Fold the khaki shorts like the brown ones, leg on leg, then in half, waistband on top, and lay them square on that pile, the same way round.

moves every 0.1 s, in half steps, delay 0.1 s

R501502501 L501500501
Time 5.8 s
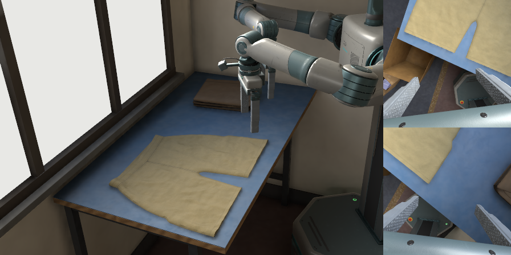C529 R565714710500600500486500599128e551652793 L538688599500600500485500599128e604635548

B502502501
B508508505
B517516511
R500502494 L500506494 B526524517
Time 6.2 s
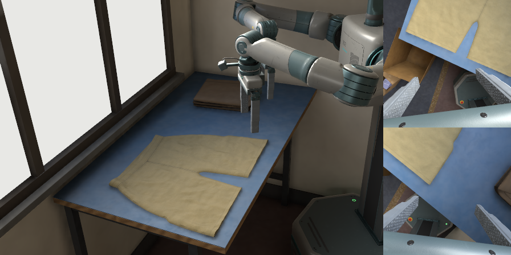C529 R563714706500600500484500599128e547652788 L537687594500600500484500599128e603635544

B533531521
B539537525
B544542528
B547545530
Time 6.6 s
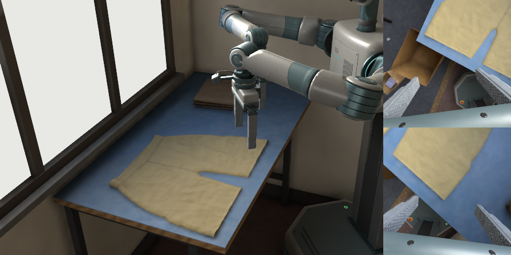C529 R551714684500600500478500598128e534652770 L531688571500600500478500598128e601635528

B549547532
B549548532
B548547532
B545544530
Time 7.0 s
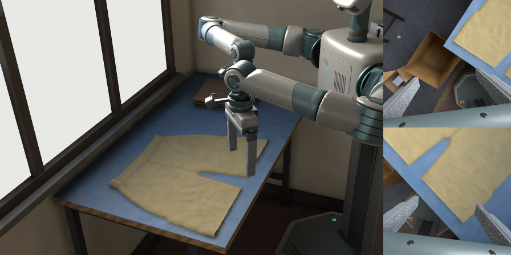C529 R535714650500600500470500595128e510652734 L526688536500600500469500595128e600635500

B542540527
L501502499 B537535523
B530528519
B522520515
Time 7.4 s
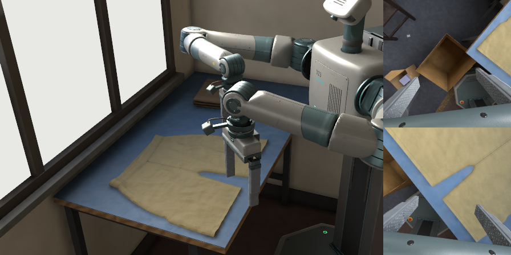C529 R525715620500600501462500593128e493652701 L524689506500600501462500593128e601635475

B513512509
hold
hold
hold
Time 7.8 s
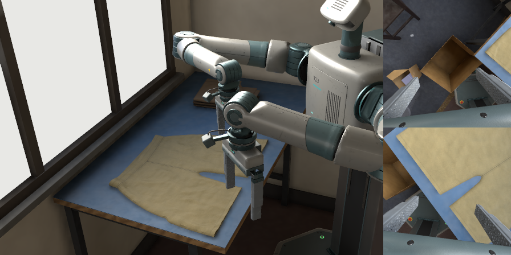C529 R522715611500600501460499592128e487651690 L524689497500600501460499592128e602634466

hold
hold
hold
hold
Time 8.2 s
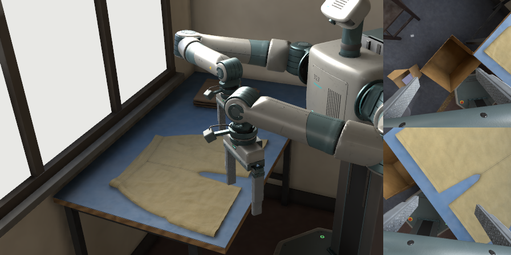C529 R522714612500600500460500592128e487651691 L524688498500600500460500592128e602634466

hold
hold
hold
hold
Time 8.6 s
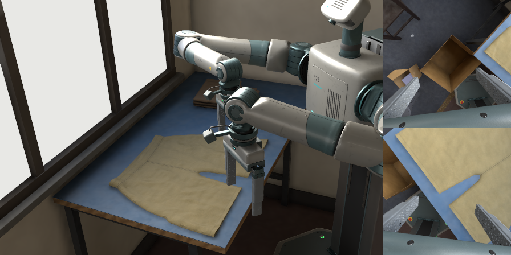C529 R523714613500600500460500592128e487651691 L525688498500600500460500592128e602634466

R499502501 L500502503
R489504503500502500500 L500508508500502500500
R474504505500506500493 L497514517500506500493
R455508508500510500500 L493526527500510500500
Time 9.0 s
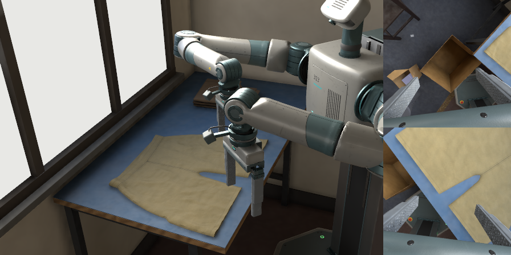C529 R522714613500600500461500592128e487651691 L524689498500600500461500592127e602634466

R436510509500514500493 L488536537500514500493
R418514510500518500500 L485546545500518500500
R407516510499520501494 L484552549500520500494
R399520511499522501500 L482556551500522500500
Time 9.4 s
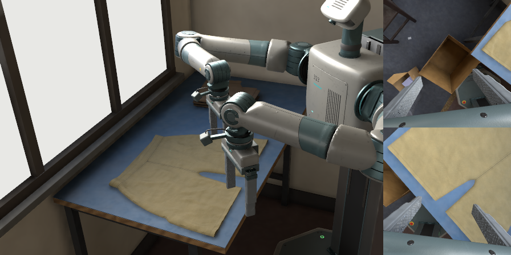C529 R512716613501600500468500595108e488653695 L523694503500600500468500595108e599636467

R397522511499522501494 L482558554500522500494
R397524511501522501500 L482556554500522500500
R397524511501522501494 L481558555500522500494
R398524510500522503500 L479558553499522501500e463522514
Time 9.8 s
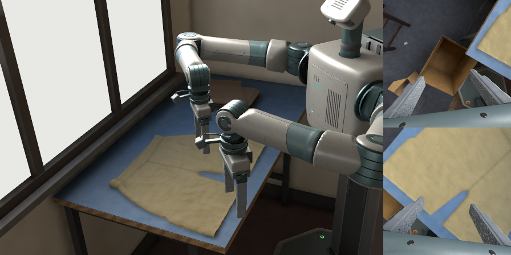C529 R495719615501600500479500598096e489657700 L520703511501600500479500598096e593640469

R398526510499522501494 L479558553501522501494
R398528510499522501500 L481556552501522501500
R397528511499522501494e496512487 L482556554501522501494
R397530511500522503500e495510480 L482558554500522500500
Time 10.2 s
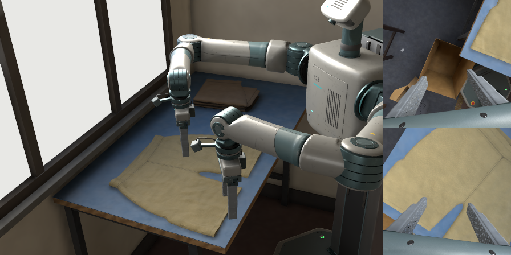C529 R479723616501600500491500600084e489659702 L516712519500600500491500600084e587643471

R397532511500522503494e493510476 L481558555499522501494
R397534511500522503500 L482558554500522500500
R395534510500520503493 L481556555500522500494
R398536510500522503500 L482558554500522500500
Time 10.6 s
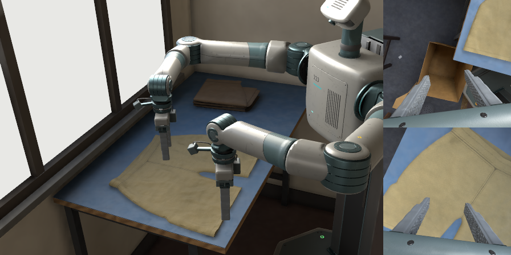C529 R463728617501600500503500600071e489661700 L513721527500600500503500600072e580647475

R398538510499522501494 L482558554500522500493
R398538510499522501500 L479558553501522501500
R398540510499522501494 L479556553501520501494
R398542510500522503500 L479558553499522501500
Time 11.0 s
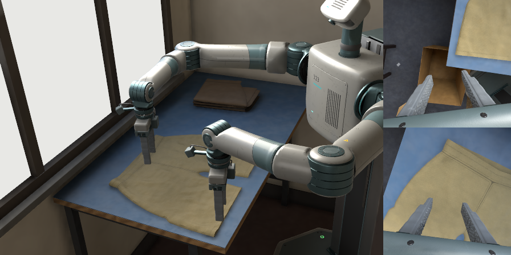C529 R445734619501600500516500599059e487665694 L510731536501600500517500599059e572654480

R398542510500522503494e488520428 L481558552499522501494
R398544510500522503500e490520421 L482558554500522500500
R398546510500520503495e491520411 L482556554500522500495
R404544510500520503500 L482554551501520501500
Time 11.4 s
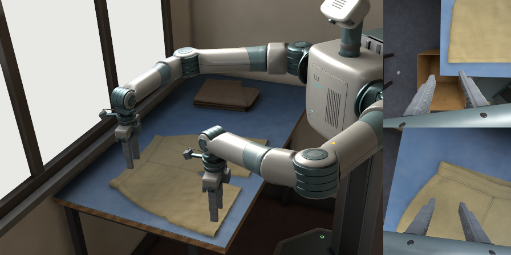C529 R430740620501600500527500596048e486668687 L507739543501600500527500596048e567658484

R411542509500518503500 L484550546501518501500
R426536507500516503500 L487540538501514501500
R446528505500512503500 L491532531500512500500
R467518504 L494520520499508501500
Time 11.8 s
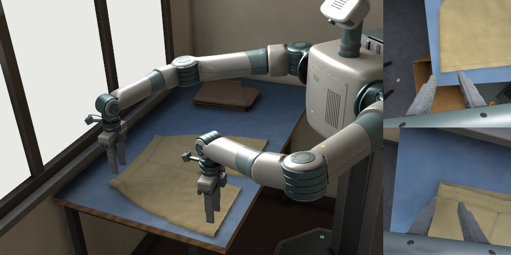C529 R416746621501600500536500593048e485671674 L504746550500600501536499593048e562663489

R484508504500504503497 L498510513499504501497
L500504506499502501497
L501502504500500500500
hold
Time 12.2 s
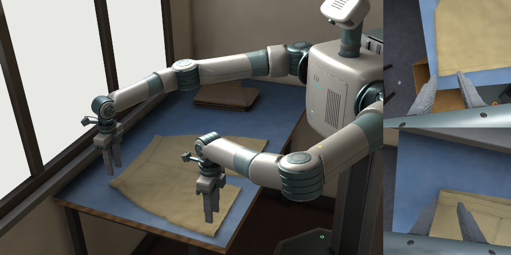C529 R413748621500600500538500592045e485672668 L504748551500600500538500592045e560664491

hold
L501500501
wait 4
R504502504 L501500504
R506502506
hold
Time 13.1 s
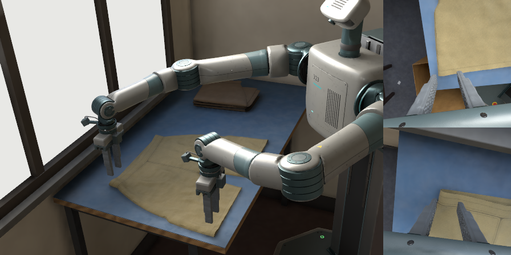C529 R413748621500600500538500592045e485672669 L504748551500600500538500592045e560664491

hold
L503502503
hold
hold
R503506503 L501506504
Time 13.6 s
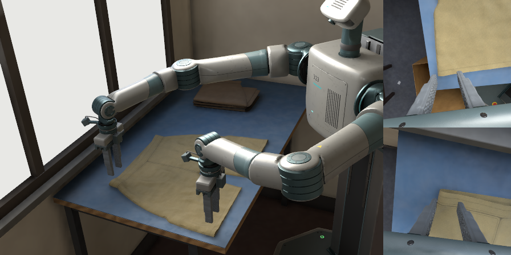C529 R413748622500600500538500592045e485672669 L504748552500600500538500592045e560664491

R504512504 L501512504
R504522507 L500520506
R503528509 L501528507
R504536510 L500534508
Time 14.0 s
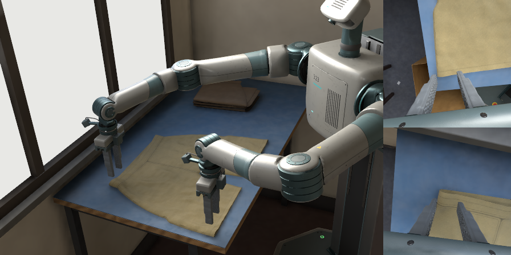C529 R413750622500600500538500592045e486674669 L504750552500600500538500592045e560666491

R504538510 L500540508499502501500e496522507
R504540510 L500540508e493520507
R504538510500502500500 L501538510
R504534510 L500532508
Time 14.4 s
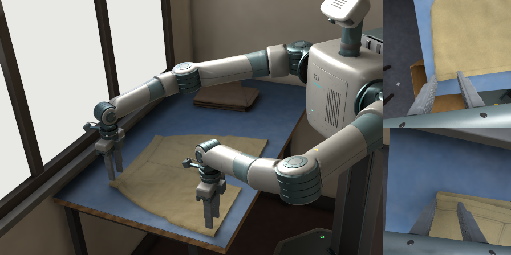C529 R413755623500600500538500592045e486676669 L504756553500600500539500592045e559668492

R503522509 L498522507
R503512506 L500514506
hold
R503504503
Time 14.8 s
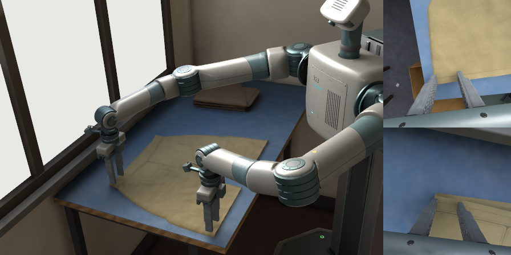C529 R414759624500600500539500592045e486679669 L504759554500600500539500592045e558670493

hold
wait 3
R503504503 L501504501
R503506503 L501506501
R503508503 L501508501
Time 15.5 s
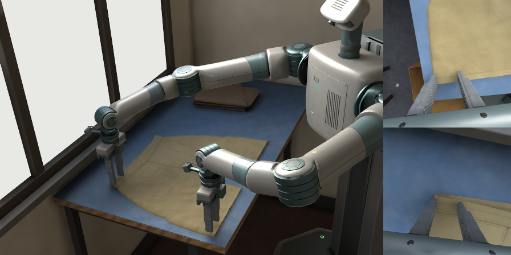C529 R413759624500600500539500592045e486679669 L504760554500600500539500592045e558670493

R504510501 L501510501
R504510501 L501510501
R506510503 L503510503
R504508504 L501510504
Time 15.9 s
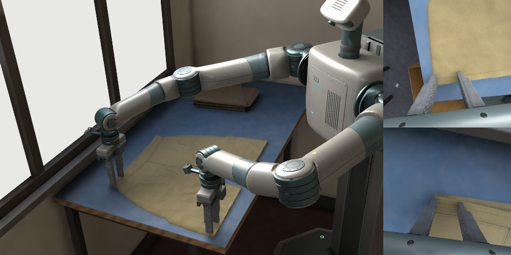C529 R413761624500600500539500592045e486680668 L504761553500600500539500592045e558671493

R503508503 L501510504
R503508503 L500512503
R503508503 L501512501
R503508503 L501512501
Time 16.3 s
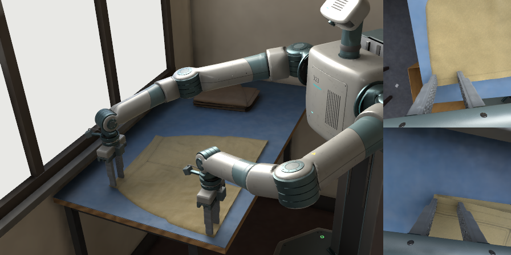C529 R413762624500600500539500592045e486681668 L504762554500600500539500592045e558672493

R503506503 L501510501
L501510501
R504504501 L501510501
hold
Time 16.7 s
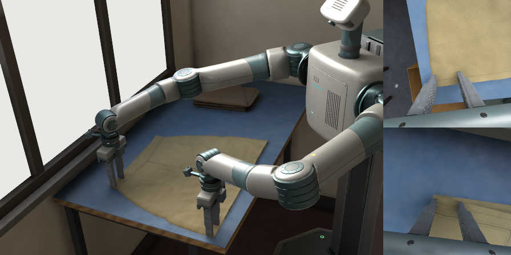C529 R413763624500600500539500592045e486681668 L504764554500600500539500592045e558673493

hold
R503502503
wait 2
R503502503
R503504503
R503506503
hold
R503506503
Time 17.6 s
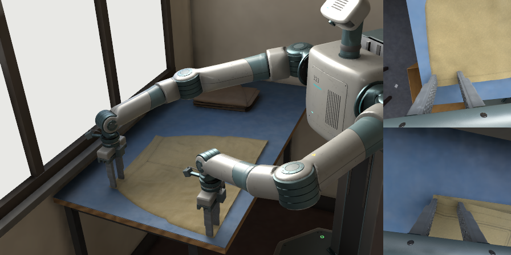C529 R413763624500600500539500592045e486682667 L504764554500600500539500592045e558673493

hold
R503506503
R503508503
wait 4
R504506504499500499493 L501508504500500500494
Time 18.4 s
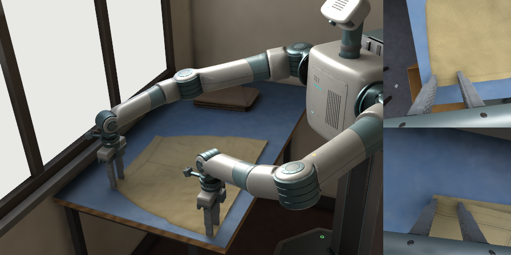C529 R413763624500600500539500592045e487682667 L504764554500600500539500592045e558673493

R506508506 L503508506
R506508509500500500493 L504506507500500500495
R507508510 L506506509
R507508513500500500495 L504506510499500499495
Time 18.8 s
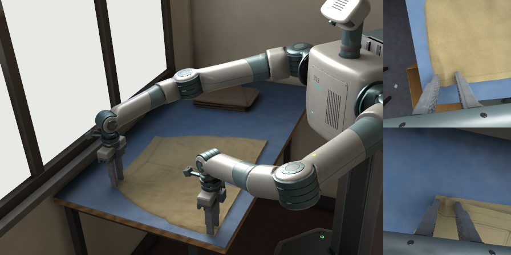C529 R414763624500600500539500592034e486682668 L504764554500600500539500592035e558673493

R507508513 L504508510
R507508513500500500495 L504508510499500499494
R507508513 L506506511
R505508514500500500495 L507506510500500500496
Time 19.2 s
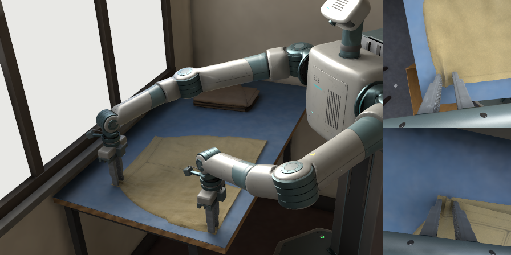C529 R414763625500600500539500592024e486682670 L504764555500600500539500592024e557673494

R505508514 L506508511
R505508514500500500494 L506508511500500500494
R507508516 L506508511
R507510513501500499496 L506508511500500500495
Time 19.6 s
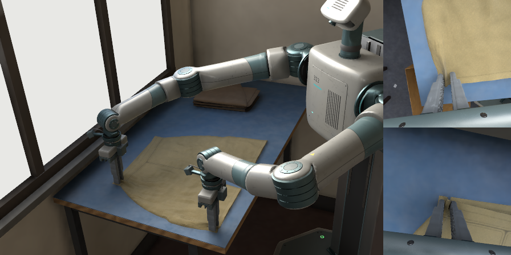C529 R415763626500600500539500592014e486682672 L505764556500600500539500592015e557673494

R508510514 L506508511
R507510513501500499496 L506508511500500500497
R507510516 L506508511
R505510514500500500495 L507508510
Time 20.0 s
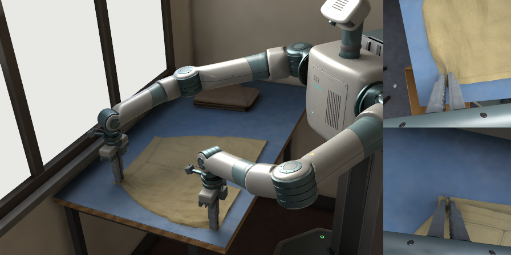C529 R415763627500600500538500592009e486682673 L505764557500600500538500592007e557673495

R504508513500500500495
R504510510
hold
hold
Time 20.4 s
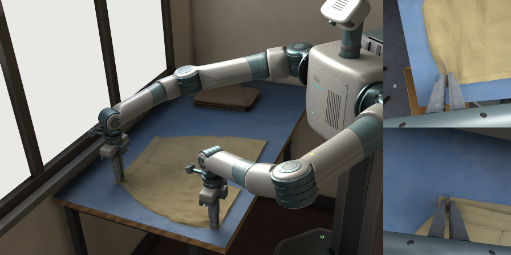C529 R415763628500600499538501592009e486682675 L505764558499600500539500592007e557674495

R504508507
hold
R504510507
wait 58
L504508504499502499497
hold
hold
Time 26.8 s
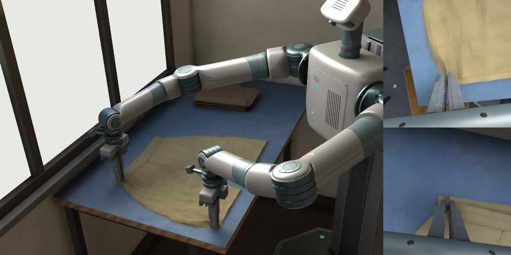C529 R415763628500600500538501592009e486682675 L505764558500600500539500592005e556673495

L504508504
L504508504500500500497
hold
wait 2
R504504507503502500500 L504496504501500499500
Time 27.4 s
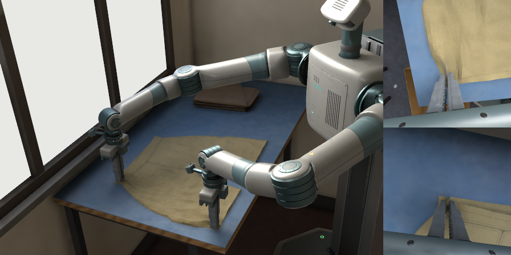C529 R415763628500600500538501592009e486682675 L505764558499600500539501592005e557673495

R504498507 L503484506
R503486509504502501500 L503464506
R504476510503502503500 L503446509
R504464510503500506500 L504432510
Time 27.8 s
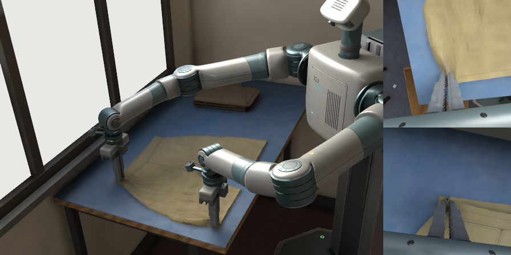C529 R416763628500600501539499592008e486681676 L506761558500600501539500592005e557672495

R506458511503500506500 L507422516499500499500
R507456513503500506500 L508418520
R508456514503500506500 L511418526
R508456517501500507500 L512420530
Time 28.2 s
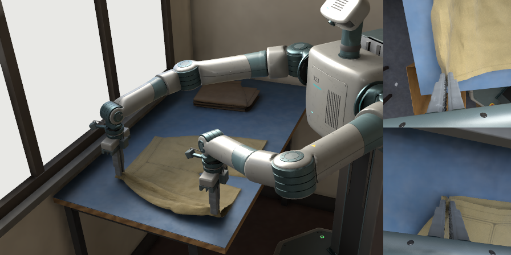C529 R416756630497600503539499592008e486678680 L506749560500600500539500592005e556666495

R508456520501500507500e500470523 L517422534e494452511
R510456524503500506500 L518424538e493452513
R511458526503500506500 L518424541e491450517
R512460527503500506500 L521428547
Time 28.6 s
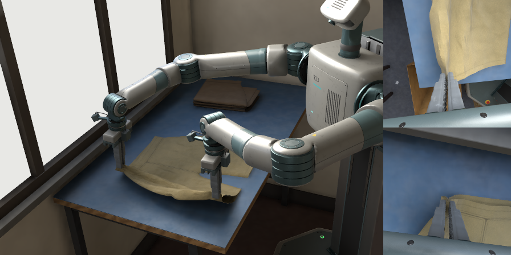C529 R417749632493600504539499592008e486674686 L508736565500600500539500592005e555658496

R514464528503500506500 L522430551
R514464531501500507500 L523432555
R515464533501500507500 L525436560497500500500
R515466536497500508500 L526440564496500501500
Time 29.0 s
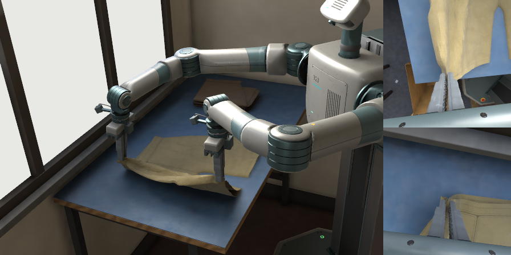C529 R419742637489599505540500592008e488669695 L512724574500600500539500592005e553649501

R516468537494500508500 L529442567493500501500
R516470540493500510500 L529446570491500503500
R518472541493500510500 L532448573490500504500
R519474543493500510500 L533454574490500504500
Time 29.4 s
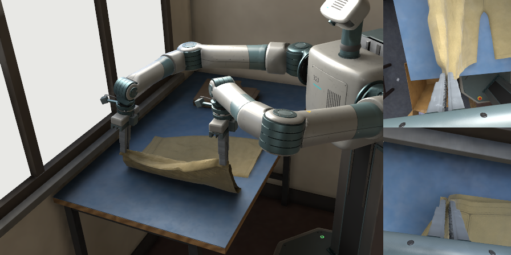C529 R421737642484599503539504592008e490668703 L516716583499600497539503592005e550643508

R519476543493500510500 L533458577490500504500
R518480544493500510500 L533464580490500504500
R519482546493500510500 L536468583490500504500
R521486547493502510500 L536472585490500504500e478458583
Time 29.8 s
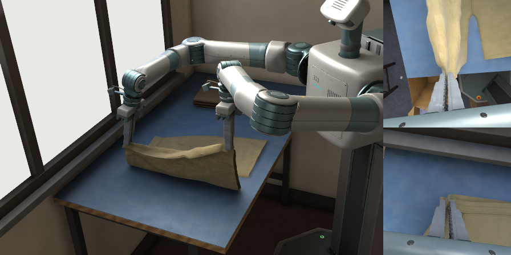C529 R424733649478598499539510592008e495667716 L521709596496599491539510592005e545634522

R521488547493502510500 L536476585490500504500
R519490548493502510500 L537480587490500504500
R521492550493500510500 L537486587490500504500
R521494550493500510500 L537490587490500504500
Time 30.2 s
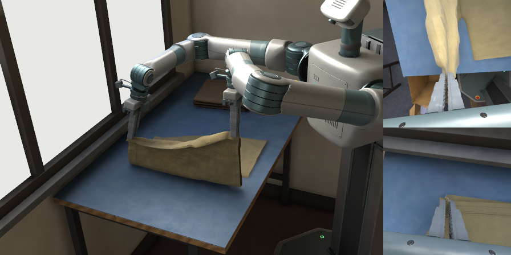C529 R427731655473596496539515591008e498666724 L526705608494599486538515591005e543629533

R521496550491500508500 L537494587490500504500
R521498547491502508500 L537498584491500503500
R519500543491502506500 L533502577491500503500
R515502536493500504500 L526504564491500503500
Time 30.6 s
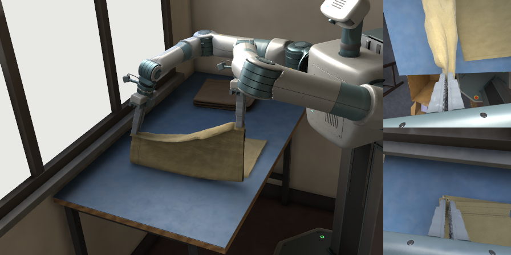C529 R431730663468594491539521590008e506667736 L532704622492598480538521590005e540625553

R512504527 L521506550
R507504518 L514504531
R504502510 L508504517
L504502507
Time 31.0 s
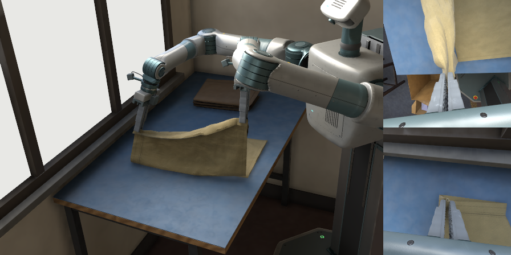C529 R432731667467594489538523589008e509667740 L535704628491597478538524589005e540625560

hold
hold
hold
hold
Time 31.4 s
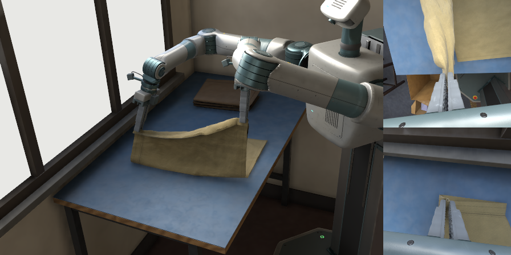C529 R432731667468594489538523589008e509667740 L535705628491597478538524589005e540625561

hold
hold
hold
hold
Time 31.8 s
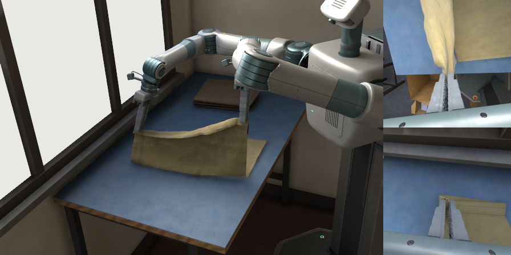C529 R432731667468594489538523589008e509667740 L535705628491597478538524589005e540625561

hold
hold
hold
hold
hold
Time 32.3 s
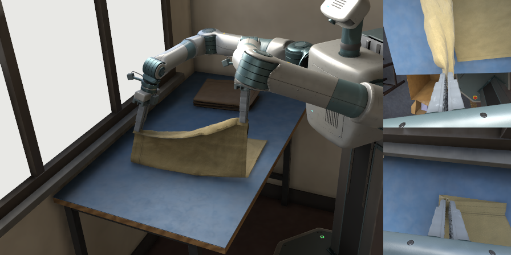C529 R432731667468594489538523589008e509667740 L535705628491597478538524589005e540625561

hold
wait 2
R501502501
R500502497 L500502500 B499499499
R500502494 L500502497
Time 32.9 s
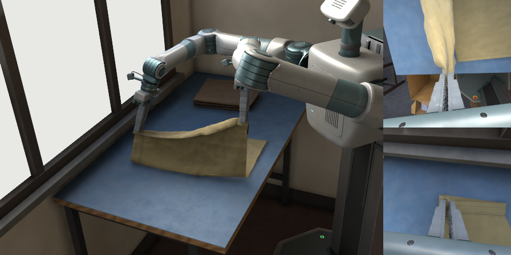C529 R432731667468594489538523589008e509667740 L535705628491597478538524589005e540625561

R497502491 L499500493 B498498498
R497502486 L499500490499498501500 B497497498
R495502480 L497500486 B496495497
R495500477499498501500 L497502483 B496495497
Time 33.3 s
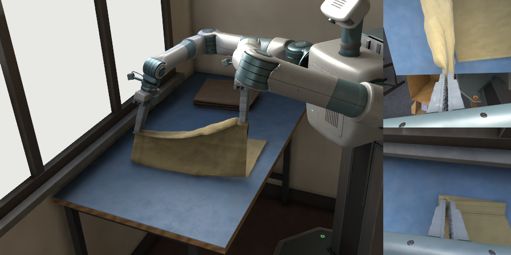C529 R432731667468594489539523589008e509667740 L535705628491597478538524589005e540625561

R492502472e479496473 L495502477 B495494496
R489502463 L493502470500498500500 B494493495
R489502457500498500500 L495502466e505496468 B493492495
R489500455500496500500 L495502466499496499500 B493492495
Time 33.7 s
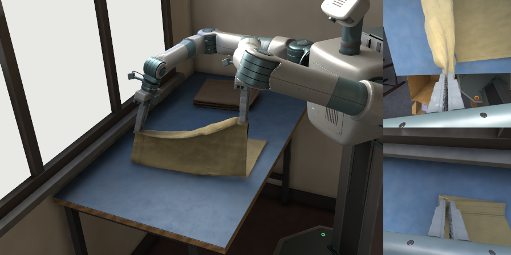C529 R432731668467594489539524589008e508667741 L535705629491597478538524589005e541625561

R491500450 L493500462 B493491494
R489500446500496500500 L494500456500496500500 B492491493
R487500440 L494500453500496500500 B492491493
R487500438501496501500 L494500450 B492491493
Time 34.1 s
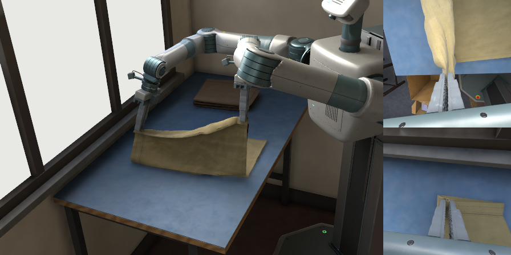C529 R432731669468594489539524589008e508667742 L535705630491597478538524589005e541624562

R487498432501496501500 L492500449500496500500 B492490492
R487500432501496501500 L491502448500496500500 B491490492
R485500431499496501500 L492502446499494501500 B490489492
R485500428499496501500 L492500443 B489488491
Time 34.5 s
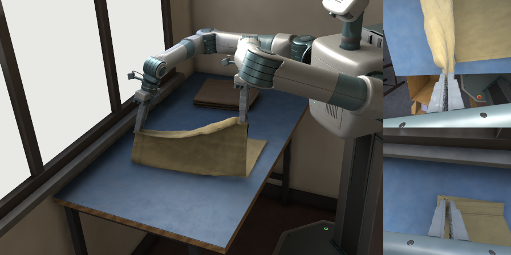C529 R432731668468594489539524589008e507667742 L535705630491597478538524589005e542625561

R484500423499494501500e470496440 L492500440499494501500 B489487491
R484500423 L492500440 B489487491
R481500421501494501500 L490500438499494499500 B489487491
R483498416 L490500435 B489487490
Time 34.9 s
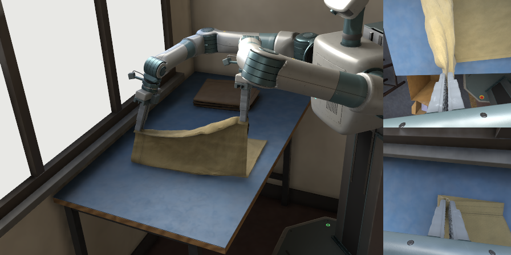C529 R433731669467594489539524589008e507667743 L535705630491597478538524589005e544625562

R483498416501494501500 L490500435500494500500 B488487490
R481498415 L488502433500494500500 B488486490
R483500413500494500500 L490502432e519498442 B488486490
R480500413499494501500 L488500433500494500500 B488487490
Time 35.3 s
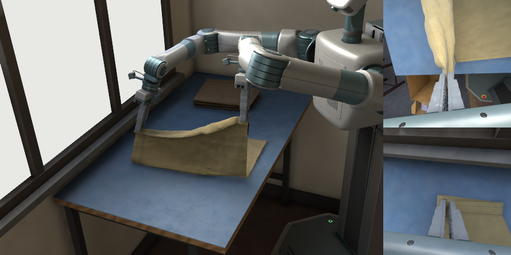C529 R433731669467594489539524589008e508668742 L535705630491597478538524589005e547626562

R481500415499494501500 L490500435499494501500 B488487491
R484498418 L492498438499494501500 B488487491
R483498419500496503500e478492421 L492500438499494501500 B489487490
R483500419501494501500e479496415 L490500438 B489487490
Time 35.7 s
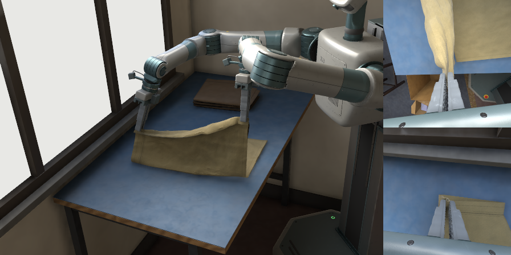C529 R433731669467594489539524589008e510668741 L536705630491597477538524589005e551626562

R481500418e481496415 L488502436500496500500 B489487491
R483498419500494500500e483500413 L490500438500496500500 B489487491
R484498421e487498418 L491500439500494500500 B489487491
R484498423499496501500 L491500442 B489488491
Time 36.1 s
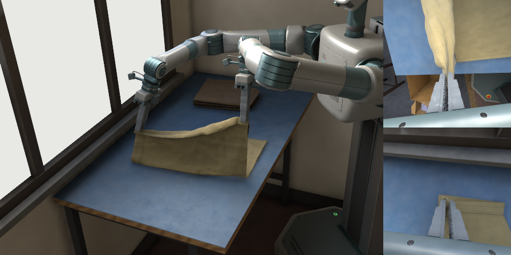C529 R433731668468594489538524589008e512667738 L536704630491597478538524589005e554627562

R484502426500496503500 L489502443499494499500 B489488491
R484500429500496503500 L491500445 B490489492
R485498433501496501500 L491500448499496501500 B491489492
R485500436500496500500 L492500449499496501500 B491490493
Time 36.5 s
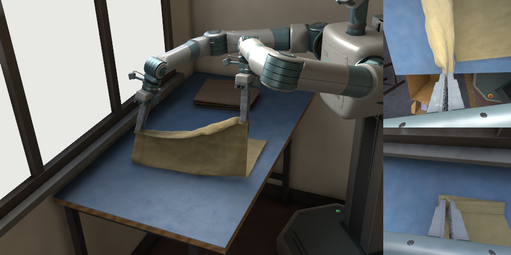C529 R433731668467594489539524589008e516668735 L536705630491597478538524589005e558628562

R487500438500496500500 L494502450499496501500 B492490493
R488500442500496500500 L495500455500496500500 B492491493
R489500446501496501500 L493502459500496500500 B493492493
R491502450 L493502462500496500500e519500471 B493492494
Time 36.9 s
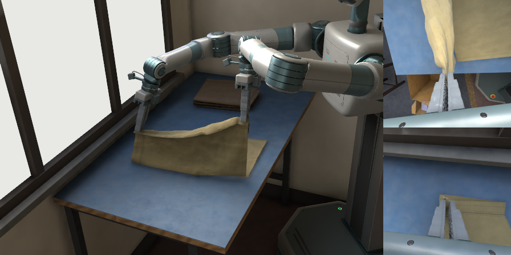C529 R433731667468594489539524589008e518668732 L536705629491597478538524589005e560629562

R492500455500498503500 L495500463 B494493495
R491500459499498501500 L496500467 B494493496
R492498463499498501500 L498498472499498501500 B495494496
R493498467500498500500 L498500475 B496495497
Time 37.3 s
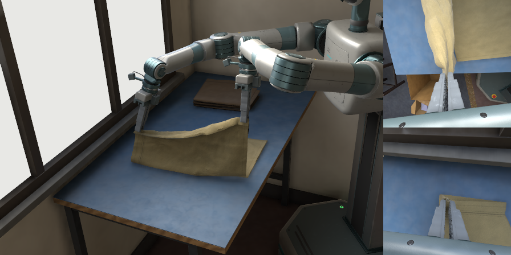C529 R433731667467594489538524589008e521668728 L536705629491597478538524589005e563629562

R495500472 L497500480499498499500 B496496497
R496500476501498501500 L497502483499498499500 B497497497
R499500482 L500500486 B498497498
R500500489 L500500492
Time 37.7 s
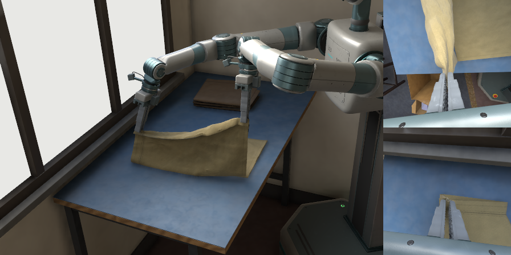C529 R433731666467594489538524589008e524668724 L536705628491597477538524589005e565630563

L500500494 B499499499
R501500496500500500500
hold
L503500500
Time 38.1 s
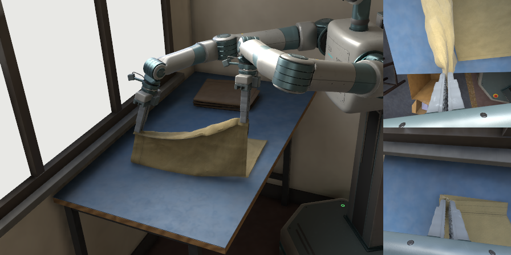C529 R432731666467594489538524589008e524668723 L536705628491597477538524589005e565630563

R501500501
hold
hold
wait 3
R504498507499500501500 L506500511499500501500
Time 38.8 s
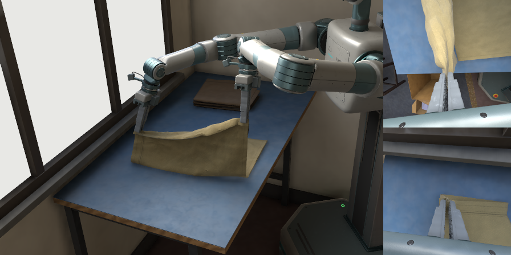C529 R432731666467594489538524589008e524668722 L536705628491597477538524589005e566630563

R507496516496500501500 L508500523497500503500
R510498524493500504500 L515502538494500503500
R512502530491500503500 L521506550493500504500
R517506534490500504500 L525512560490500504500
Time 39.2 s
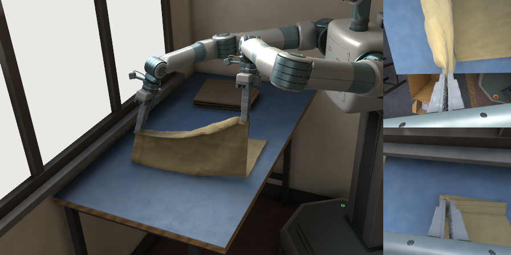C529 R433730668466593487538526589008e524668727 L537705631490596476538526589005e564630565

R518508536489500503500 L529518564489500506500
R518512538487500504500 L529524567489500506500
R518514538487500504500 L530528568489500506500
R518516538489500506500 L529530567490500504500e465498593
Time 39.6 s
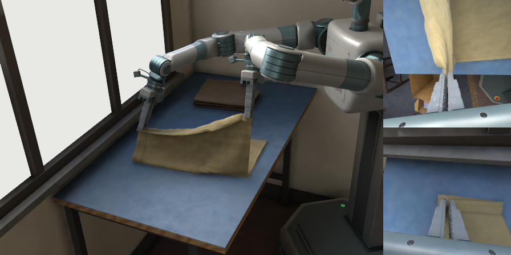C529 R435732673464591482537532587008e523671740 L541707641487595470537532587005e558628577

R516516537489500506500 L530534565490500504500
R517518534490500504500 L529536564490500504500
R515520533487500504500 L529540561487500504500
R515520533489498503500 L526542558487500504500
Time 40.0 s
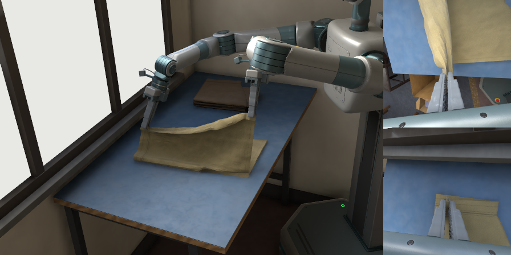C529 R438735679461589475536539585008e525675755 L545713653485592464536539585005e552629596

R515524533489498503500 L526546556489500506500
R514524531487498501500 L525548554489500506500
R514526528487498501500 L526550553490502504500
R512528527487498501500e515524544 L523552550490502504500
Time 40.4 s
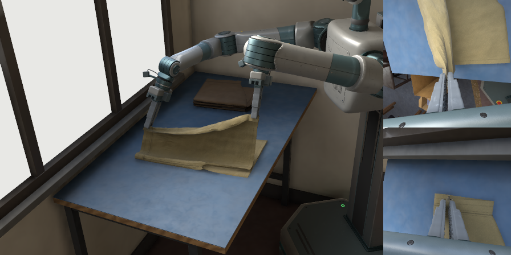C529 R440738684461587470535544583008e527679762 L548719660483589459535545582005e549631607

R511528526487498501500e515524541 L522554548490500504500
R511528523486498500500e516522540 L521556544489500506500
R511530520486498500500 L519558540489500506500
R510530519487496501500 L516560537489500506500
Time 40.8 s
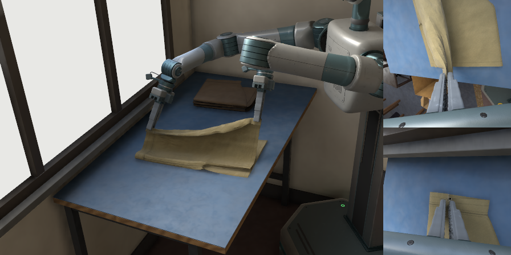C529 R441742688461584463534550580008e530683770 L552728668481586453534550579005e547637622

R510532519487496501500 L517562534489500506500
R508532517487496501500 L515564530489500506500
R508534517487498501500 L515566527489500506500
R507534513487498501500 L512566524490500504500
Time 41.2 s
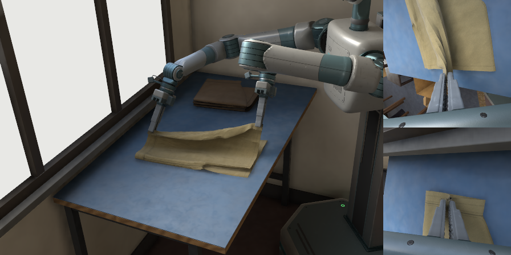C529 R442747691461581457532556576008e533687775 L554737673478582448532557576005e546644635

R507536510487498501500 L511568523490500504500
R506536509487496501500 L510568519490500504500
R504536507487496501500 L508568514489502506500
R503532506487498501500 L507564510489502506500
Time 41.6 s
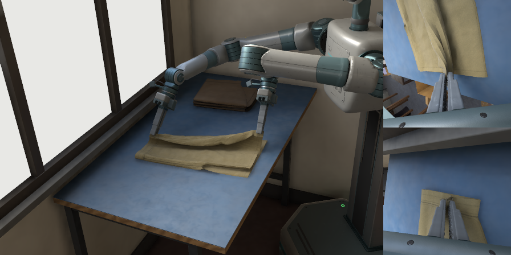C529 R443753693462578451531561573008e535692778 L555748677477579443531562572005e547652645

R501530504487498501500 L506560506491500506500e507558535
R501526501 L503550503493500504500e504558521
R503522500493498501500e503516500 L503540500494500503500e501554507
Re503510500 L503526500e500538503
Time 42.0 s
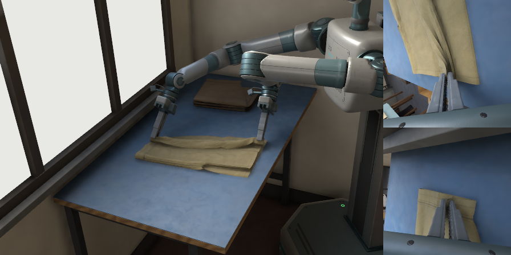C529 R443757694462574445529566569008e537697779 L556757678475575439529566569005e548661651

hold
hold
hold
hold
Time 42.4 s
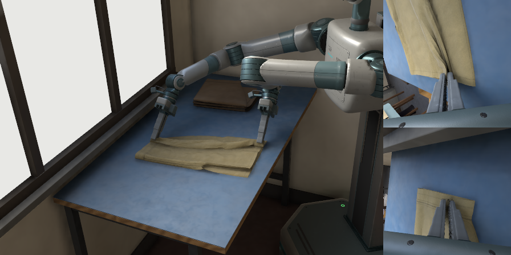C529 R443759694462574444529567568008e538698780 L556759678474574438529567568005e548666652

hold
hold
R501500496
L501502496
R500500494
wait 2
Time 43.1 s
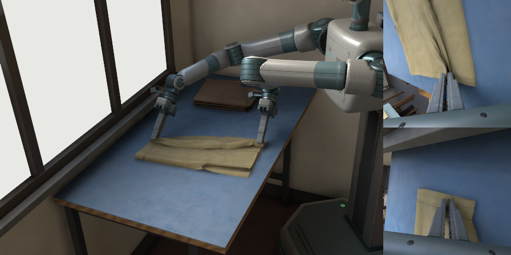C529 R443759693462574444529567568008e538698779 L556759678474574438529567568005e548666652

hold
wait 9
R503498500500500500510 L501500499501500501514
R503496500 L501498499
L501496499
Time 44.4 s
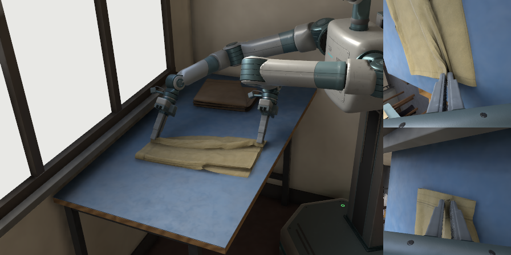C529 R443759693462574444529567568018e538698779 L556759678474574438529567568005e548666651

R501496499 L501496499
hold
hold
R504498504504500499500 L504500504504500499500
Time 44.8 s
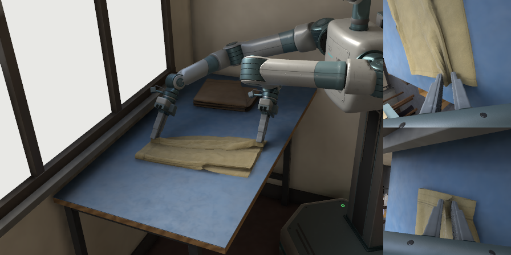C529 R443758693462574444529567568018e538698779 L556759678474574439529567569019e548665651

R507498510509500497500 L507498510507500496500
R510496516513500496500 L508496517511500494500
R512494521516500493500 L511496523514500495500
R512492527516500493500 L514494526517500495500
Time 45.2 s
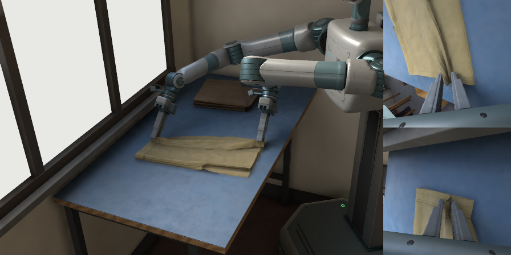C529 R444758695464577448530563572018e537696780 L556758680476578442530563572019e548665650

R515492530518500493500 L514494528518500493500
R517492531520500492500 L515492530520500492500
R517490531521500490500 L517492531521500490500
R515488533524500490500 L518492533523500492500
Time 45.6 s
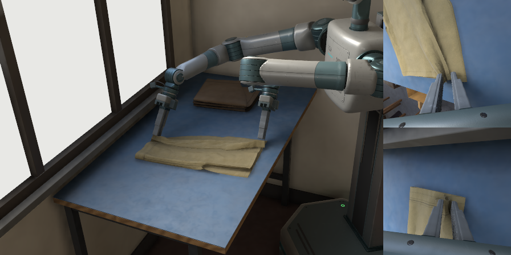C529 R446756700467584456533554578018e536691780 L559757685479584451533554578019e547664646

R517488534524500490503 L517490534524500490500
R515484533524500490500 L517488534524500490500
R517484534524500490506 L517484534524500490508
R515478533524500490500 L517478531524500490500
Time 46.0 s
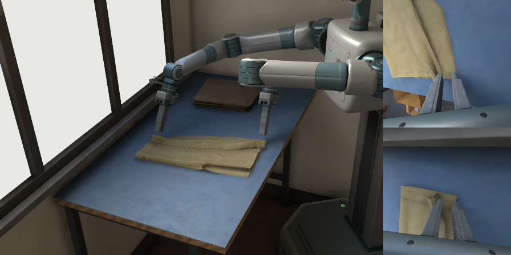C529 R448754706472590467535542584026e534686780 L561755690483591462535542584027e545663642

R517472531526500489508 L515474530524500490508
R514462528526500489500 L512464527526500489500
R514456526527500488508e478448469 L512458524527500488508
R510448519527500488500 L511448520527500488500
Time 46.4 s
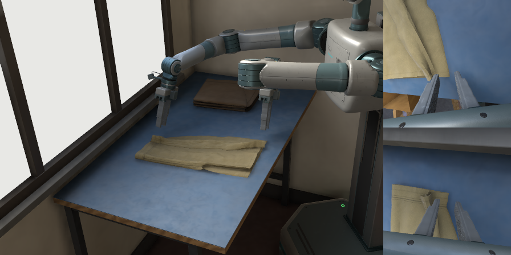C529 R450750710476595478537530588042e533682778 L563751695488595473537530588042e545662637

R508442514526500489506 L510444516526500489506
R507440510524500490500 L506442509523500492500
R506442506521500493504 L506444506520500492504
R504448501518500493500 L504450501517500495500
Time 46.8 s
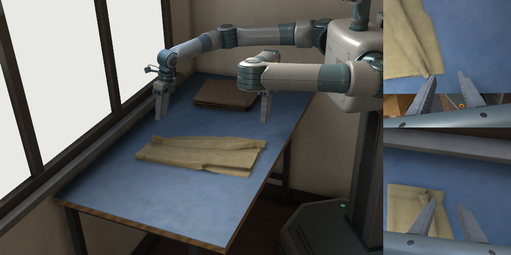C529 R451740713483598492539514591052e529672771 L564741697494599487539514591053e543659626

R503458500514500495500 L503460500514500495500
R503474500510500496500 L503474500
R503486500 L501488499
hold
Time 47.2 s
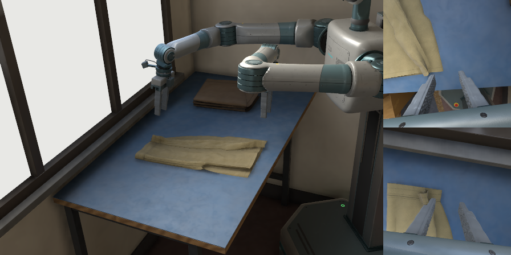C529 R451735713485599498539507592052e527669767 L564735697497600493539507592053e543657621

hold
hold
R506502494500494500500 L499504496500494500500
R507504490501488499504 L494506491500488500504
R512508480501478499500 L487510484503478500500
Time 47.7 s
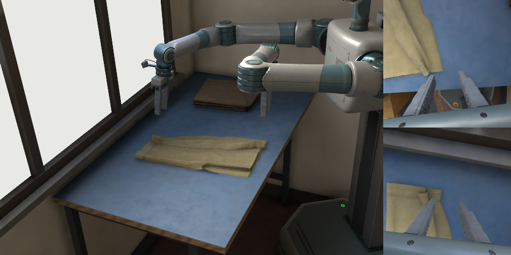C529 R452735713485599498538507592052e527669767 L564735697497600493538507592053e543657621

R514512475504470499506 L482512479503470500504
R517514469504464499500 L476514473503464500500
R520516466504458499503e496504484 L474516470501458501503
R522518465503456497500e497500486 L471516470501456501500
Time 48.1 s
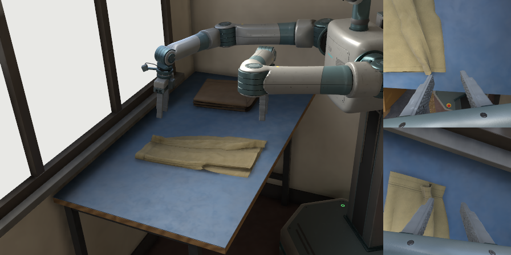C529 R454737708487599498520505598063e527670765 L560737693498600494520506598063e543659616

R523518464503454497503e497500486 L469518468501454501504
R525518462503454497500e495508480 L469518468501454501500
R523516461503454497504e497506483 L471518467501454501503
R525516462504454499500e496510482 L472518469501454501500
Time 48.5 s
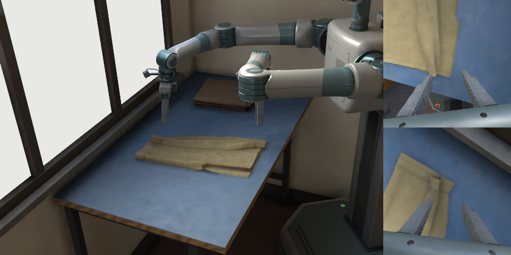C529 R457739703489599497498503600070e527670764 L556740689499600494498506600070e543661611

R523518464504454499503e495510477 L472518469501454501503
R523516464504454499500e496508479 L469516468501454501500
R523518464503454497503 L469516468501454501504
R522518462503454497500 L469518468501454501500
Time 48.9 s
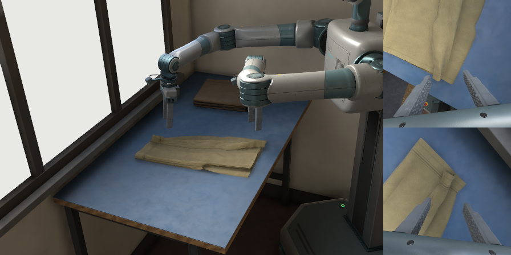C529 R460742697491600496470501595076e526671760 L550742684500600495470505595077e544663604

R523518464503454497504 L469518468501454501503
R523516464503454497500 L469518468503454503500
R523516464504454499503 L469518468503454503503
R523516464504454499500 L469518468503454503500
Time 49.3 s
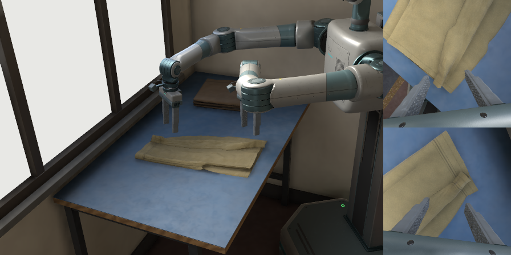C529 R463744692493600496450500587083e525673758 L546745680500600496450504587083e545665600

R523518464504454499503 L471518470503454500504
R522518465503454497500 L471518470503454500500
R523518464503454497504 L471518470503454500503
R522518465503454497500 L469518468501454501500
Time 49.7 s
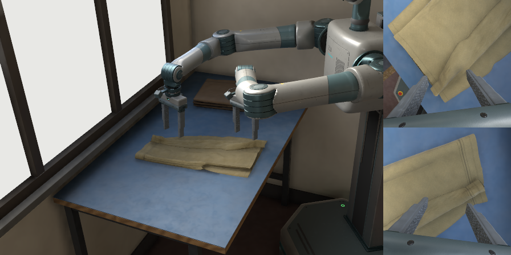C529 R467748686496600496428499569090e525675752 L540748675501600498428502569090e546668593

R522516465504454499503e496502467 L469518468501454501503
R522516465504454499500e496498467 L469518468501454501500
R523516464504454499503 L469516468501454501503
R523518466503454497500 L469516468501454501500
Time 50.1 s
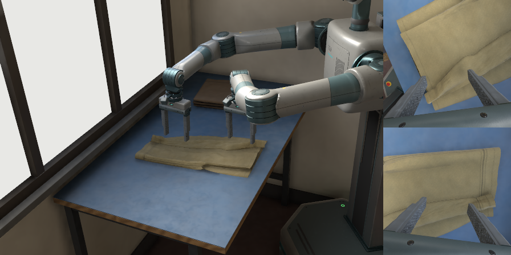C529 R470750680498600498413499549096e524675748 L535750670501600499413502549096e548670588

R522518465503454497503 L471516470501454501503
R522516468503456497500 L472516471501456501500
R519514471504460499500 L475516474501460501500
R517512475504468499500 L479514479501468501500
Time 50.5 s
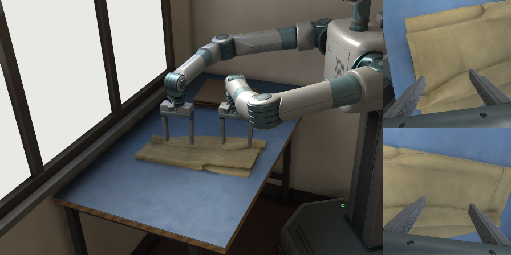C529 R472752675499600499404500529099e524676744 L531752666501600500404501529099e549672585

R513510482503476500500 L483510483501474501500
R509506489501484499500
R506504494
L499502499
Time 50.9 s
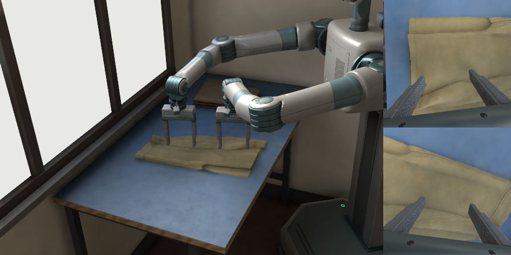C529 R474754673500600500401500516099e524677741 L528754663501600500401501516099e550673582

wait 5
L501500501
R501502501 L503500503
hold
hold
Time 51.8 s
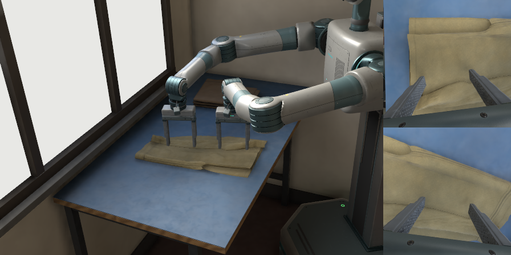C529 R474754672500600500401500515099e524677740 L528754663500600500401500515099e550673583

R501500501
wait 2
R503512500 L501514499
R503526500499500501500 L499526499
R504536501 L500536500e500516506
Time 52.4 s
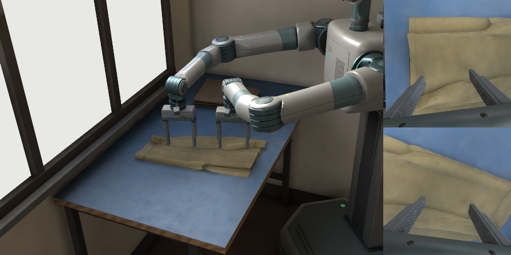C529 R474754673500600500401500515099e524677741 L528754663500600500401500516099e550673583

R503538503 L501538504e498516510
R501532507 L504534507
R503526511 L504528510
R504520516 L503520514
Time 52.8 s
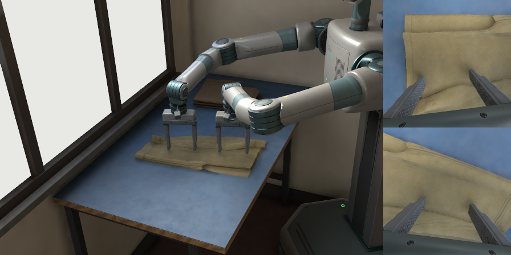C529 R474759673500600500401500515099e524680741 L528760664501600500401501516099e550676584

R505512520 L504514518
R505506526 L505508526
R507502533 L508504531
R508502537 L508502537
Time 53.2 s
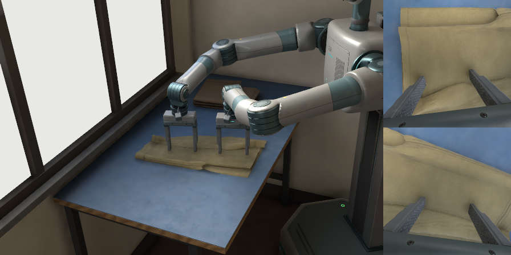C529 R475762676500600500401500515099e525682744 L528762666500600500401500515099e549678586

R508502540 L509500541
R508500543 L508500543
R508500543 L508500543
R507500533e501492527 L505502531
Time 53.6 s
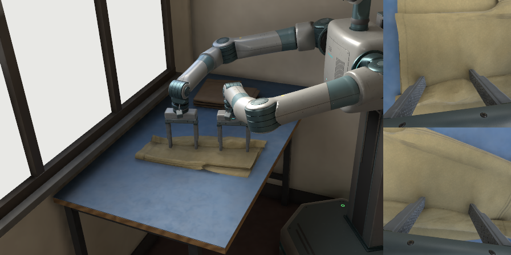C529 R476762683500600500401500515099e525682752 L529762673500600500401500516099e547678593

hold
hold
hold
L503500500
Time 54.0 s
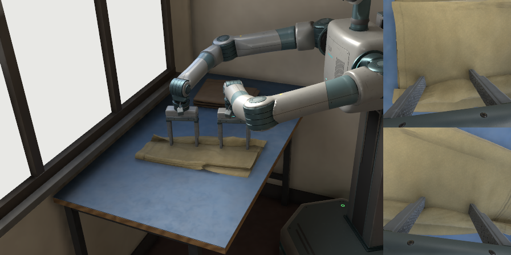C529 R476762686500600500401500515099e526681754 L529762676500600500401500515099e547679595

hold
L503500503
R504502513 L504500513499500501500
R505502526 L507500527
R508502537501502499500 L508500537
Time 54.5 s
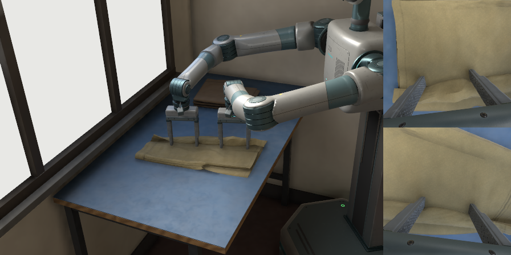C529 R476762686500600500401500515099e526681754 L530762677500600500401500516099e547679595

R508500543 L509500544
R509500544 L508500543
R508500543500500500500 L509500544
R509500544 L508502543
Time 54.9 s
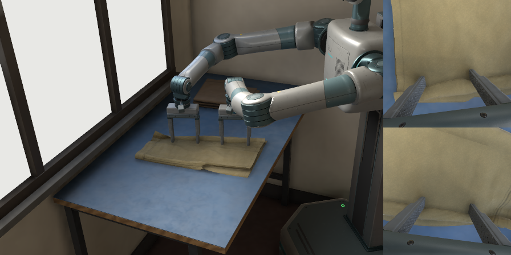C529 R477762693500600500401500516099e527681759 L531762684500600500401500516099e546679601

R509500544 L509502544
R509500544 L508500543
R508500540 L508500543
R507500530 L505500531
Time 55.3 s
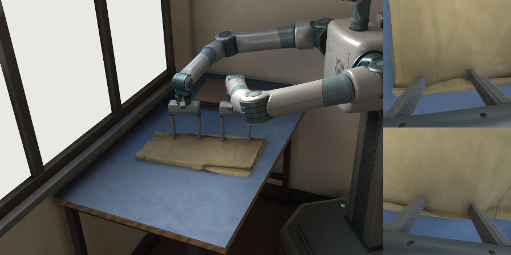C529 R479762701500600500401500516099e529681768 L532762691500600499401500515099e545680609

hold
L503500506
R501500501
hold
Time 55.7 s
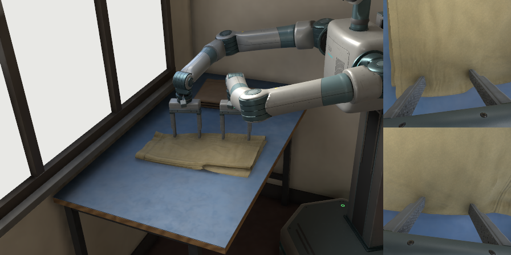C529 R479762703500600500401500516099e529681770 L532762694500600499401500516099e545680612

hold
hold
R503492500 L501490499
R503484500501500501497 L500480497
R501474501 L497462497
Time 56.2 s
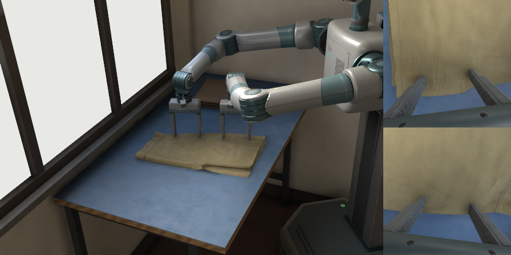C529 R479762703500600500401500516099e529681770 L532761694500600500401500516099e544680611

R501468501500502500500 L494450494501502501496
R503462503500502500500e497476503 L492444491
R504458501e500470508 L490446487500504500497
R504456501500502500500 L486450480500506500500
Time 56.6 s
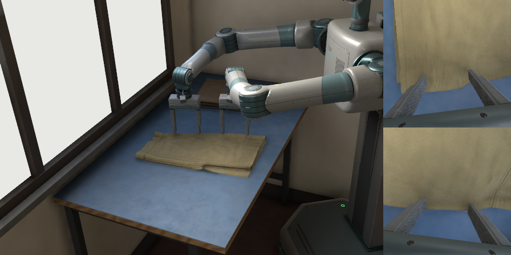C529 R479757704500600500401500517096e529678771 L531754693499600500401499516092e544676610

R506456500500504500494 L483456471500506500497
R508458500500506500500 L478460460500508500500
R510458499500508500496 L474464450500508500497
R514460500500510500500 L470468440500508500500
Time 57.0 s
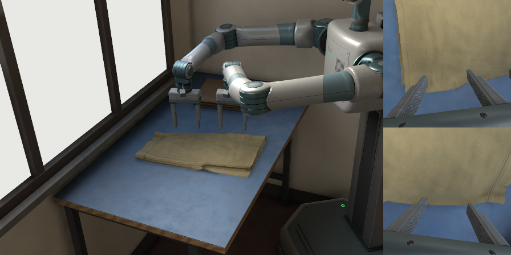C529 R480750704500600500402500519086e529674772 L528747689499600500402499520086e544671607

R518462502500512500495 L466470433500508500497
R520466503500512500500 L463472427500508500500
R521470502500510500497 L460476427500508500497
R523478500500510500500 L459482429500508500500
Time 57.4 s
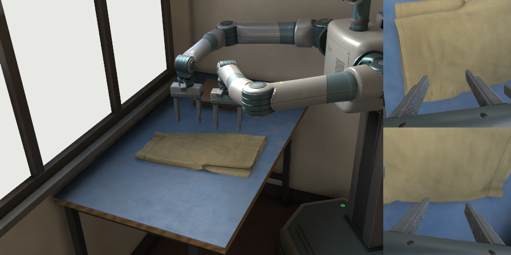C529 R482744704500600500403500525078e530671774 L522742678500600500403500524080e545667598

R524484502500510500497 L456486434500508500497
R525492500500508500500 L454490441500508500500
R528494500500508500497 L453494448500506500497
R531498498500506500500 L451498453500506500500
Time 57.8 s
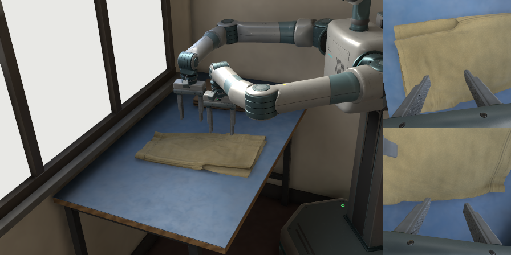C529 R486741704499600500405500530072e531670777 L514739667500600501404500529074e547666589

R534498495500506500497 L448500455500506500497
R538498491500506500500 L447502457499508501500
R544498488501506499496 L444502460499506501496
R547500485501508499500 L441502460499506501500
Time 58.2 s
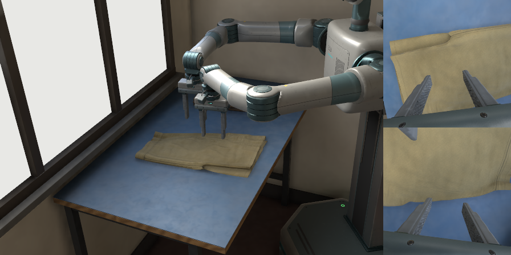C529 R490741703499600500406499533065e531670778 L507739662500600500405500532067e548666588

R550500482 L438502462500506500497
R551500481500506500500e500496500 L437502464500506500500
R548500481500506500496e500496500 L434504467501506501500
R544500482500506500500e500496500 L437504469500506503500
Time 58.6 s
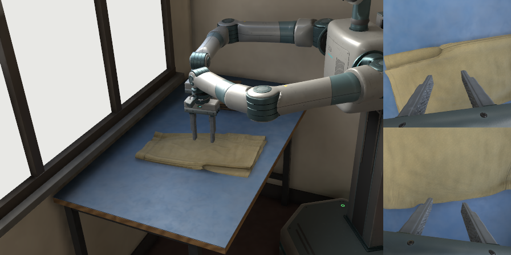C529 R498740701499600501407499536061e531670778 L497739656501600500406501535064e548666588

R538500485e500500500 L441506474500506503496
R531500486499504499500e500502500 L449506480499506501500
R524500490e500502500 L461506485
Re500500500 L476504490
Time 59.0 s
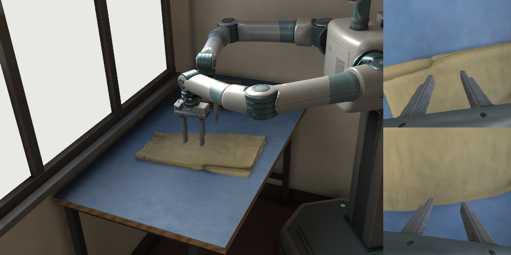C529 R504740698500600500408500539061e531669778 L487740652500600500408500538060e547667592

hold
hold
hold
hold
R501508499 L501508499
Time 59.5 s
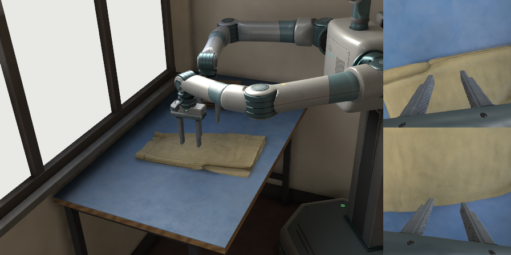C529 R505740698500600500408500539061e531669778 L485741651500600500408500539060e546667593

R501516499 L501516499501500501503
R501528499 L500528497
R499538499500498500503 L499536496
R499546499 L500544494500498500500
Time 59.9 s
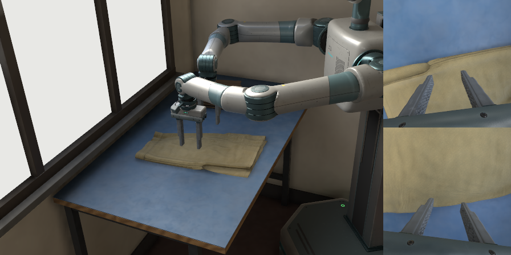C529 R505743698500600500408500539061e531670778 L485743651500600501408499539063e547668592

R497552500 L500550494
R499556499501498501500 L500556494
R497556500501496501500 L500556494500498500503
R499554499 L500552494
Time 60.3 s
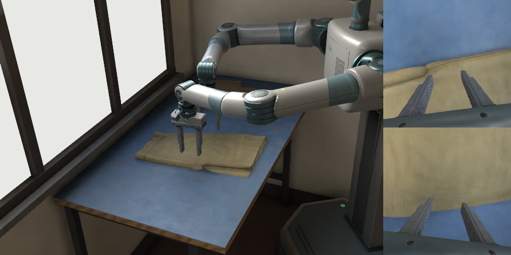C529 R504752698500600500407500538064e531676777 L484752650500600500407500538066e547673593

R500550500 L500548494
R500542500 L500542494499498501500
R500532500 L501532496
R500520500 L503520497
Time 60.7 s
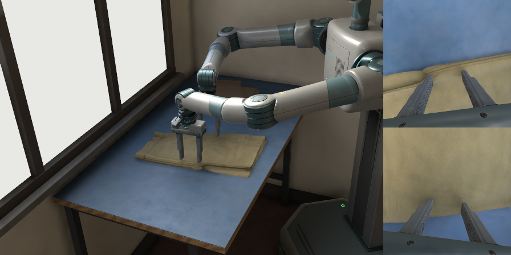C529 R504758698500600501407500537064e532679777 L484758649500600500407500537066e547676593

hold
L501504499
hold
hold
hold
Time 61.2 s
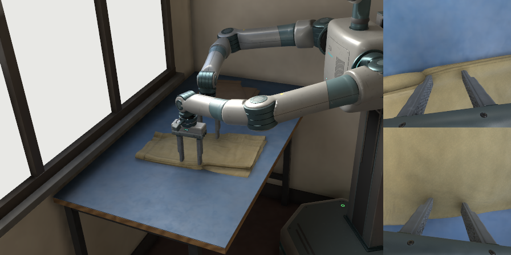C529 R503760698500600500407500537064e532680776 L484760649500600500407500536066e547678594

hold
R501504499 L503504500
R501506499 L503508500
R501510499 L503512500
R503510500 L501512499
R503510500 L500512500
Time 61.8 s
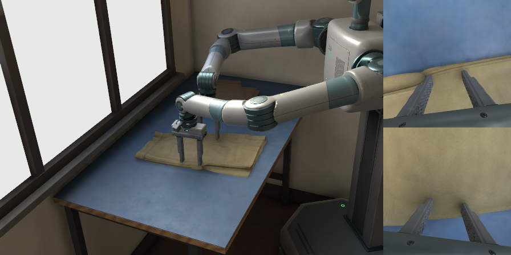C529 R503761698500600500407500537064e532681776 L484761649500600500407500536066e547678594

R503510500 L500512500
R503510500 L501512499
R501510499 L501512499
R501510499 L501512499
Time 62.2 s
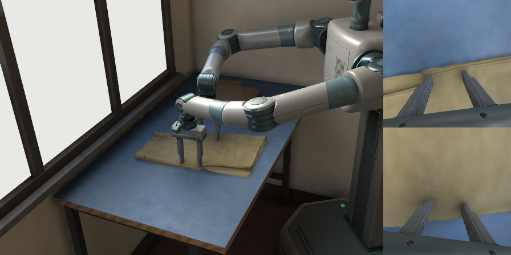C529 R503763698500600500407500537064e532682776 L484763649500600500407500536066e547679594

R500512500 L503512500
R500512500
L503510500
R501508499
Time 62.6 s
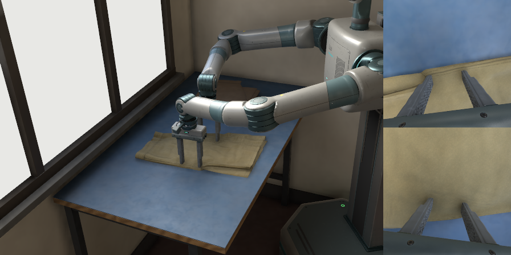C529 R503763698500600500407500537064e532682776 L484763649500600499407500537066e547680595

hold
hold
R501506501
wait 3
R501508499500498500493 L501508499501500501490
L501508499501500501490
R500506500500500500490
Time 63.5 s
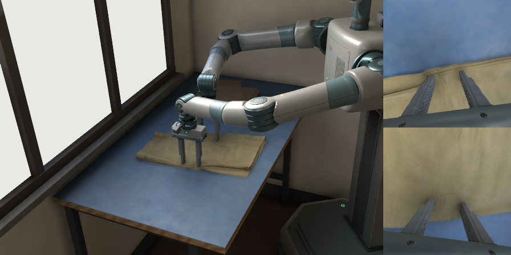C529 R503763698500600500407500536057e532682776 L484763649500600499407500537056e547680595

L501508501501500501503
R501508501 L501510501501500501494
L503510500500500500490
hold
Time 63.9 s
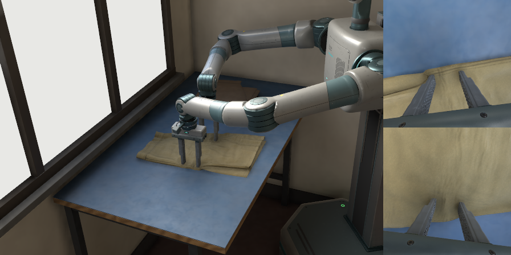C529 R503763698500600500407500536050e532682776 L484763649500600500407500537049e547680595

L501508499500500500503
R501508501500500500493 L501508499501500501494
L501510499
hold
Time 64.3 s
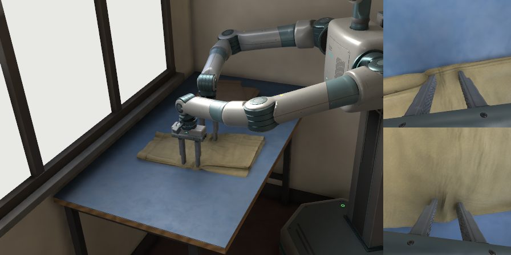C529 R503763698500600500407500536043e532682776 L484763649500600499407500536044e547680595

hold
R501508501500500500492 L501510501500500500492
hold
hold
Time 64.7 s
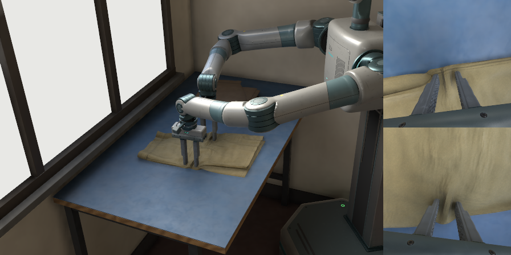C529 R503763698500600500407500536036e532682776 L484763649500600500407500536036e547680594

hold
R501508501501500499493 L503508500501500501492
hold
hold
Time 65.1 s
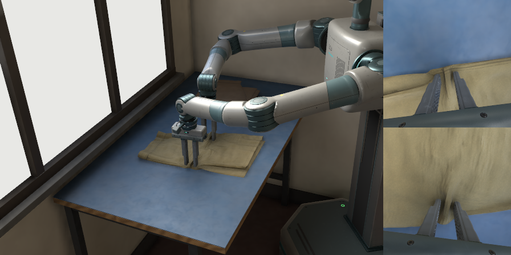C529 R503763698500600500407500536030e532682776 L484763649500600499407500536029e547680595

L500510500
R501508501500500500492 L500510500501500501493
hold
hold
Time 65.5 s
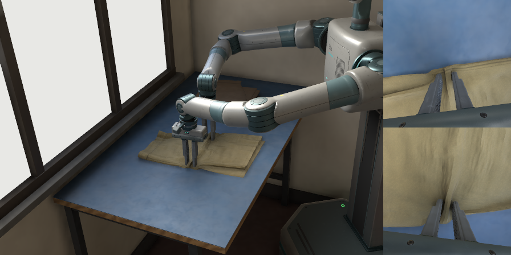C529 R503763698500600500407500536023e532682776 L484763649499600500407500536022e547680594

hold
R501508501500500500491 L501508501500500500492
hold
L503510500
hold
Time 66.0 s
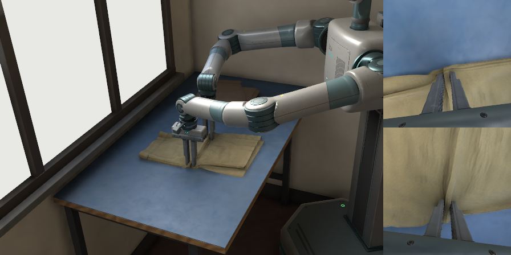C529 R503763698500600499407500536015e532682776 L484763649499600500407499536015e547680594

R501510501503500500492 L503510500501500499492
R501508501503500500492 L503510500501500499492
R503510500501500499495
R504508501501500499495
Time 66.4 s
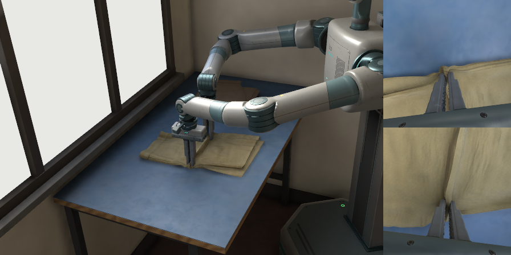C529 R503763698500600500407500536008e532682776 L484763649500600500407500536007e547680594

L501510499500500500500
hold
hold
R501508501500502500500
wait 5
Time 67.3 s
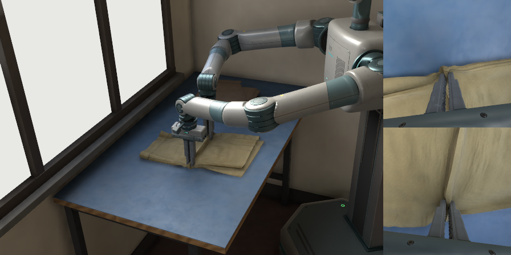C529 R503763698500600500407500536008e532682776 L484763649500600500407500536007e547680594

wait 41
L504508499500500500497
hold
hold
hold
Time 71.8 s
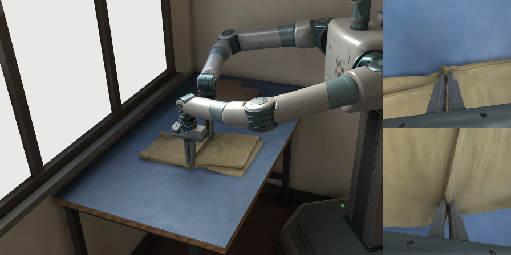C529 R503763698500600500407500536008e532682776 L484763649499600500407499536006e547680594

L501510499500500500497
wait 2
R503504500 L503504497
R503498500 L503498497
R503490500 L503490497
R503480500 L503480497
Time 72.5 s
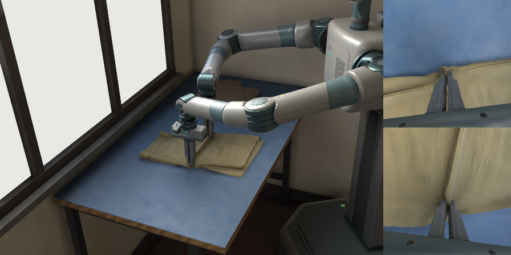C529 R503762698500600500407500536008e532682776 L484763649499600500407499536005e547679594

R503470500 L501470499499500499500
R503464500 L503462500
R503462500 L503460500
R501460501 L503460500
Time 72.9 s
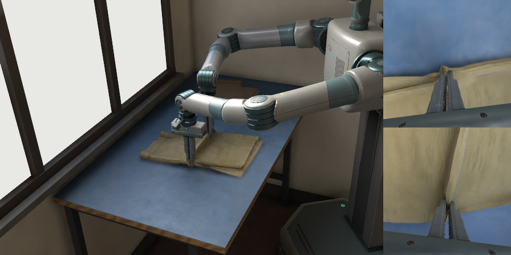C529 R503758698500600500407500536008e532680777 L484758649500600500407500536005e547677594

R501460501 L501460499
R503460500 L501458499
R501462499 L501460499
R501466499 L501464499
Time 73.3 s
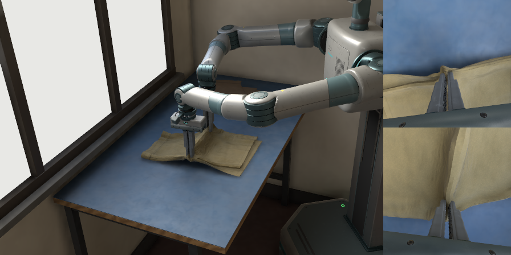C529 R503751698500600500407500536008e532676777 L484751649500600500407500536005e547673593

R501472499 L503472500
R503478500 L503478500
L503486500
hold
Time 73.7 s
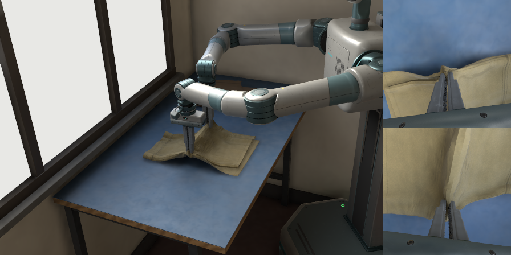C529 R503747698500600500407500536008e531674777 L484747649500600500407500536005e547670592

hold
hold
R501492499 L501494499
R503484500 L501486499
R501472499 L501472499
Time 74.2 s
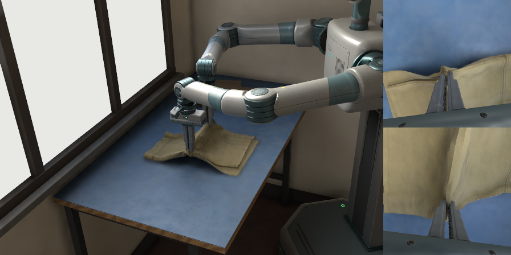C529 R503746698500600500407500536008e531674777 L484746649500600500407500536005e547670592

R503462500 L503462500
R501452499 L503452500
R501446499 L501446499
R501442499 L501442499
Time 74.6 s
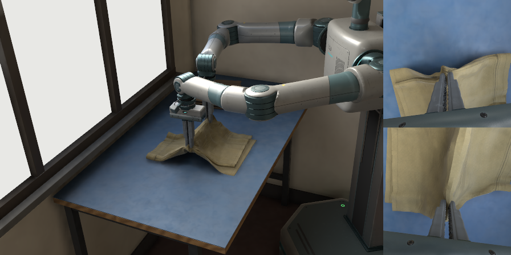C529 R503739698500600500407500536008e531670778 L484739649500600500407500536005e547666592

R503442500 L501442499
R503440500 L501440499
R503440500e496462496 L501440499
R503440500501498499500 L501440499
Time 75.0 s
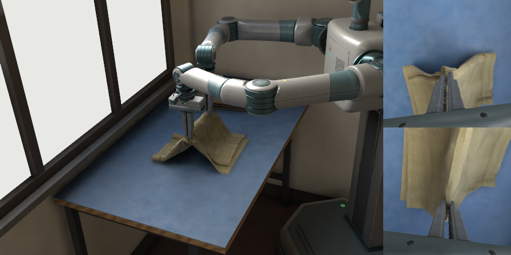C529 R503731698500600500407500536008e531667778 L484731649500600500407500536005e547662592

R501440499 L501440499
R501440499 L503440500
R501440499 L503440500
R503440500 L501440501
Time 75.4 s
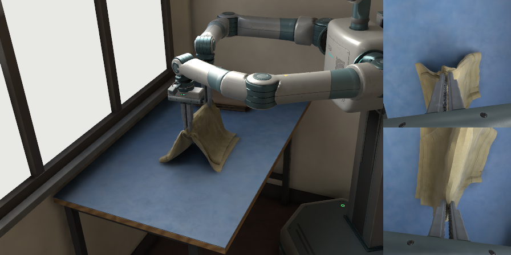C529 R503722697500600500407500536008e531661777 L484722649500600500407500536005e547657592

R503440500 L503440500
R503440500 L501440499
R503440500 L501440499
R501440499 L501442499
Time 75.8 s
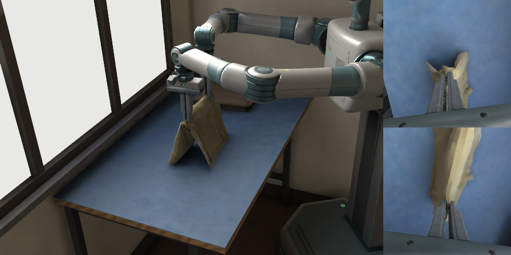C529 R503712697500600500407500536008e531657777 L484712649500600500407500536005e547652593

R501440499e503460494 L503440500
R501440499e502462490 L503440500
R503442500e504462496 L503440500
R504444499 L501442499
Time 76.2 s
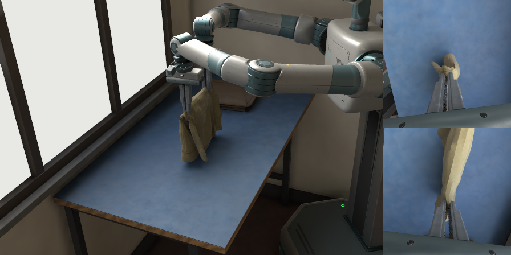C529 R503702697500600500407500536008e531650775 L484702650500600500407500536005e548645594

R503448500 L501448499
R503458500 L501458499
R501468499e504470496 L501468499
R504480499 L504480499
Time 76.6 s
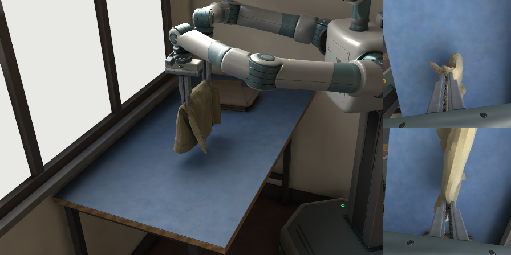C529 R503695697500600500407500536008e531646775 L484695649500600500407500536005e548642596

hold
hold
R501498499
L501500499
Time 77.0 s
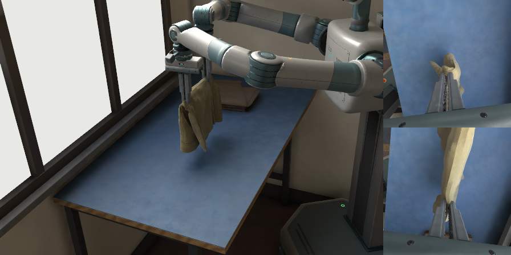C529 R503693697500600500407500536008e532643775 L484693649500600500407500536005e548641596

hold
R503500500
hold
hold
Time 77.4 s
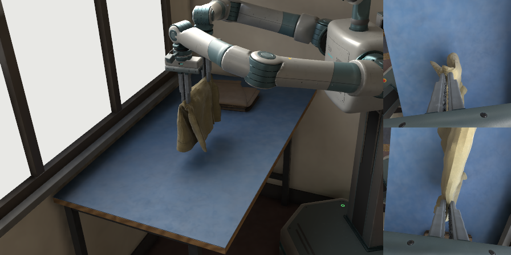C529 R503693697501600500407500536008e532643775 L484693649500600500407500536005e548641596

hold
hold
hold
hold
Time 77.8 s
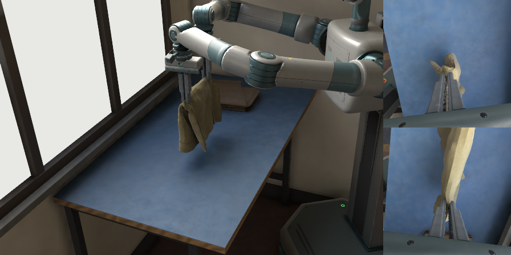C529 R503693697501600500407500536008e532643775 L484693649500600500407500536005e548641596

hold
hold
hold
hold
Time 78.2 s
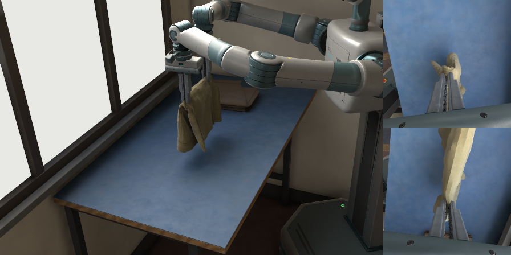C529 R503693697501600500407500536008e532643775 L484693649500600500407500536005e548641596

hold
hold
hold
hold
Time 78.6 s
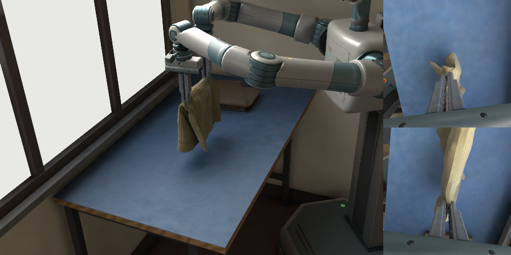C529 R503693697501600500407500536008e532643775 L484693649500600500407500536005e548641596

hold
hold
hold
hold
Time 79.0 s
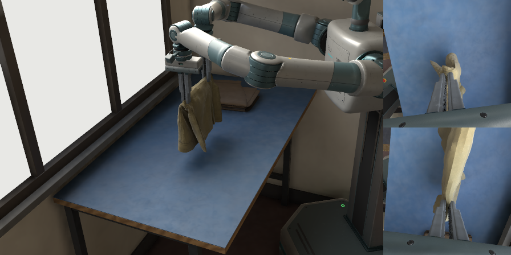C529 R503693697501600500407500536008e532643775 L484693649500600500407500536005e548641596

hold
hold
hold
hold
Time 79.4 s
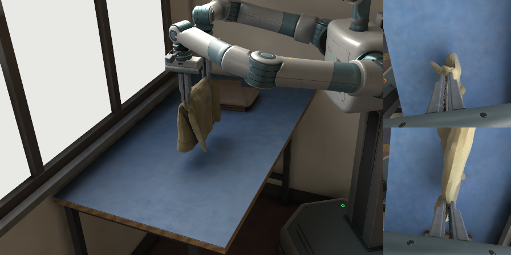C529 R503693697501600500407500536008e532643775 L484693649500600500407500536005e548641596

hold
hold
hold
hold
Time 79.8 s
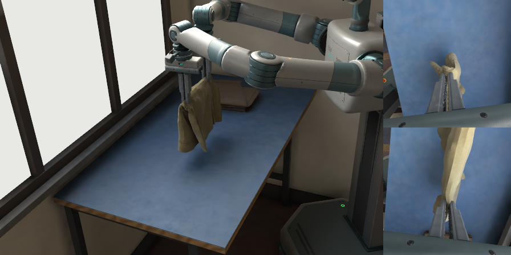C529 R503693697501600500407500536008e532643775 L484693649500600500407500536005e548641596

hold
hold
hold
hold
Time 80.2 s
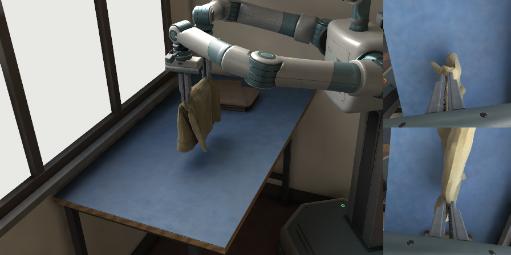C529 R503693697501600500407500536008e532643775 L484693649500600500407500536005e548641596

hold
hold
hold
hold
hold
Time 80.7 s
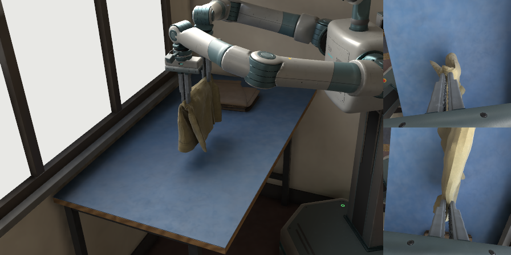C529 R503693697501600500407500536008e532643775 L484693649500600500407500536005e548641596

R502500493501502501500 L499500493
R497500486 L495500486499502501500
R493500473501504504500 L488502476500504503500
R489500463503506506500 L481502466501506504500
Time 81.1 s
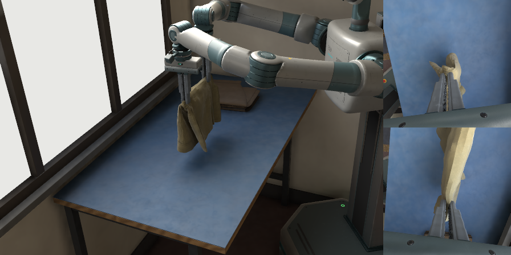C529 R503693696500600501407500536008e531643773 L483693648500600500407500537005e548641596

R486502455504508507500 L474502459503508506500
R484502449504510507500 L471502453504508507500
R482502445503510509500 L470502452504510507500
R482502445503510509500 L468502450503510509500
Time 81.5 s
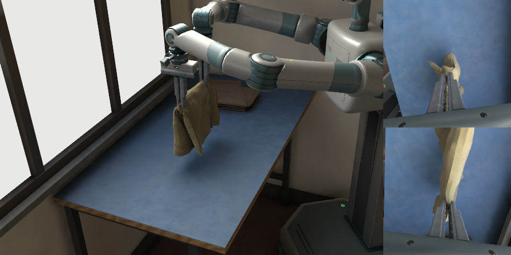C529 R500693689497600503408496540008e530642767 L479693642497600502409497540005e549642593

R482502445503510509500 L468502450503510509500
R482502445503510509500 L468502450503508509500
R482500445503510509500 L470502449503508509500
R481500443503510509500 L468502450503508509500
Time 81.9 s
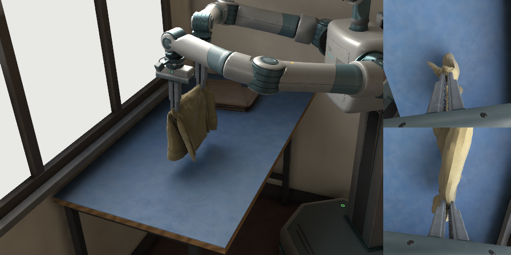C529 R497694681493600504411492545008e528641758 L473694635493600504411492545005e549643590

R482500445504510507500e495486438 L470502452503510509500
R482502445504508507500 L468502450504510507500
R482502445503508509500 L468502450504510507500
R482502445503508509500 L468502450503508509500
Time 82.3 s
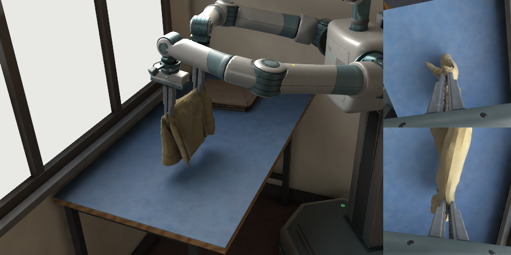C529 R494694672490599507414488549008e526640748 L468694627490599506414488549005e550644587

R484500449503510509500 L469500454501508507500
R485500453 L474500459501508507500
R488500462503508506500 L478500466
R492500472501506504500 L483500474500506506500
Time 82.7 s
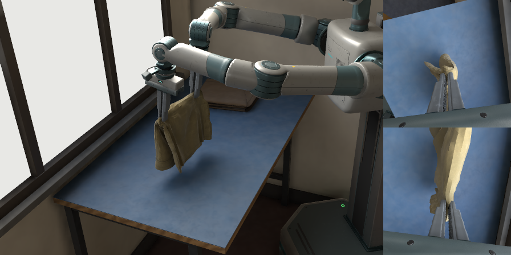C529 R490694663486599509417484553008e526639737 L463694619487599509417484553005e550645586

R496500482 L490500484
L497500491500502503500
hold
L503500500
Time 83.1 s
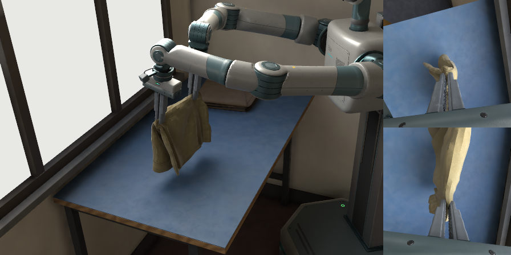C529 R489694660485598510418482554007e526639734 L461694617485599509418483554005e550645585

hold
hold
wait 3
B500500499
B500502495
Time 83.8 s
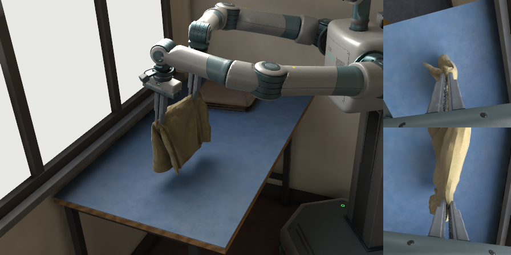C529 R489694660485598510418482554007e526639734 L461695617485598509418483554005e550645585

B501504487
B501507479
B502510471
B502512463
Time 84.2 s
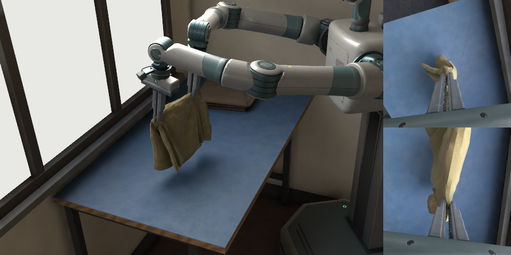C529 R489694666486598510420482558007e528639737 L458695624486598510420483558005e547645587

B503514455
B504517448
B504519442
B505521436
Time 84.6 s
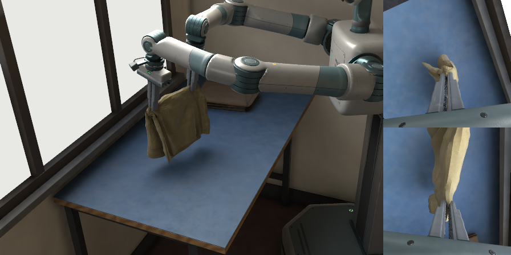C529 R488694683487598512429482568007e536639746 L452694645487599512429483568004e536645596

B505522431
B506524425
B506525421
B506527418
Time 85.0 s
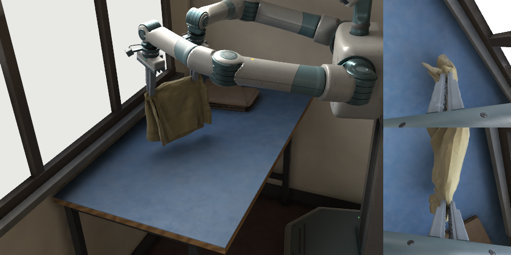C529 R491694708490598514444482581007e550639760 L448695678490599514444483581004e521645612

B506527416
B507528415
B507528414
B507528413
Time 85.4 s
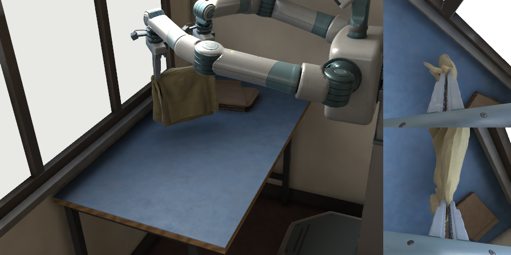C529 R503694739494598517469482593007e577639774 L454694723494599516469483593004e504645642

B507527414
B507527416
B506526418
B506526421
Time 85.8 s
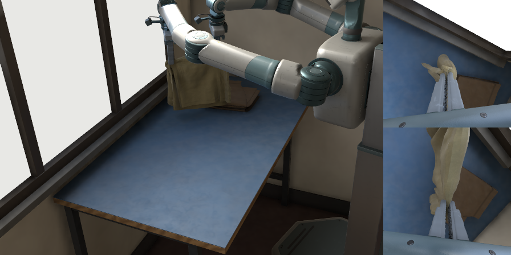C529 R518694762498598517490483598007e595639779 L466695756498599517489483598004e499645663

B506524425
B505523430
B505521435
B504519441
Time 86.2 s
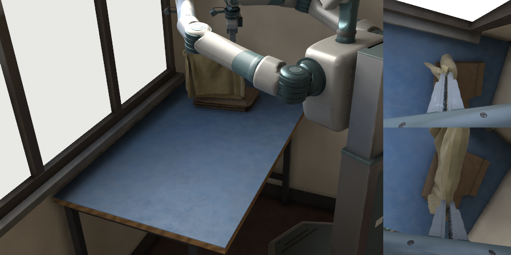C529 R539694781502598517513482598007e621639780 L488695787502599517513483598004e498645693

L500498497500500500500 B504516447
L501498496 B503514455
B503512462
B502510470
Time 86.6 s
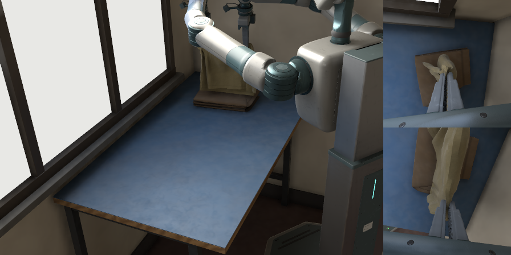C529 R552694789504598517525482595007e632639778 L502694802504599516525483595004e500645706

B501508478
B500505486
hold
hold
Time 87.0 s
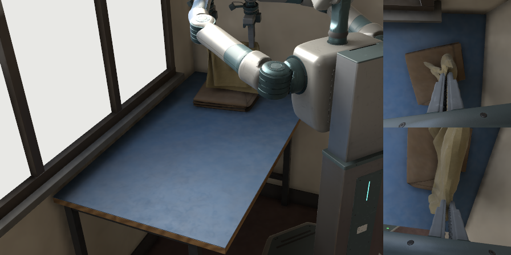C529 R559694792505598517530482594007e639639776 L509694808505599516530483594004e502645713

hold
hold
hold
hold
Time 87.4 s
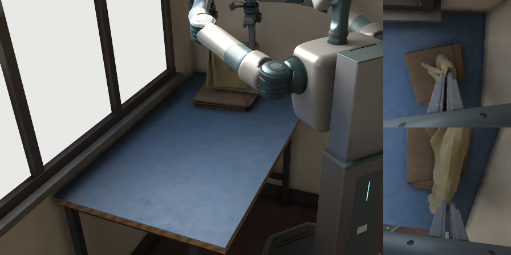C529 R559694792505598517530482594007e639639776 L509695808505599516530483594004e502645713

hold
hold
hold
hold
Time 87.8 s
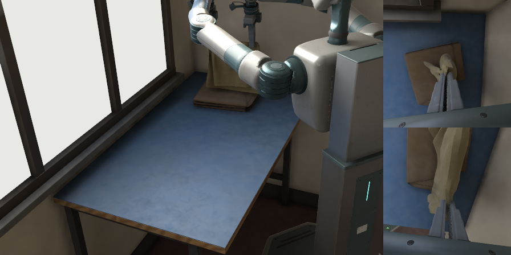C529 R559694792505598517530482594007e639639776 L509694808505599516530483594004e502645713

hold
hold
hold
hold
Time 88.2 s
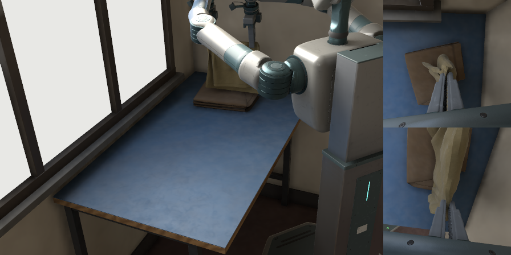C529 R558694792505598517530482594007e639639776 L509694808505599516530483594004e502645713

hold
hold
hold
hold
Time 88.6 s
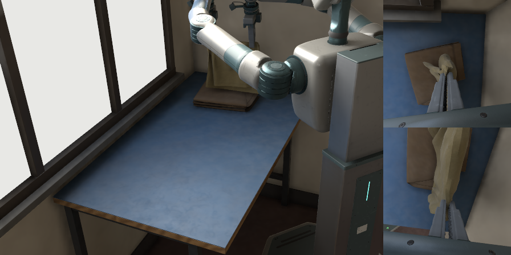C529 R558694792505598517530482594007e639639776 L509694808505599516530483594004e502645713

hold
hold
hold
hold
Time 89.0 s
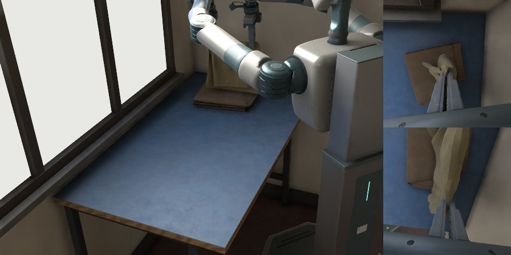C529 R558694792505598517530482594007e639639776 L509694808505599516530483594004e502645713

hold
hold
R499494504504500499500 L500492503504500499500
R497486514510498496500 L500484508510498499500
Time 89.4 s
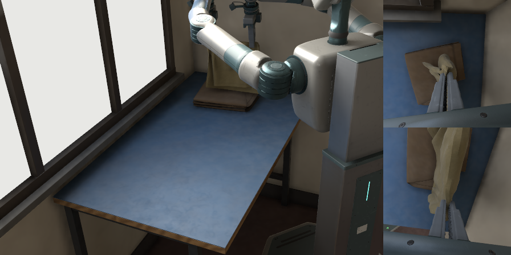C529 R558694792505598517530482594007e639639776 L509694808505599516530483594004e502645713

R494482523514498495500 L500478517516498496500
R495480530520500495500 L500478525520500495500
R497480537524500493500 L500480534526500492500
R498482547530500491500 L502482542530500491500
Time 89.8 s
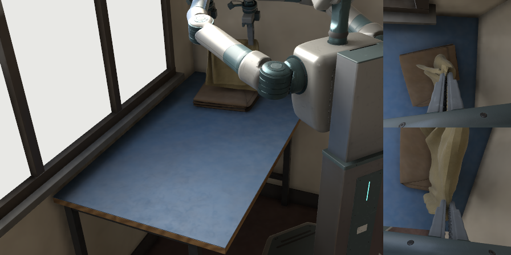C529 R558691796508597524529475592007e637637775 L509691811507597524529475592004e501644712

R501482558534500489500 L505482554534500489500
R501482566538500488500 L503484561538500488500
R503486572540500489500 L505486568541500488500
R503490572540500489500 L505490568540500489500
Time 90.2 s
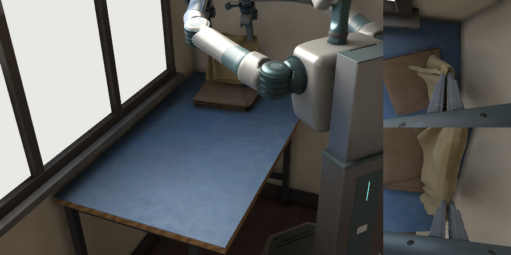C529 R558689806514589543527455585007e633633772 L510689821514589543527455585004e496648709

R508496571535500491500 L506494567537500489500
R509502567533500491500e485498493 L509502564533500491500
R510508565530500491500 L509508561531500492500
R509512561528500492500 L511514560528500492500
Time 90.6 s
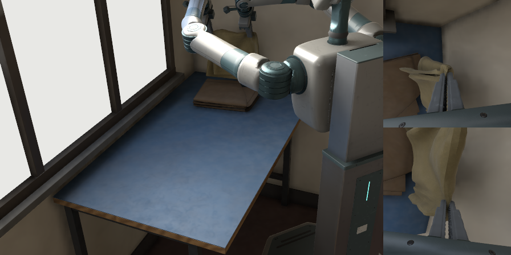C529 R559689818519579558524439575006e631633771 L511689831518579558524439576004e495654709

R509518555524500493500 L508516551524500493500
R508522545520500495500 L505520542520500495500
R507526533 L505526531516500496500
R505530523509500497500 L503530520
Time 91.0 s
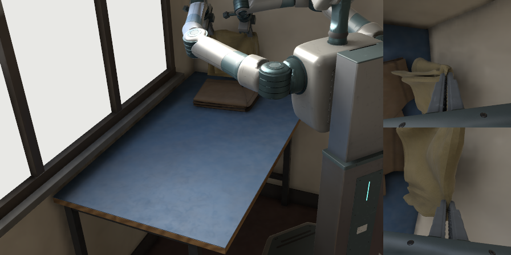C529 R560691825521572566522430569006e630635771 L511691838521572566522431569004e496658710

R504534513 L504536510507500499500
R504538507504500499500 L503536503
R500536497 L500536494
R499532487 L496532484501500499500
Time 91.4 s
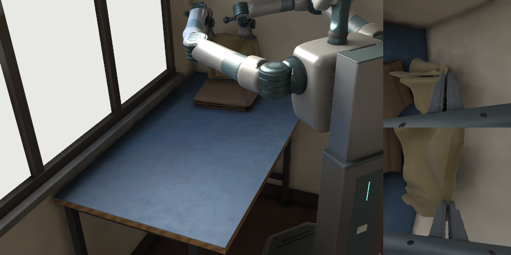C529 R560697828522570568521428566006e629639772 L512698841521570568521428567004e495663710

R493530476 L493528473
R492528466 L491526462
R488526456e483506494 L488526450
R485524445503500500500 L484524440503500500500
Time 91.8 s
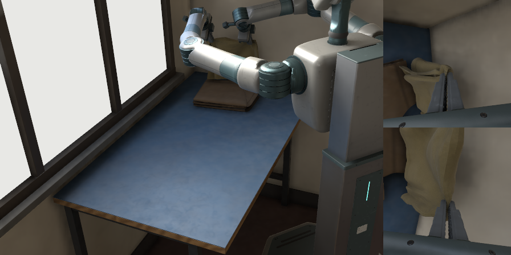C529 R559701824522569569521428566006e628641772 L510701837522570569521428566004e492666707

R482522436 L483522433
R480524428504500499500 L480524428504500499500
R480528425 L480530425
R480534425 L478536426
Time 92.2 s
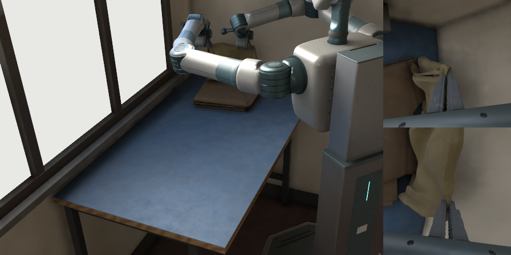C529 R556705815522568570521427565006e625642771 L507705827521568570521427565004e482669698

R478542426503500497500 L480540425504502499500
R480546428 L480546425
R480552428504500499500e456518478 L480550425504500499500
R481554426e449504471 L478554426
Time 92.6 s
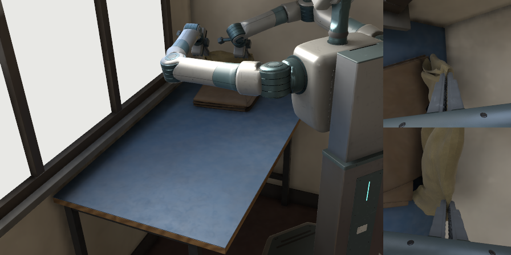C529 R552711804522567571520426564006e619645769 L504711816522567571521426564004e473673686

R481558426e448508470 L480558428503500497500
R481560429503500500500e449520471 L481560429
R481564432503500500500e452534474 L481562432504500499500
R484566435e454544475 L482564436
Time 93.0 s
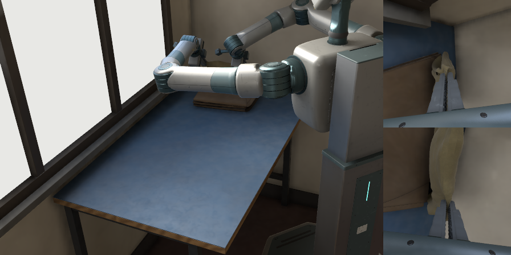C529 R549720792522566572520425563006e612647765 L500721804523566572519425563004e467679675

R487564440503500497500e455544474 L485564439504500499500
R488562442e458544474 L487562443
R489560446504500499500 L488560448
R489556452 L487556452503500500500
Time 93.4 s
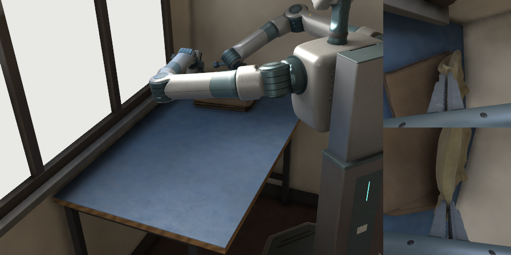C529 R546730783523565573519424562006e605653761 L497730795523564573519423561004e463684664

R491550456 L491550456503500500500
R493542462503500500500 L491544462504500499500
R495536466 L493534467
R498528475504500499500 L493528473503500500500
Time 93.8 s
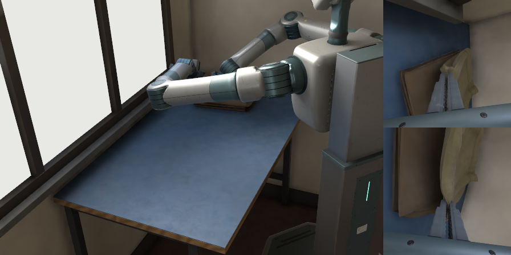C529 R544738776523563574519423560006e600660757 L495738789523563574519422560004e462688657

R497522480 L497520480503500500500
R499516484 L499516484503500500500
R500510489503500500500 L499510490
hold
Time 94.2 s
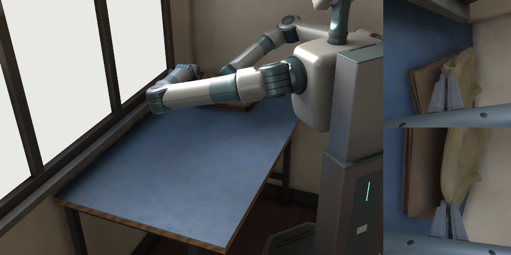C529 R543741773524562575518422559006e597663755 L494742786523562575518422559004e461690653

hold
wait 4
L504498499
hold
hold
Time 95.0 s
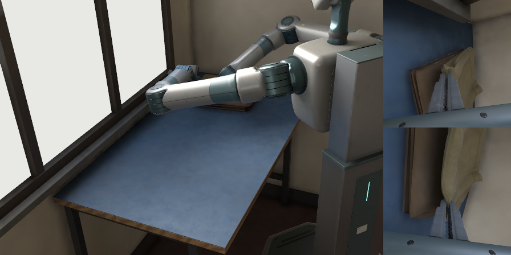C529 R543742773524561575518421559006e596664755 L494742785524562575518421559004e461690652

hold
R503502497 L503500497
R503504494 L503502494
R502508490 L502506490503500500500
R500510486 L500508486
R500514483503500500500 L500510483
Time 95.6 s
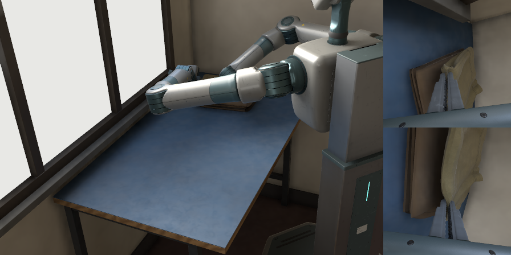C529 R543742772524561575518421559006e596664754 L494742785524562575518421559004e461690652

R500516480 L499512482501500499500
R502518479 L499512482501500499500
R502516479503502500500 L497512480503500500500
R502516479 L500512480503500500500
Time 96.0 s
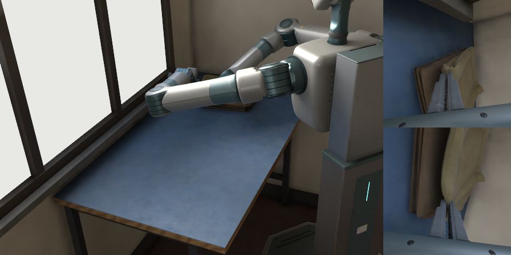C529 R543745769524561576518420558006e594667752 L494744782524561576518420558004e460691648

R502516479 L500512480503500500500
R500518480501500499500 L500512480
R502516482 L499510482503500500500
R502512484501500499500 L500508486
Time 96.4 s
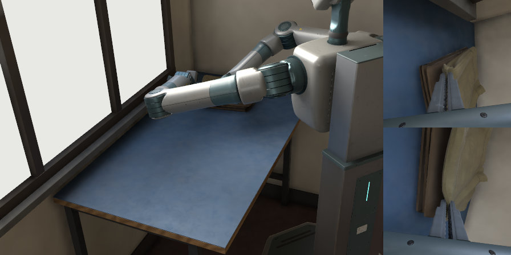C529 R543747767524560576518420557006e593669751 L494746780524560577518420557004e460692646

R502510487 L500506489
hold
L501504496501500499500
L503502497
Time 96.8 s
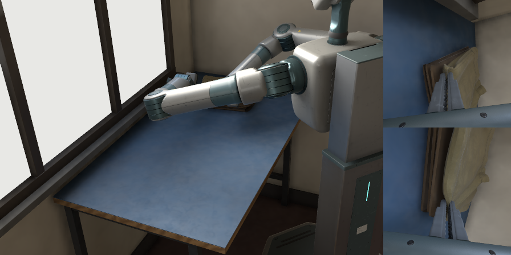C529 R543749765525559577518419556006e592670750 L493747778524559577518419556004e459692644

hold
hold
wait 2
R501498499503500500516 L501498499499500501518
L501496499
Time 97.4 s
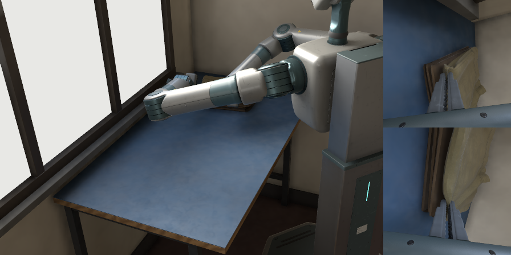C529 R543749765525559577518419557006e592670750 L493747778525558577517419556004e459693644

R501496499e496490496 L501494499
R501496499
R501496499 L503496500
R501496499 L501496499
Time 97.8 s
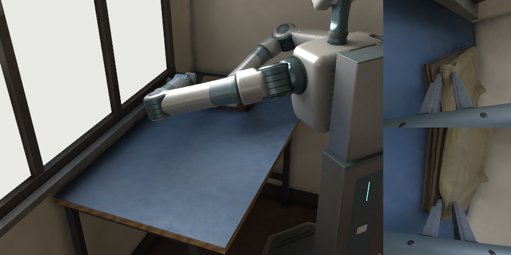C529 R542749764525558577518419556022e591669749 L493747777524559577518419556022e459692644

R502494493496500501500 L500494492497500503500
R499492484491500503503 L497490483493500504503
R495486474486500505500 L495486474486500505500
R493482467482500507503 L492482469482500507505
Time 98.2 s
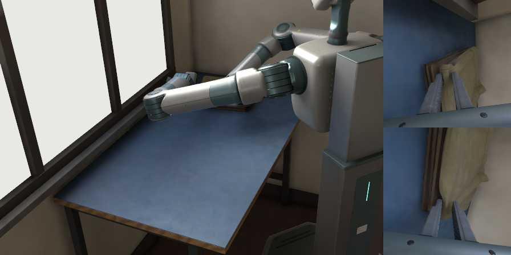C529 R542748764524560576518420557025e591669749 L493746777524560576518420557023e459691643

R491476465476500507500 L492476463476500507500
R489470460472500508508 L492470460472500508508e491452508
R489464460467500509500 L492462460467500509500e491442514
R491456462466500511510 L491456462466500511510e494442523
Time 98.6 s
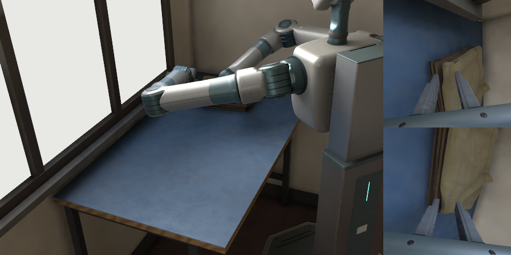C529 R540744758522571567521429567036e594665753 L491742771521571567521429567036e457684643

R492446466462500512500 L492446466462502512500
R495438472460500514512e546450539 L495438469459502512512
R496430479457500514500e552450542 L496428479457500514500
R500422486457500514512e555452542 L499422484456500515512
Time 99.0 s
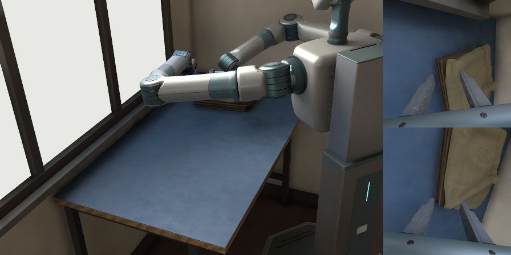C529 R539737753517582554525443579058e599661757 L489735766517582554525443578058e457677647

R502418493457500514500e563460545 L501416496456500515500
R504414501457500514512 L506414503456500515512
R507414513459500512500 L508412511457500514500
R508412520462500512510 L510410516460500514510
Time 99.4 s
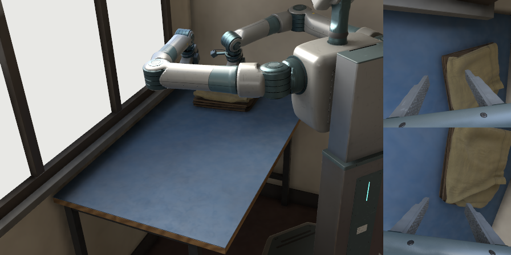C529 R538724751511594534528465589082e608653763 L489722765511594533529465589082e460666661

R510414524464500512500 L511412523464500512500
R511420526469500511506 L512416524469500511506
R511430526473500510500 L514428526473500510500
R511440526476500507500 L512440524477500508500
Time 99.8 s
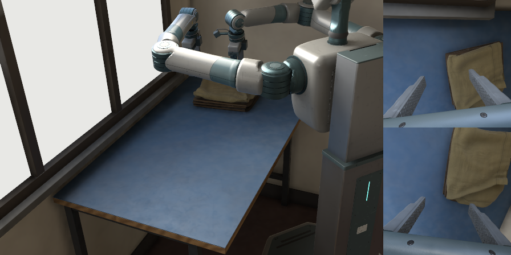C529 R540709755504599512530487595098e619650770 L490707769504599512531487594098e470653681

R508456520480500505500 L508456520482500507500
R508468514484500504500 L507468516486500505500
R506484509 L503482509490500504500
L503490503494500503503
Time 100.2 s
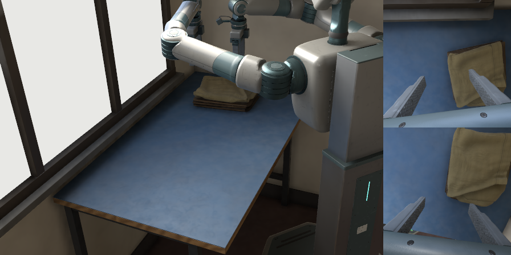C529 R541702759501600502530498595098e623649771 L491700772501600502531497595098e475649688

R503498500
hold
R501500499
hold
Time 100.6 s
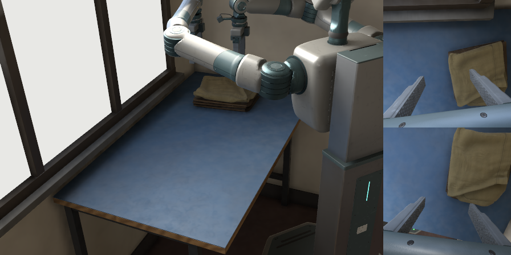C529 R541701759500600500530500595098e623649772 L492699772500600500531500595101e477648690

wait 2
R503502509500500503497
R503504520
R502506537501500504493
R501510550501500507484
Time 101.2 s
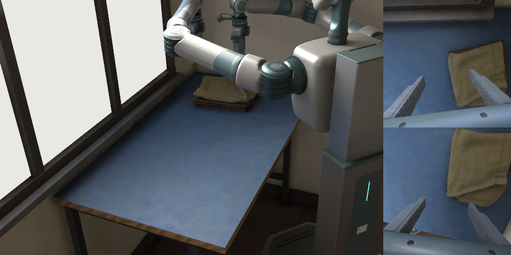C529 R541701761499600500530500595088e624649772 L492699772500600500531500595101e477648690

R501514561503500509500
R502518568504500510492e524510513
R503520572504500510500e524510513
R500522572504500510491
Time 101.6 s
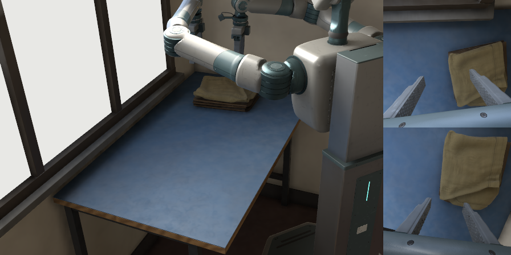C529 R541703769496600501530500595071e627651774 L492699772500600500531500595101e477648690

R500524572504500510500
R499526571504502510492
R499528568503500511500
R498530566503500511491
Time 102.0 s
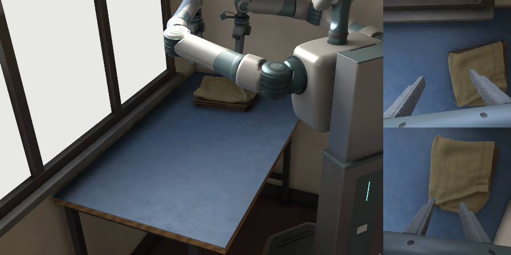C529 R541707782490599503530500595054e631654776 L492699772500600500531500595101e477648690

R499530565503500511500
R498532564504500510494
R496536562504500510500
R495538564504500507493
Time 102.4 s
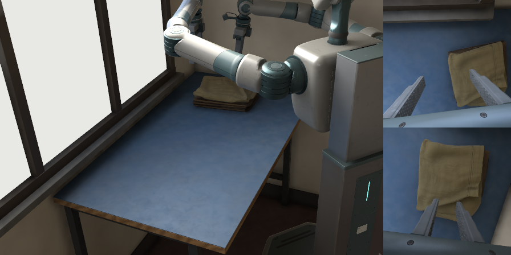C529 R540711791485599504530501595039e634658777 L492699772500600500531500595101e477648690

R495540566504500507500
R493544568503500506494e493522501
R495548566503500506500
R495552564503502506494
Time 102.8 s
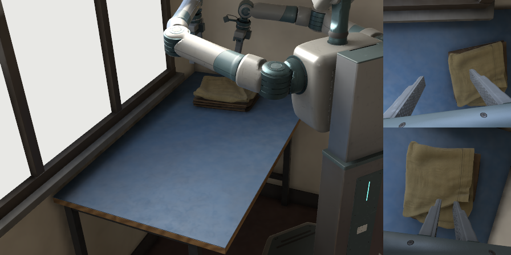C529 R539718803481598506530500595026e633662777 L492699772500600500531500595101e477647690

R495556555503502506500
R497558548503500506496
R498560535503500506500
R501564524
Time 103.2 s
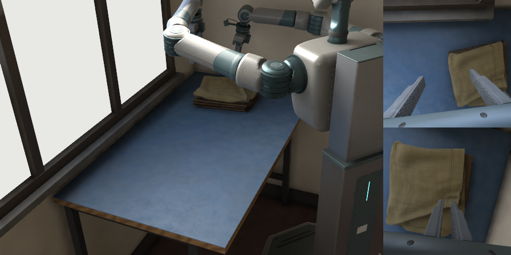C529 R538727812479597506530501595016e632668777 L492699772500600500531500595101e477647690

R504566513503500503500
R508570506
R510568502
R514564497e513532502
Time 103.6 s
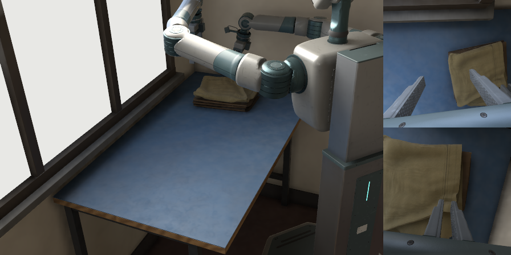C529 R539737814477597507530500595016e633674776 L492699772500600500531500595101e477647690

R513552496
R513540493
R510524496
hold
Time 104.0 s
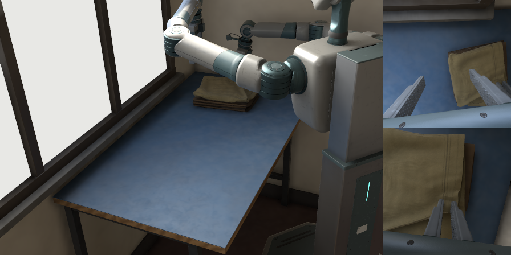C529 R540745814477597507530500595016e634677777 L492699772500600500531500595101e477648690

hold
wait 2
R500502497
R501504499
R501506499
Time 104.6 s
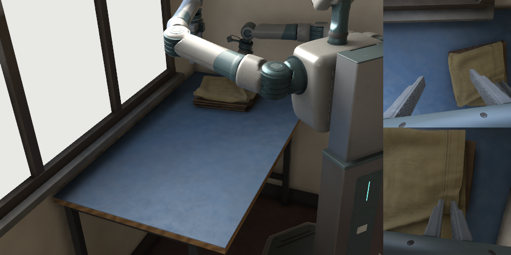C529 R541746814477597507530500595016e635678777 L492699772500600500531500595101e477648690

R501506499
R501506499
R501506499
R501506499
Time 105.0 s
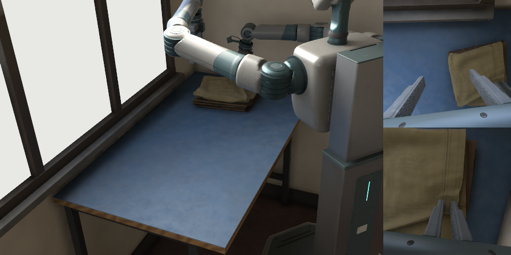C529 R541747814477597507530500595016e635678777 L492699772500600500531500595101e477648690

R501508499
R501508499
R501508499
R501508499
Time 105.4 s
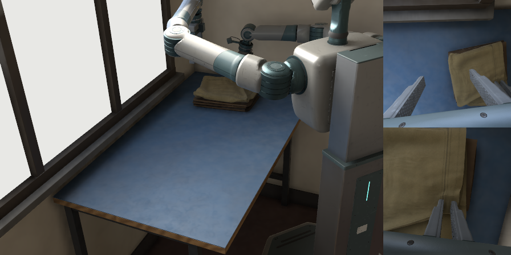C529 R541748814477597507530500595016e635679777 L492699772500600500531500595101e477648690

R500508497
R500508497
R501508499
R501508499
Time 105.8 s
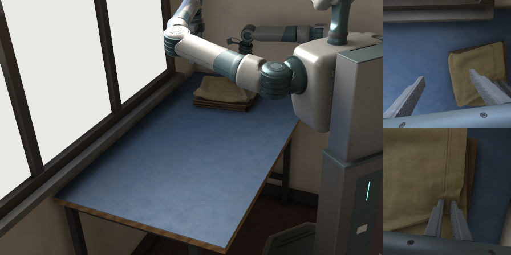C529 R541749814477597507530500595016e635680777 L492699772500600500531500595101e477648690

R503508497
R503508497
R501508499
hold
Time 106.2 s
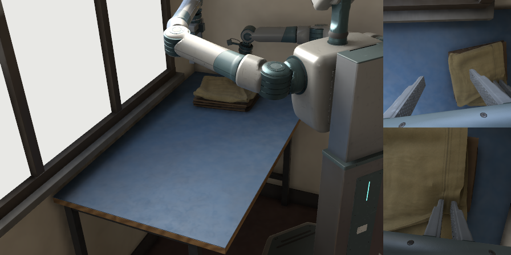C529 R541750814477597507530500595016e635680776 L492699772500600500531500595101e477648690

R501506499
hold
hold
R501504499
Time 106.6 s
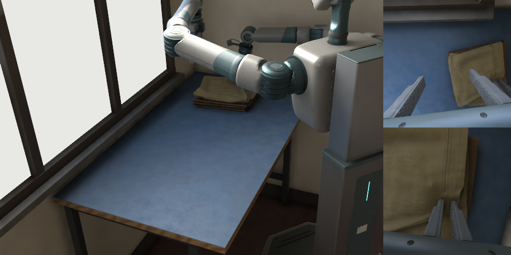C529 R541751814477597507530500595016e635681776 L492699772500600500531500595101e477648690

hold
R501504499
hold
R501504499
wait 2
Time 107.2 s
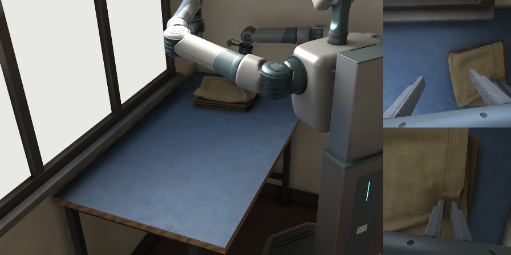C529 R541751814477597507530500595016e635681776 L492699772500600500531500595101e477648690

hold
R501502499
hold
hold
R501502499
hold
hold
R501502499
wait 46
R501494499
R501484499
R501472499
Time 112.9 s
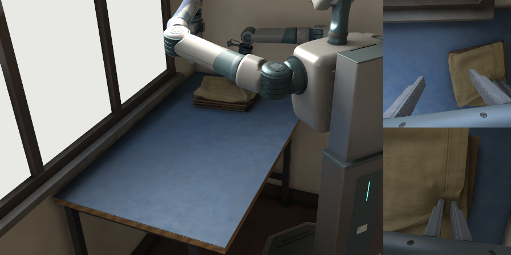C529 R541752814477597507530500595016e635681776 L492699772500600500531500595101e477648690

R501462499501500501506
R501452496
R503446494500500500509
R503442492
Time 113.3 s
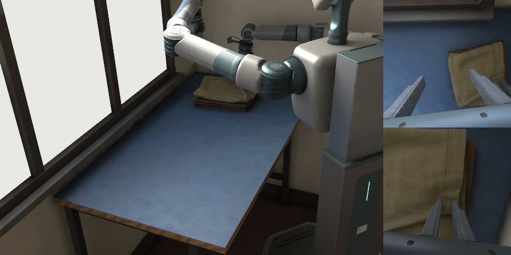C529 R541746814477597508530499595031e636678777 L492699772500600500531500595101e477648690

R502440490499500499509
R502440487
R503440486499500499511
R504440485
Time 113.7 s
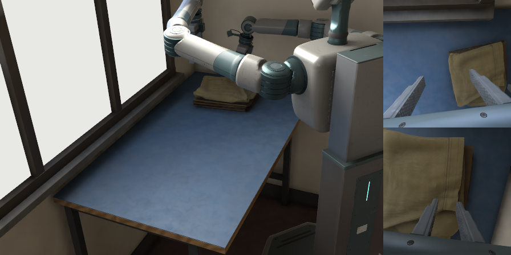C529 R541737813477597507530500595040e636674778 L492699772500600500531500595101e477648690

R506442483499500496512e494462500
R506442483499500496500e492460500
R506444480497500494512e487456498
R507446476497500494500e487464498
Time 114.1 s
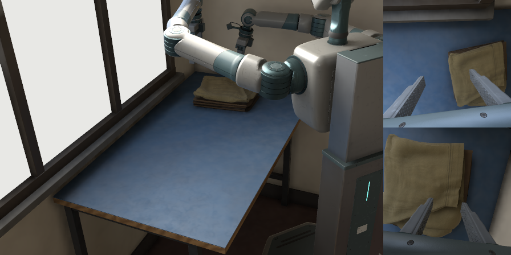C529 R542727810479598507530500595074e636667778 L492699772500600500531500595101e477648690

R509446475499500493513e489464497
R509446472499500493500e493466496
R509446472499500493512
R510448468497500494500
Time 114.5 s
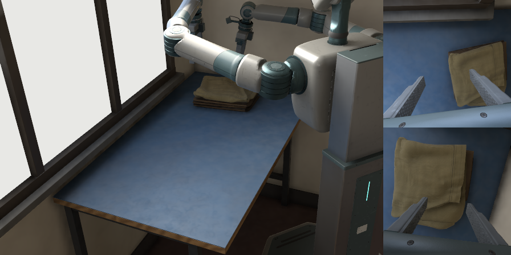C529 R543718807482598506531500595099e635661778 L492699772500600500531500595101e477648690

R509448466497500494513
R512448463497500494500
R512450463499500493510
R512452463499500493500
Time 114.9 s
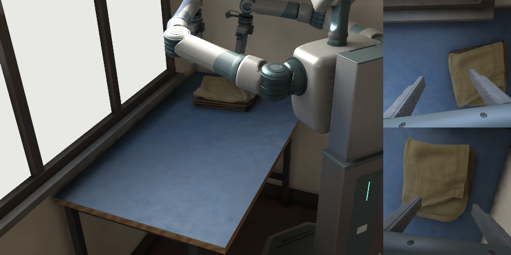C529 R544711802485599505531500595113e635658778 L492699772500600500531500595101e477648690

R510458465499500493505
R510466470497500494500
R509474475
hold
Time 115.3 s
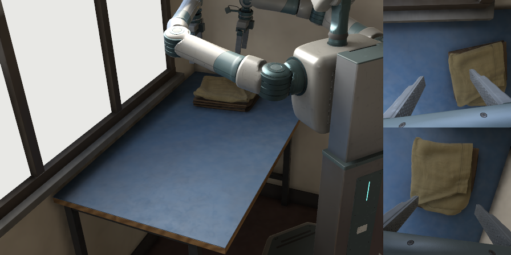C529 R545703796489599504531500595128e634653777 L492699772500600500531500595101e477648690

hold
hold
hold
hold
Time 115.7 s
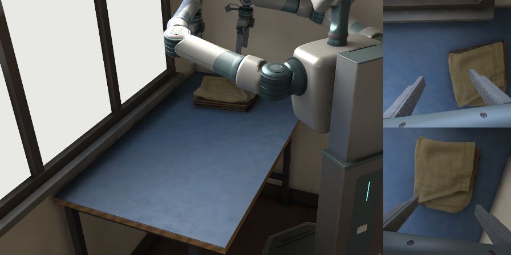C529 R546702795489599503531500595128e634652777 L492699772500600500531500595101e477648690

hold
hold
hold
hold
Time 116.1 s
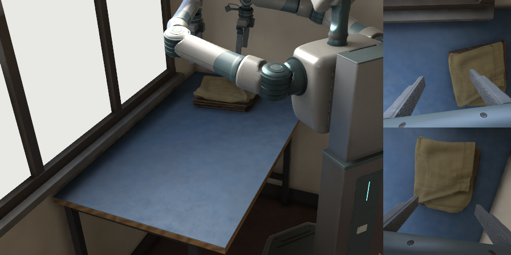C529 R546702795490599503531500595128e634652777 L492699772500600500531500595101e477648690

hold
hold
hold
hold
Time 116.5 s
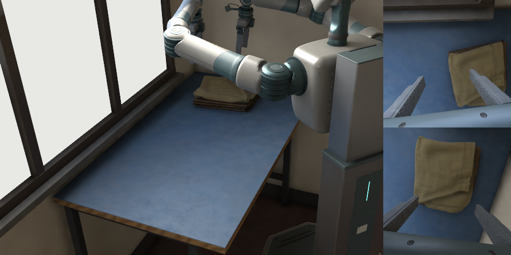C529 R546702795490599503531500595128e634652777 L492699772500600500531500595101e477648690

done
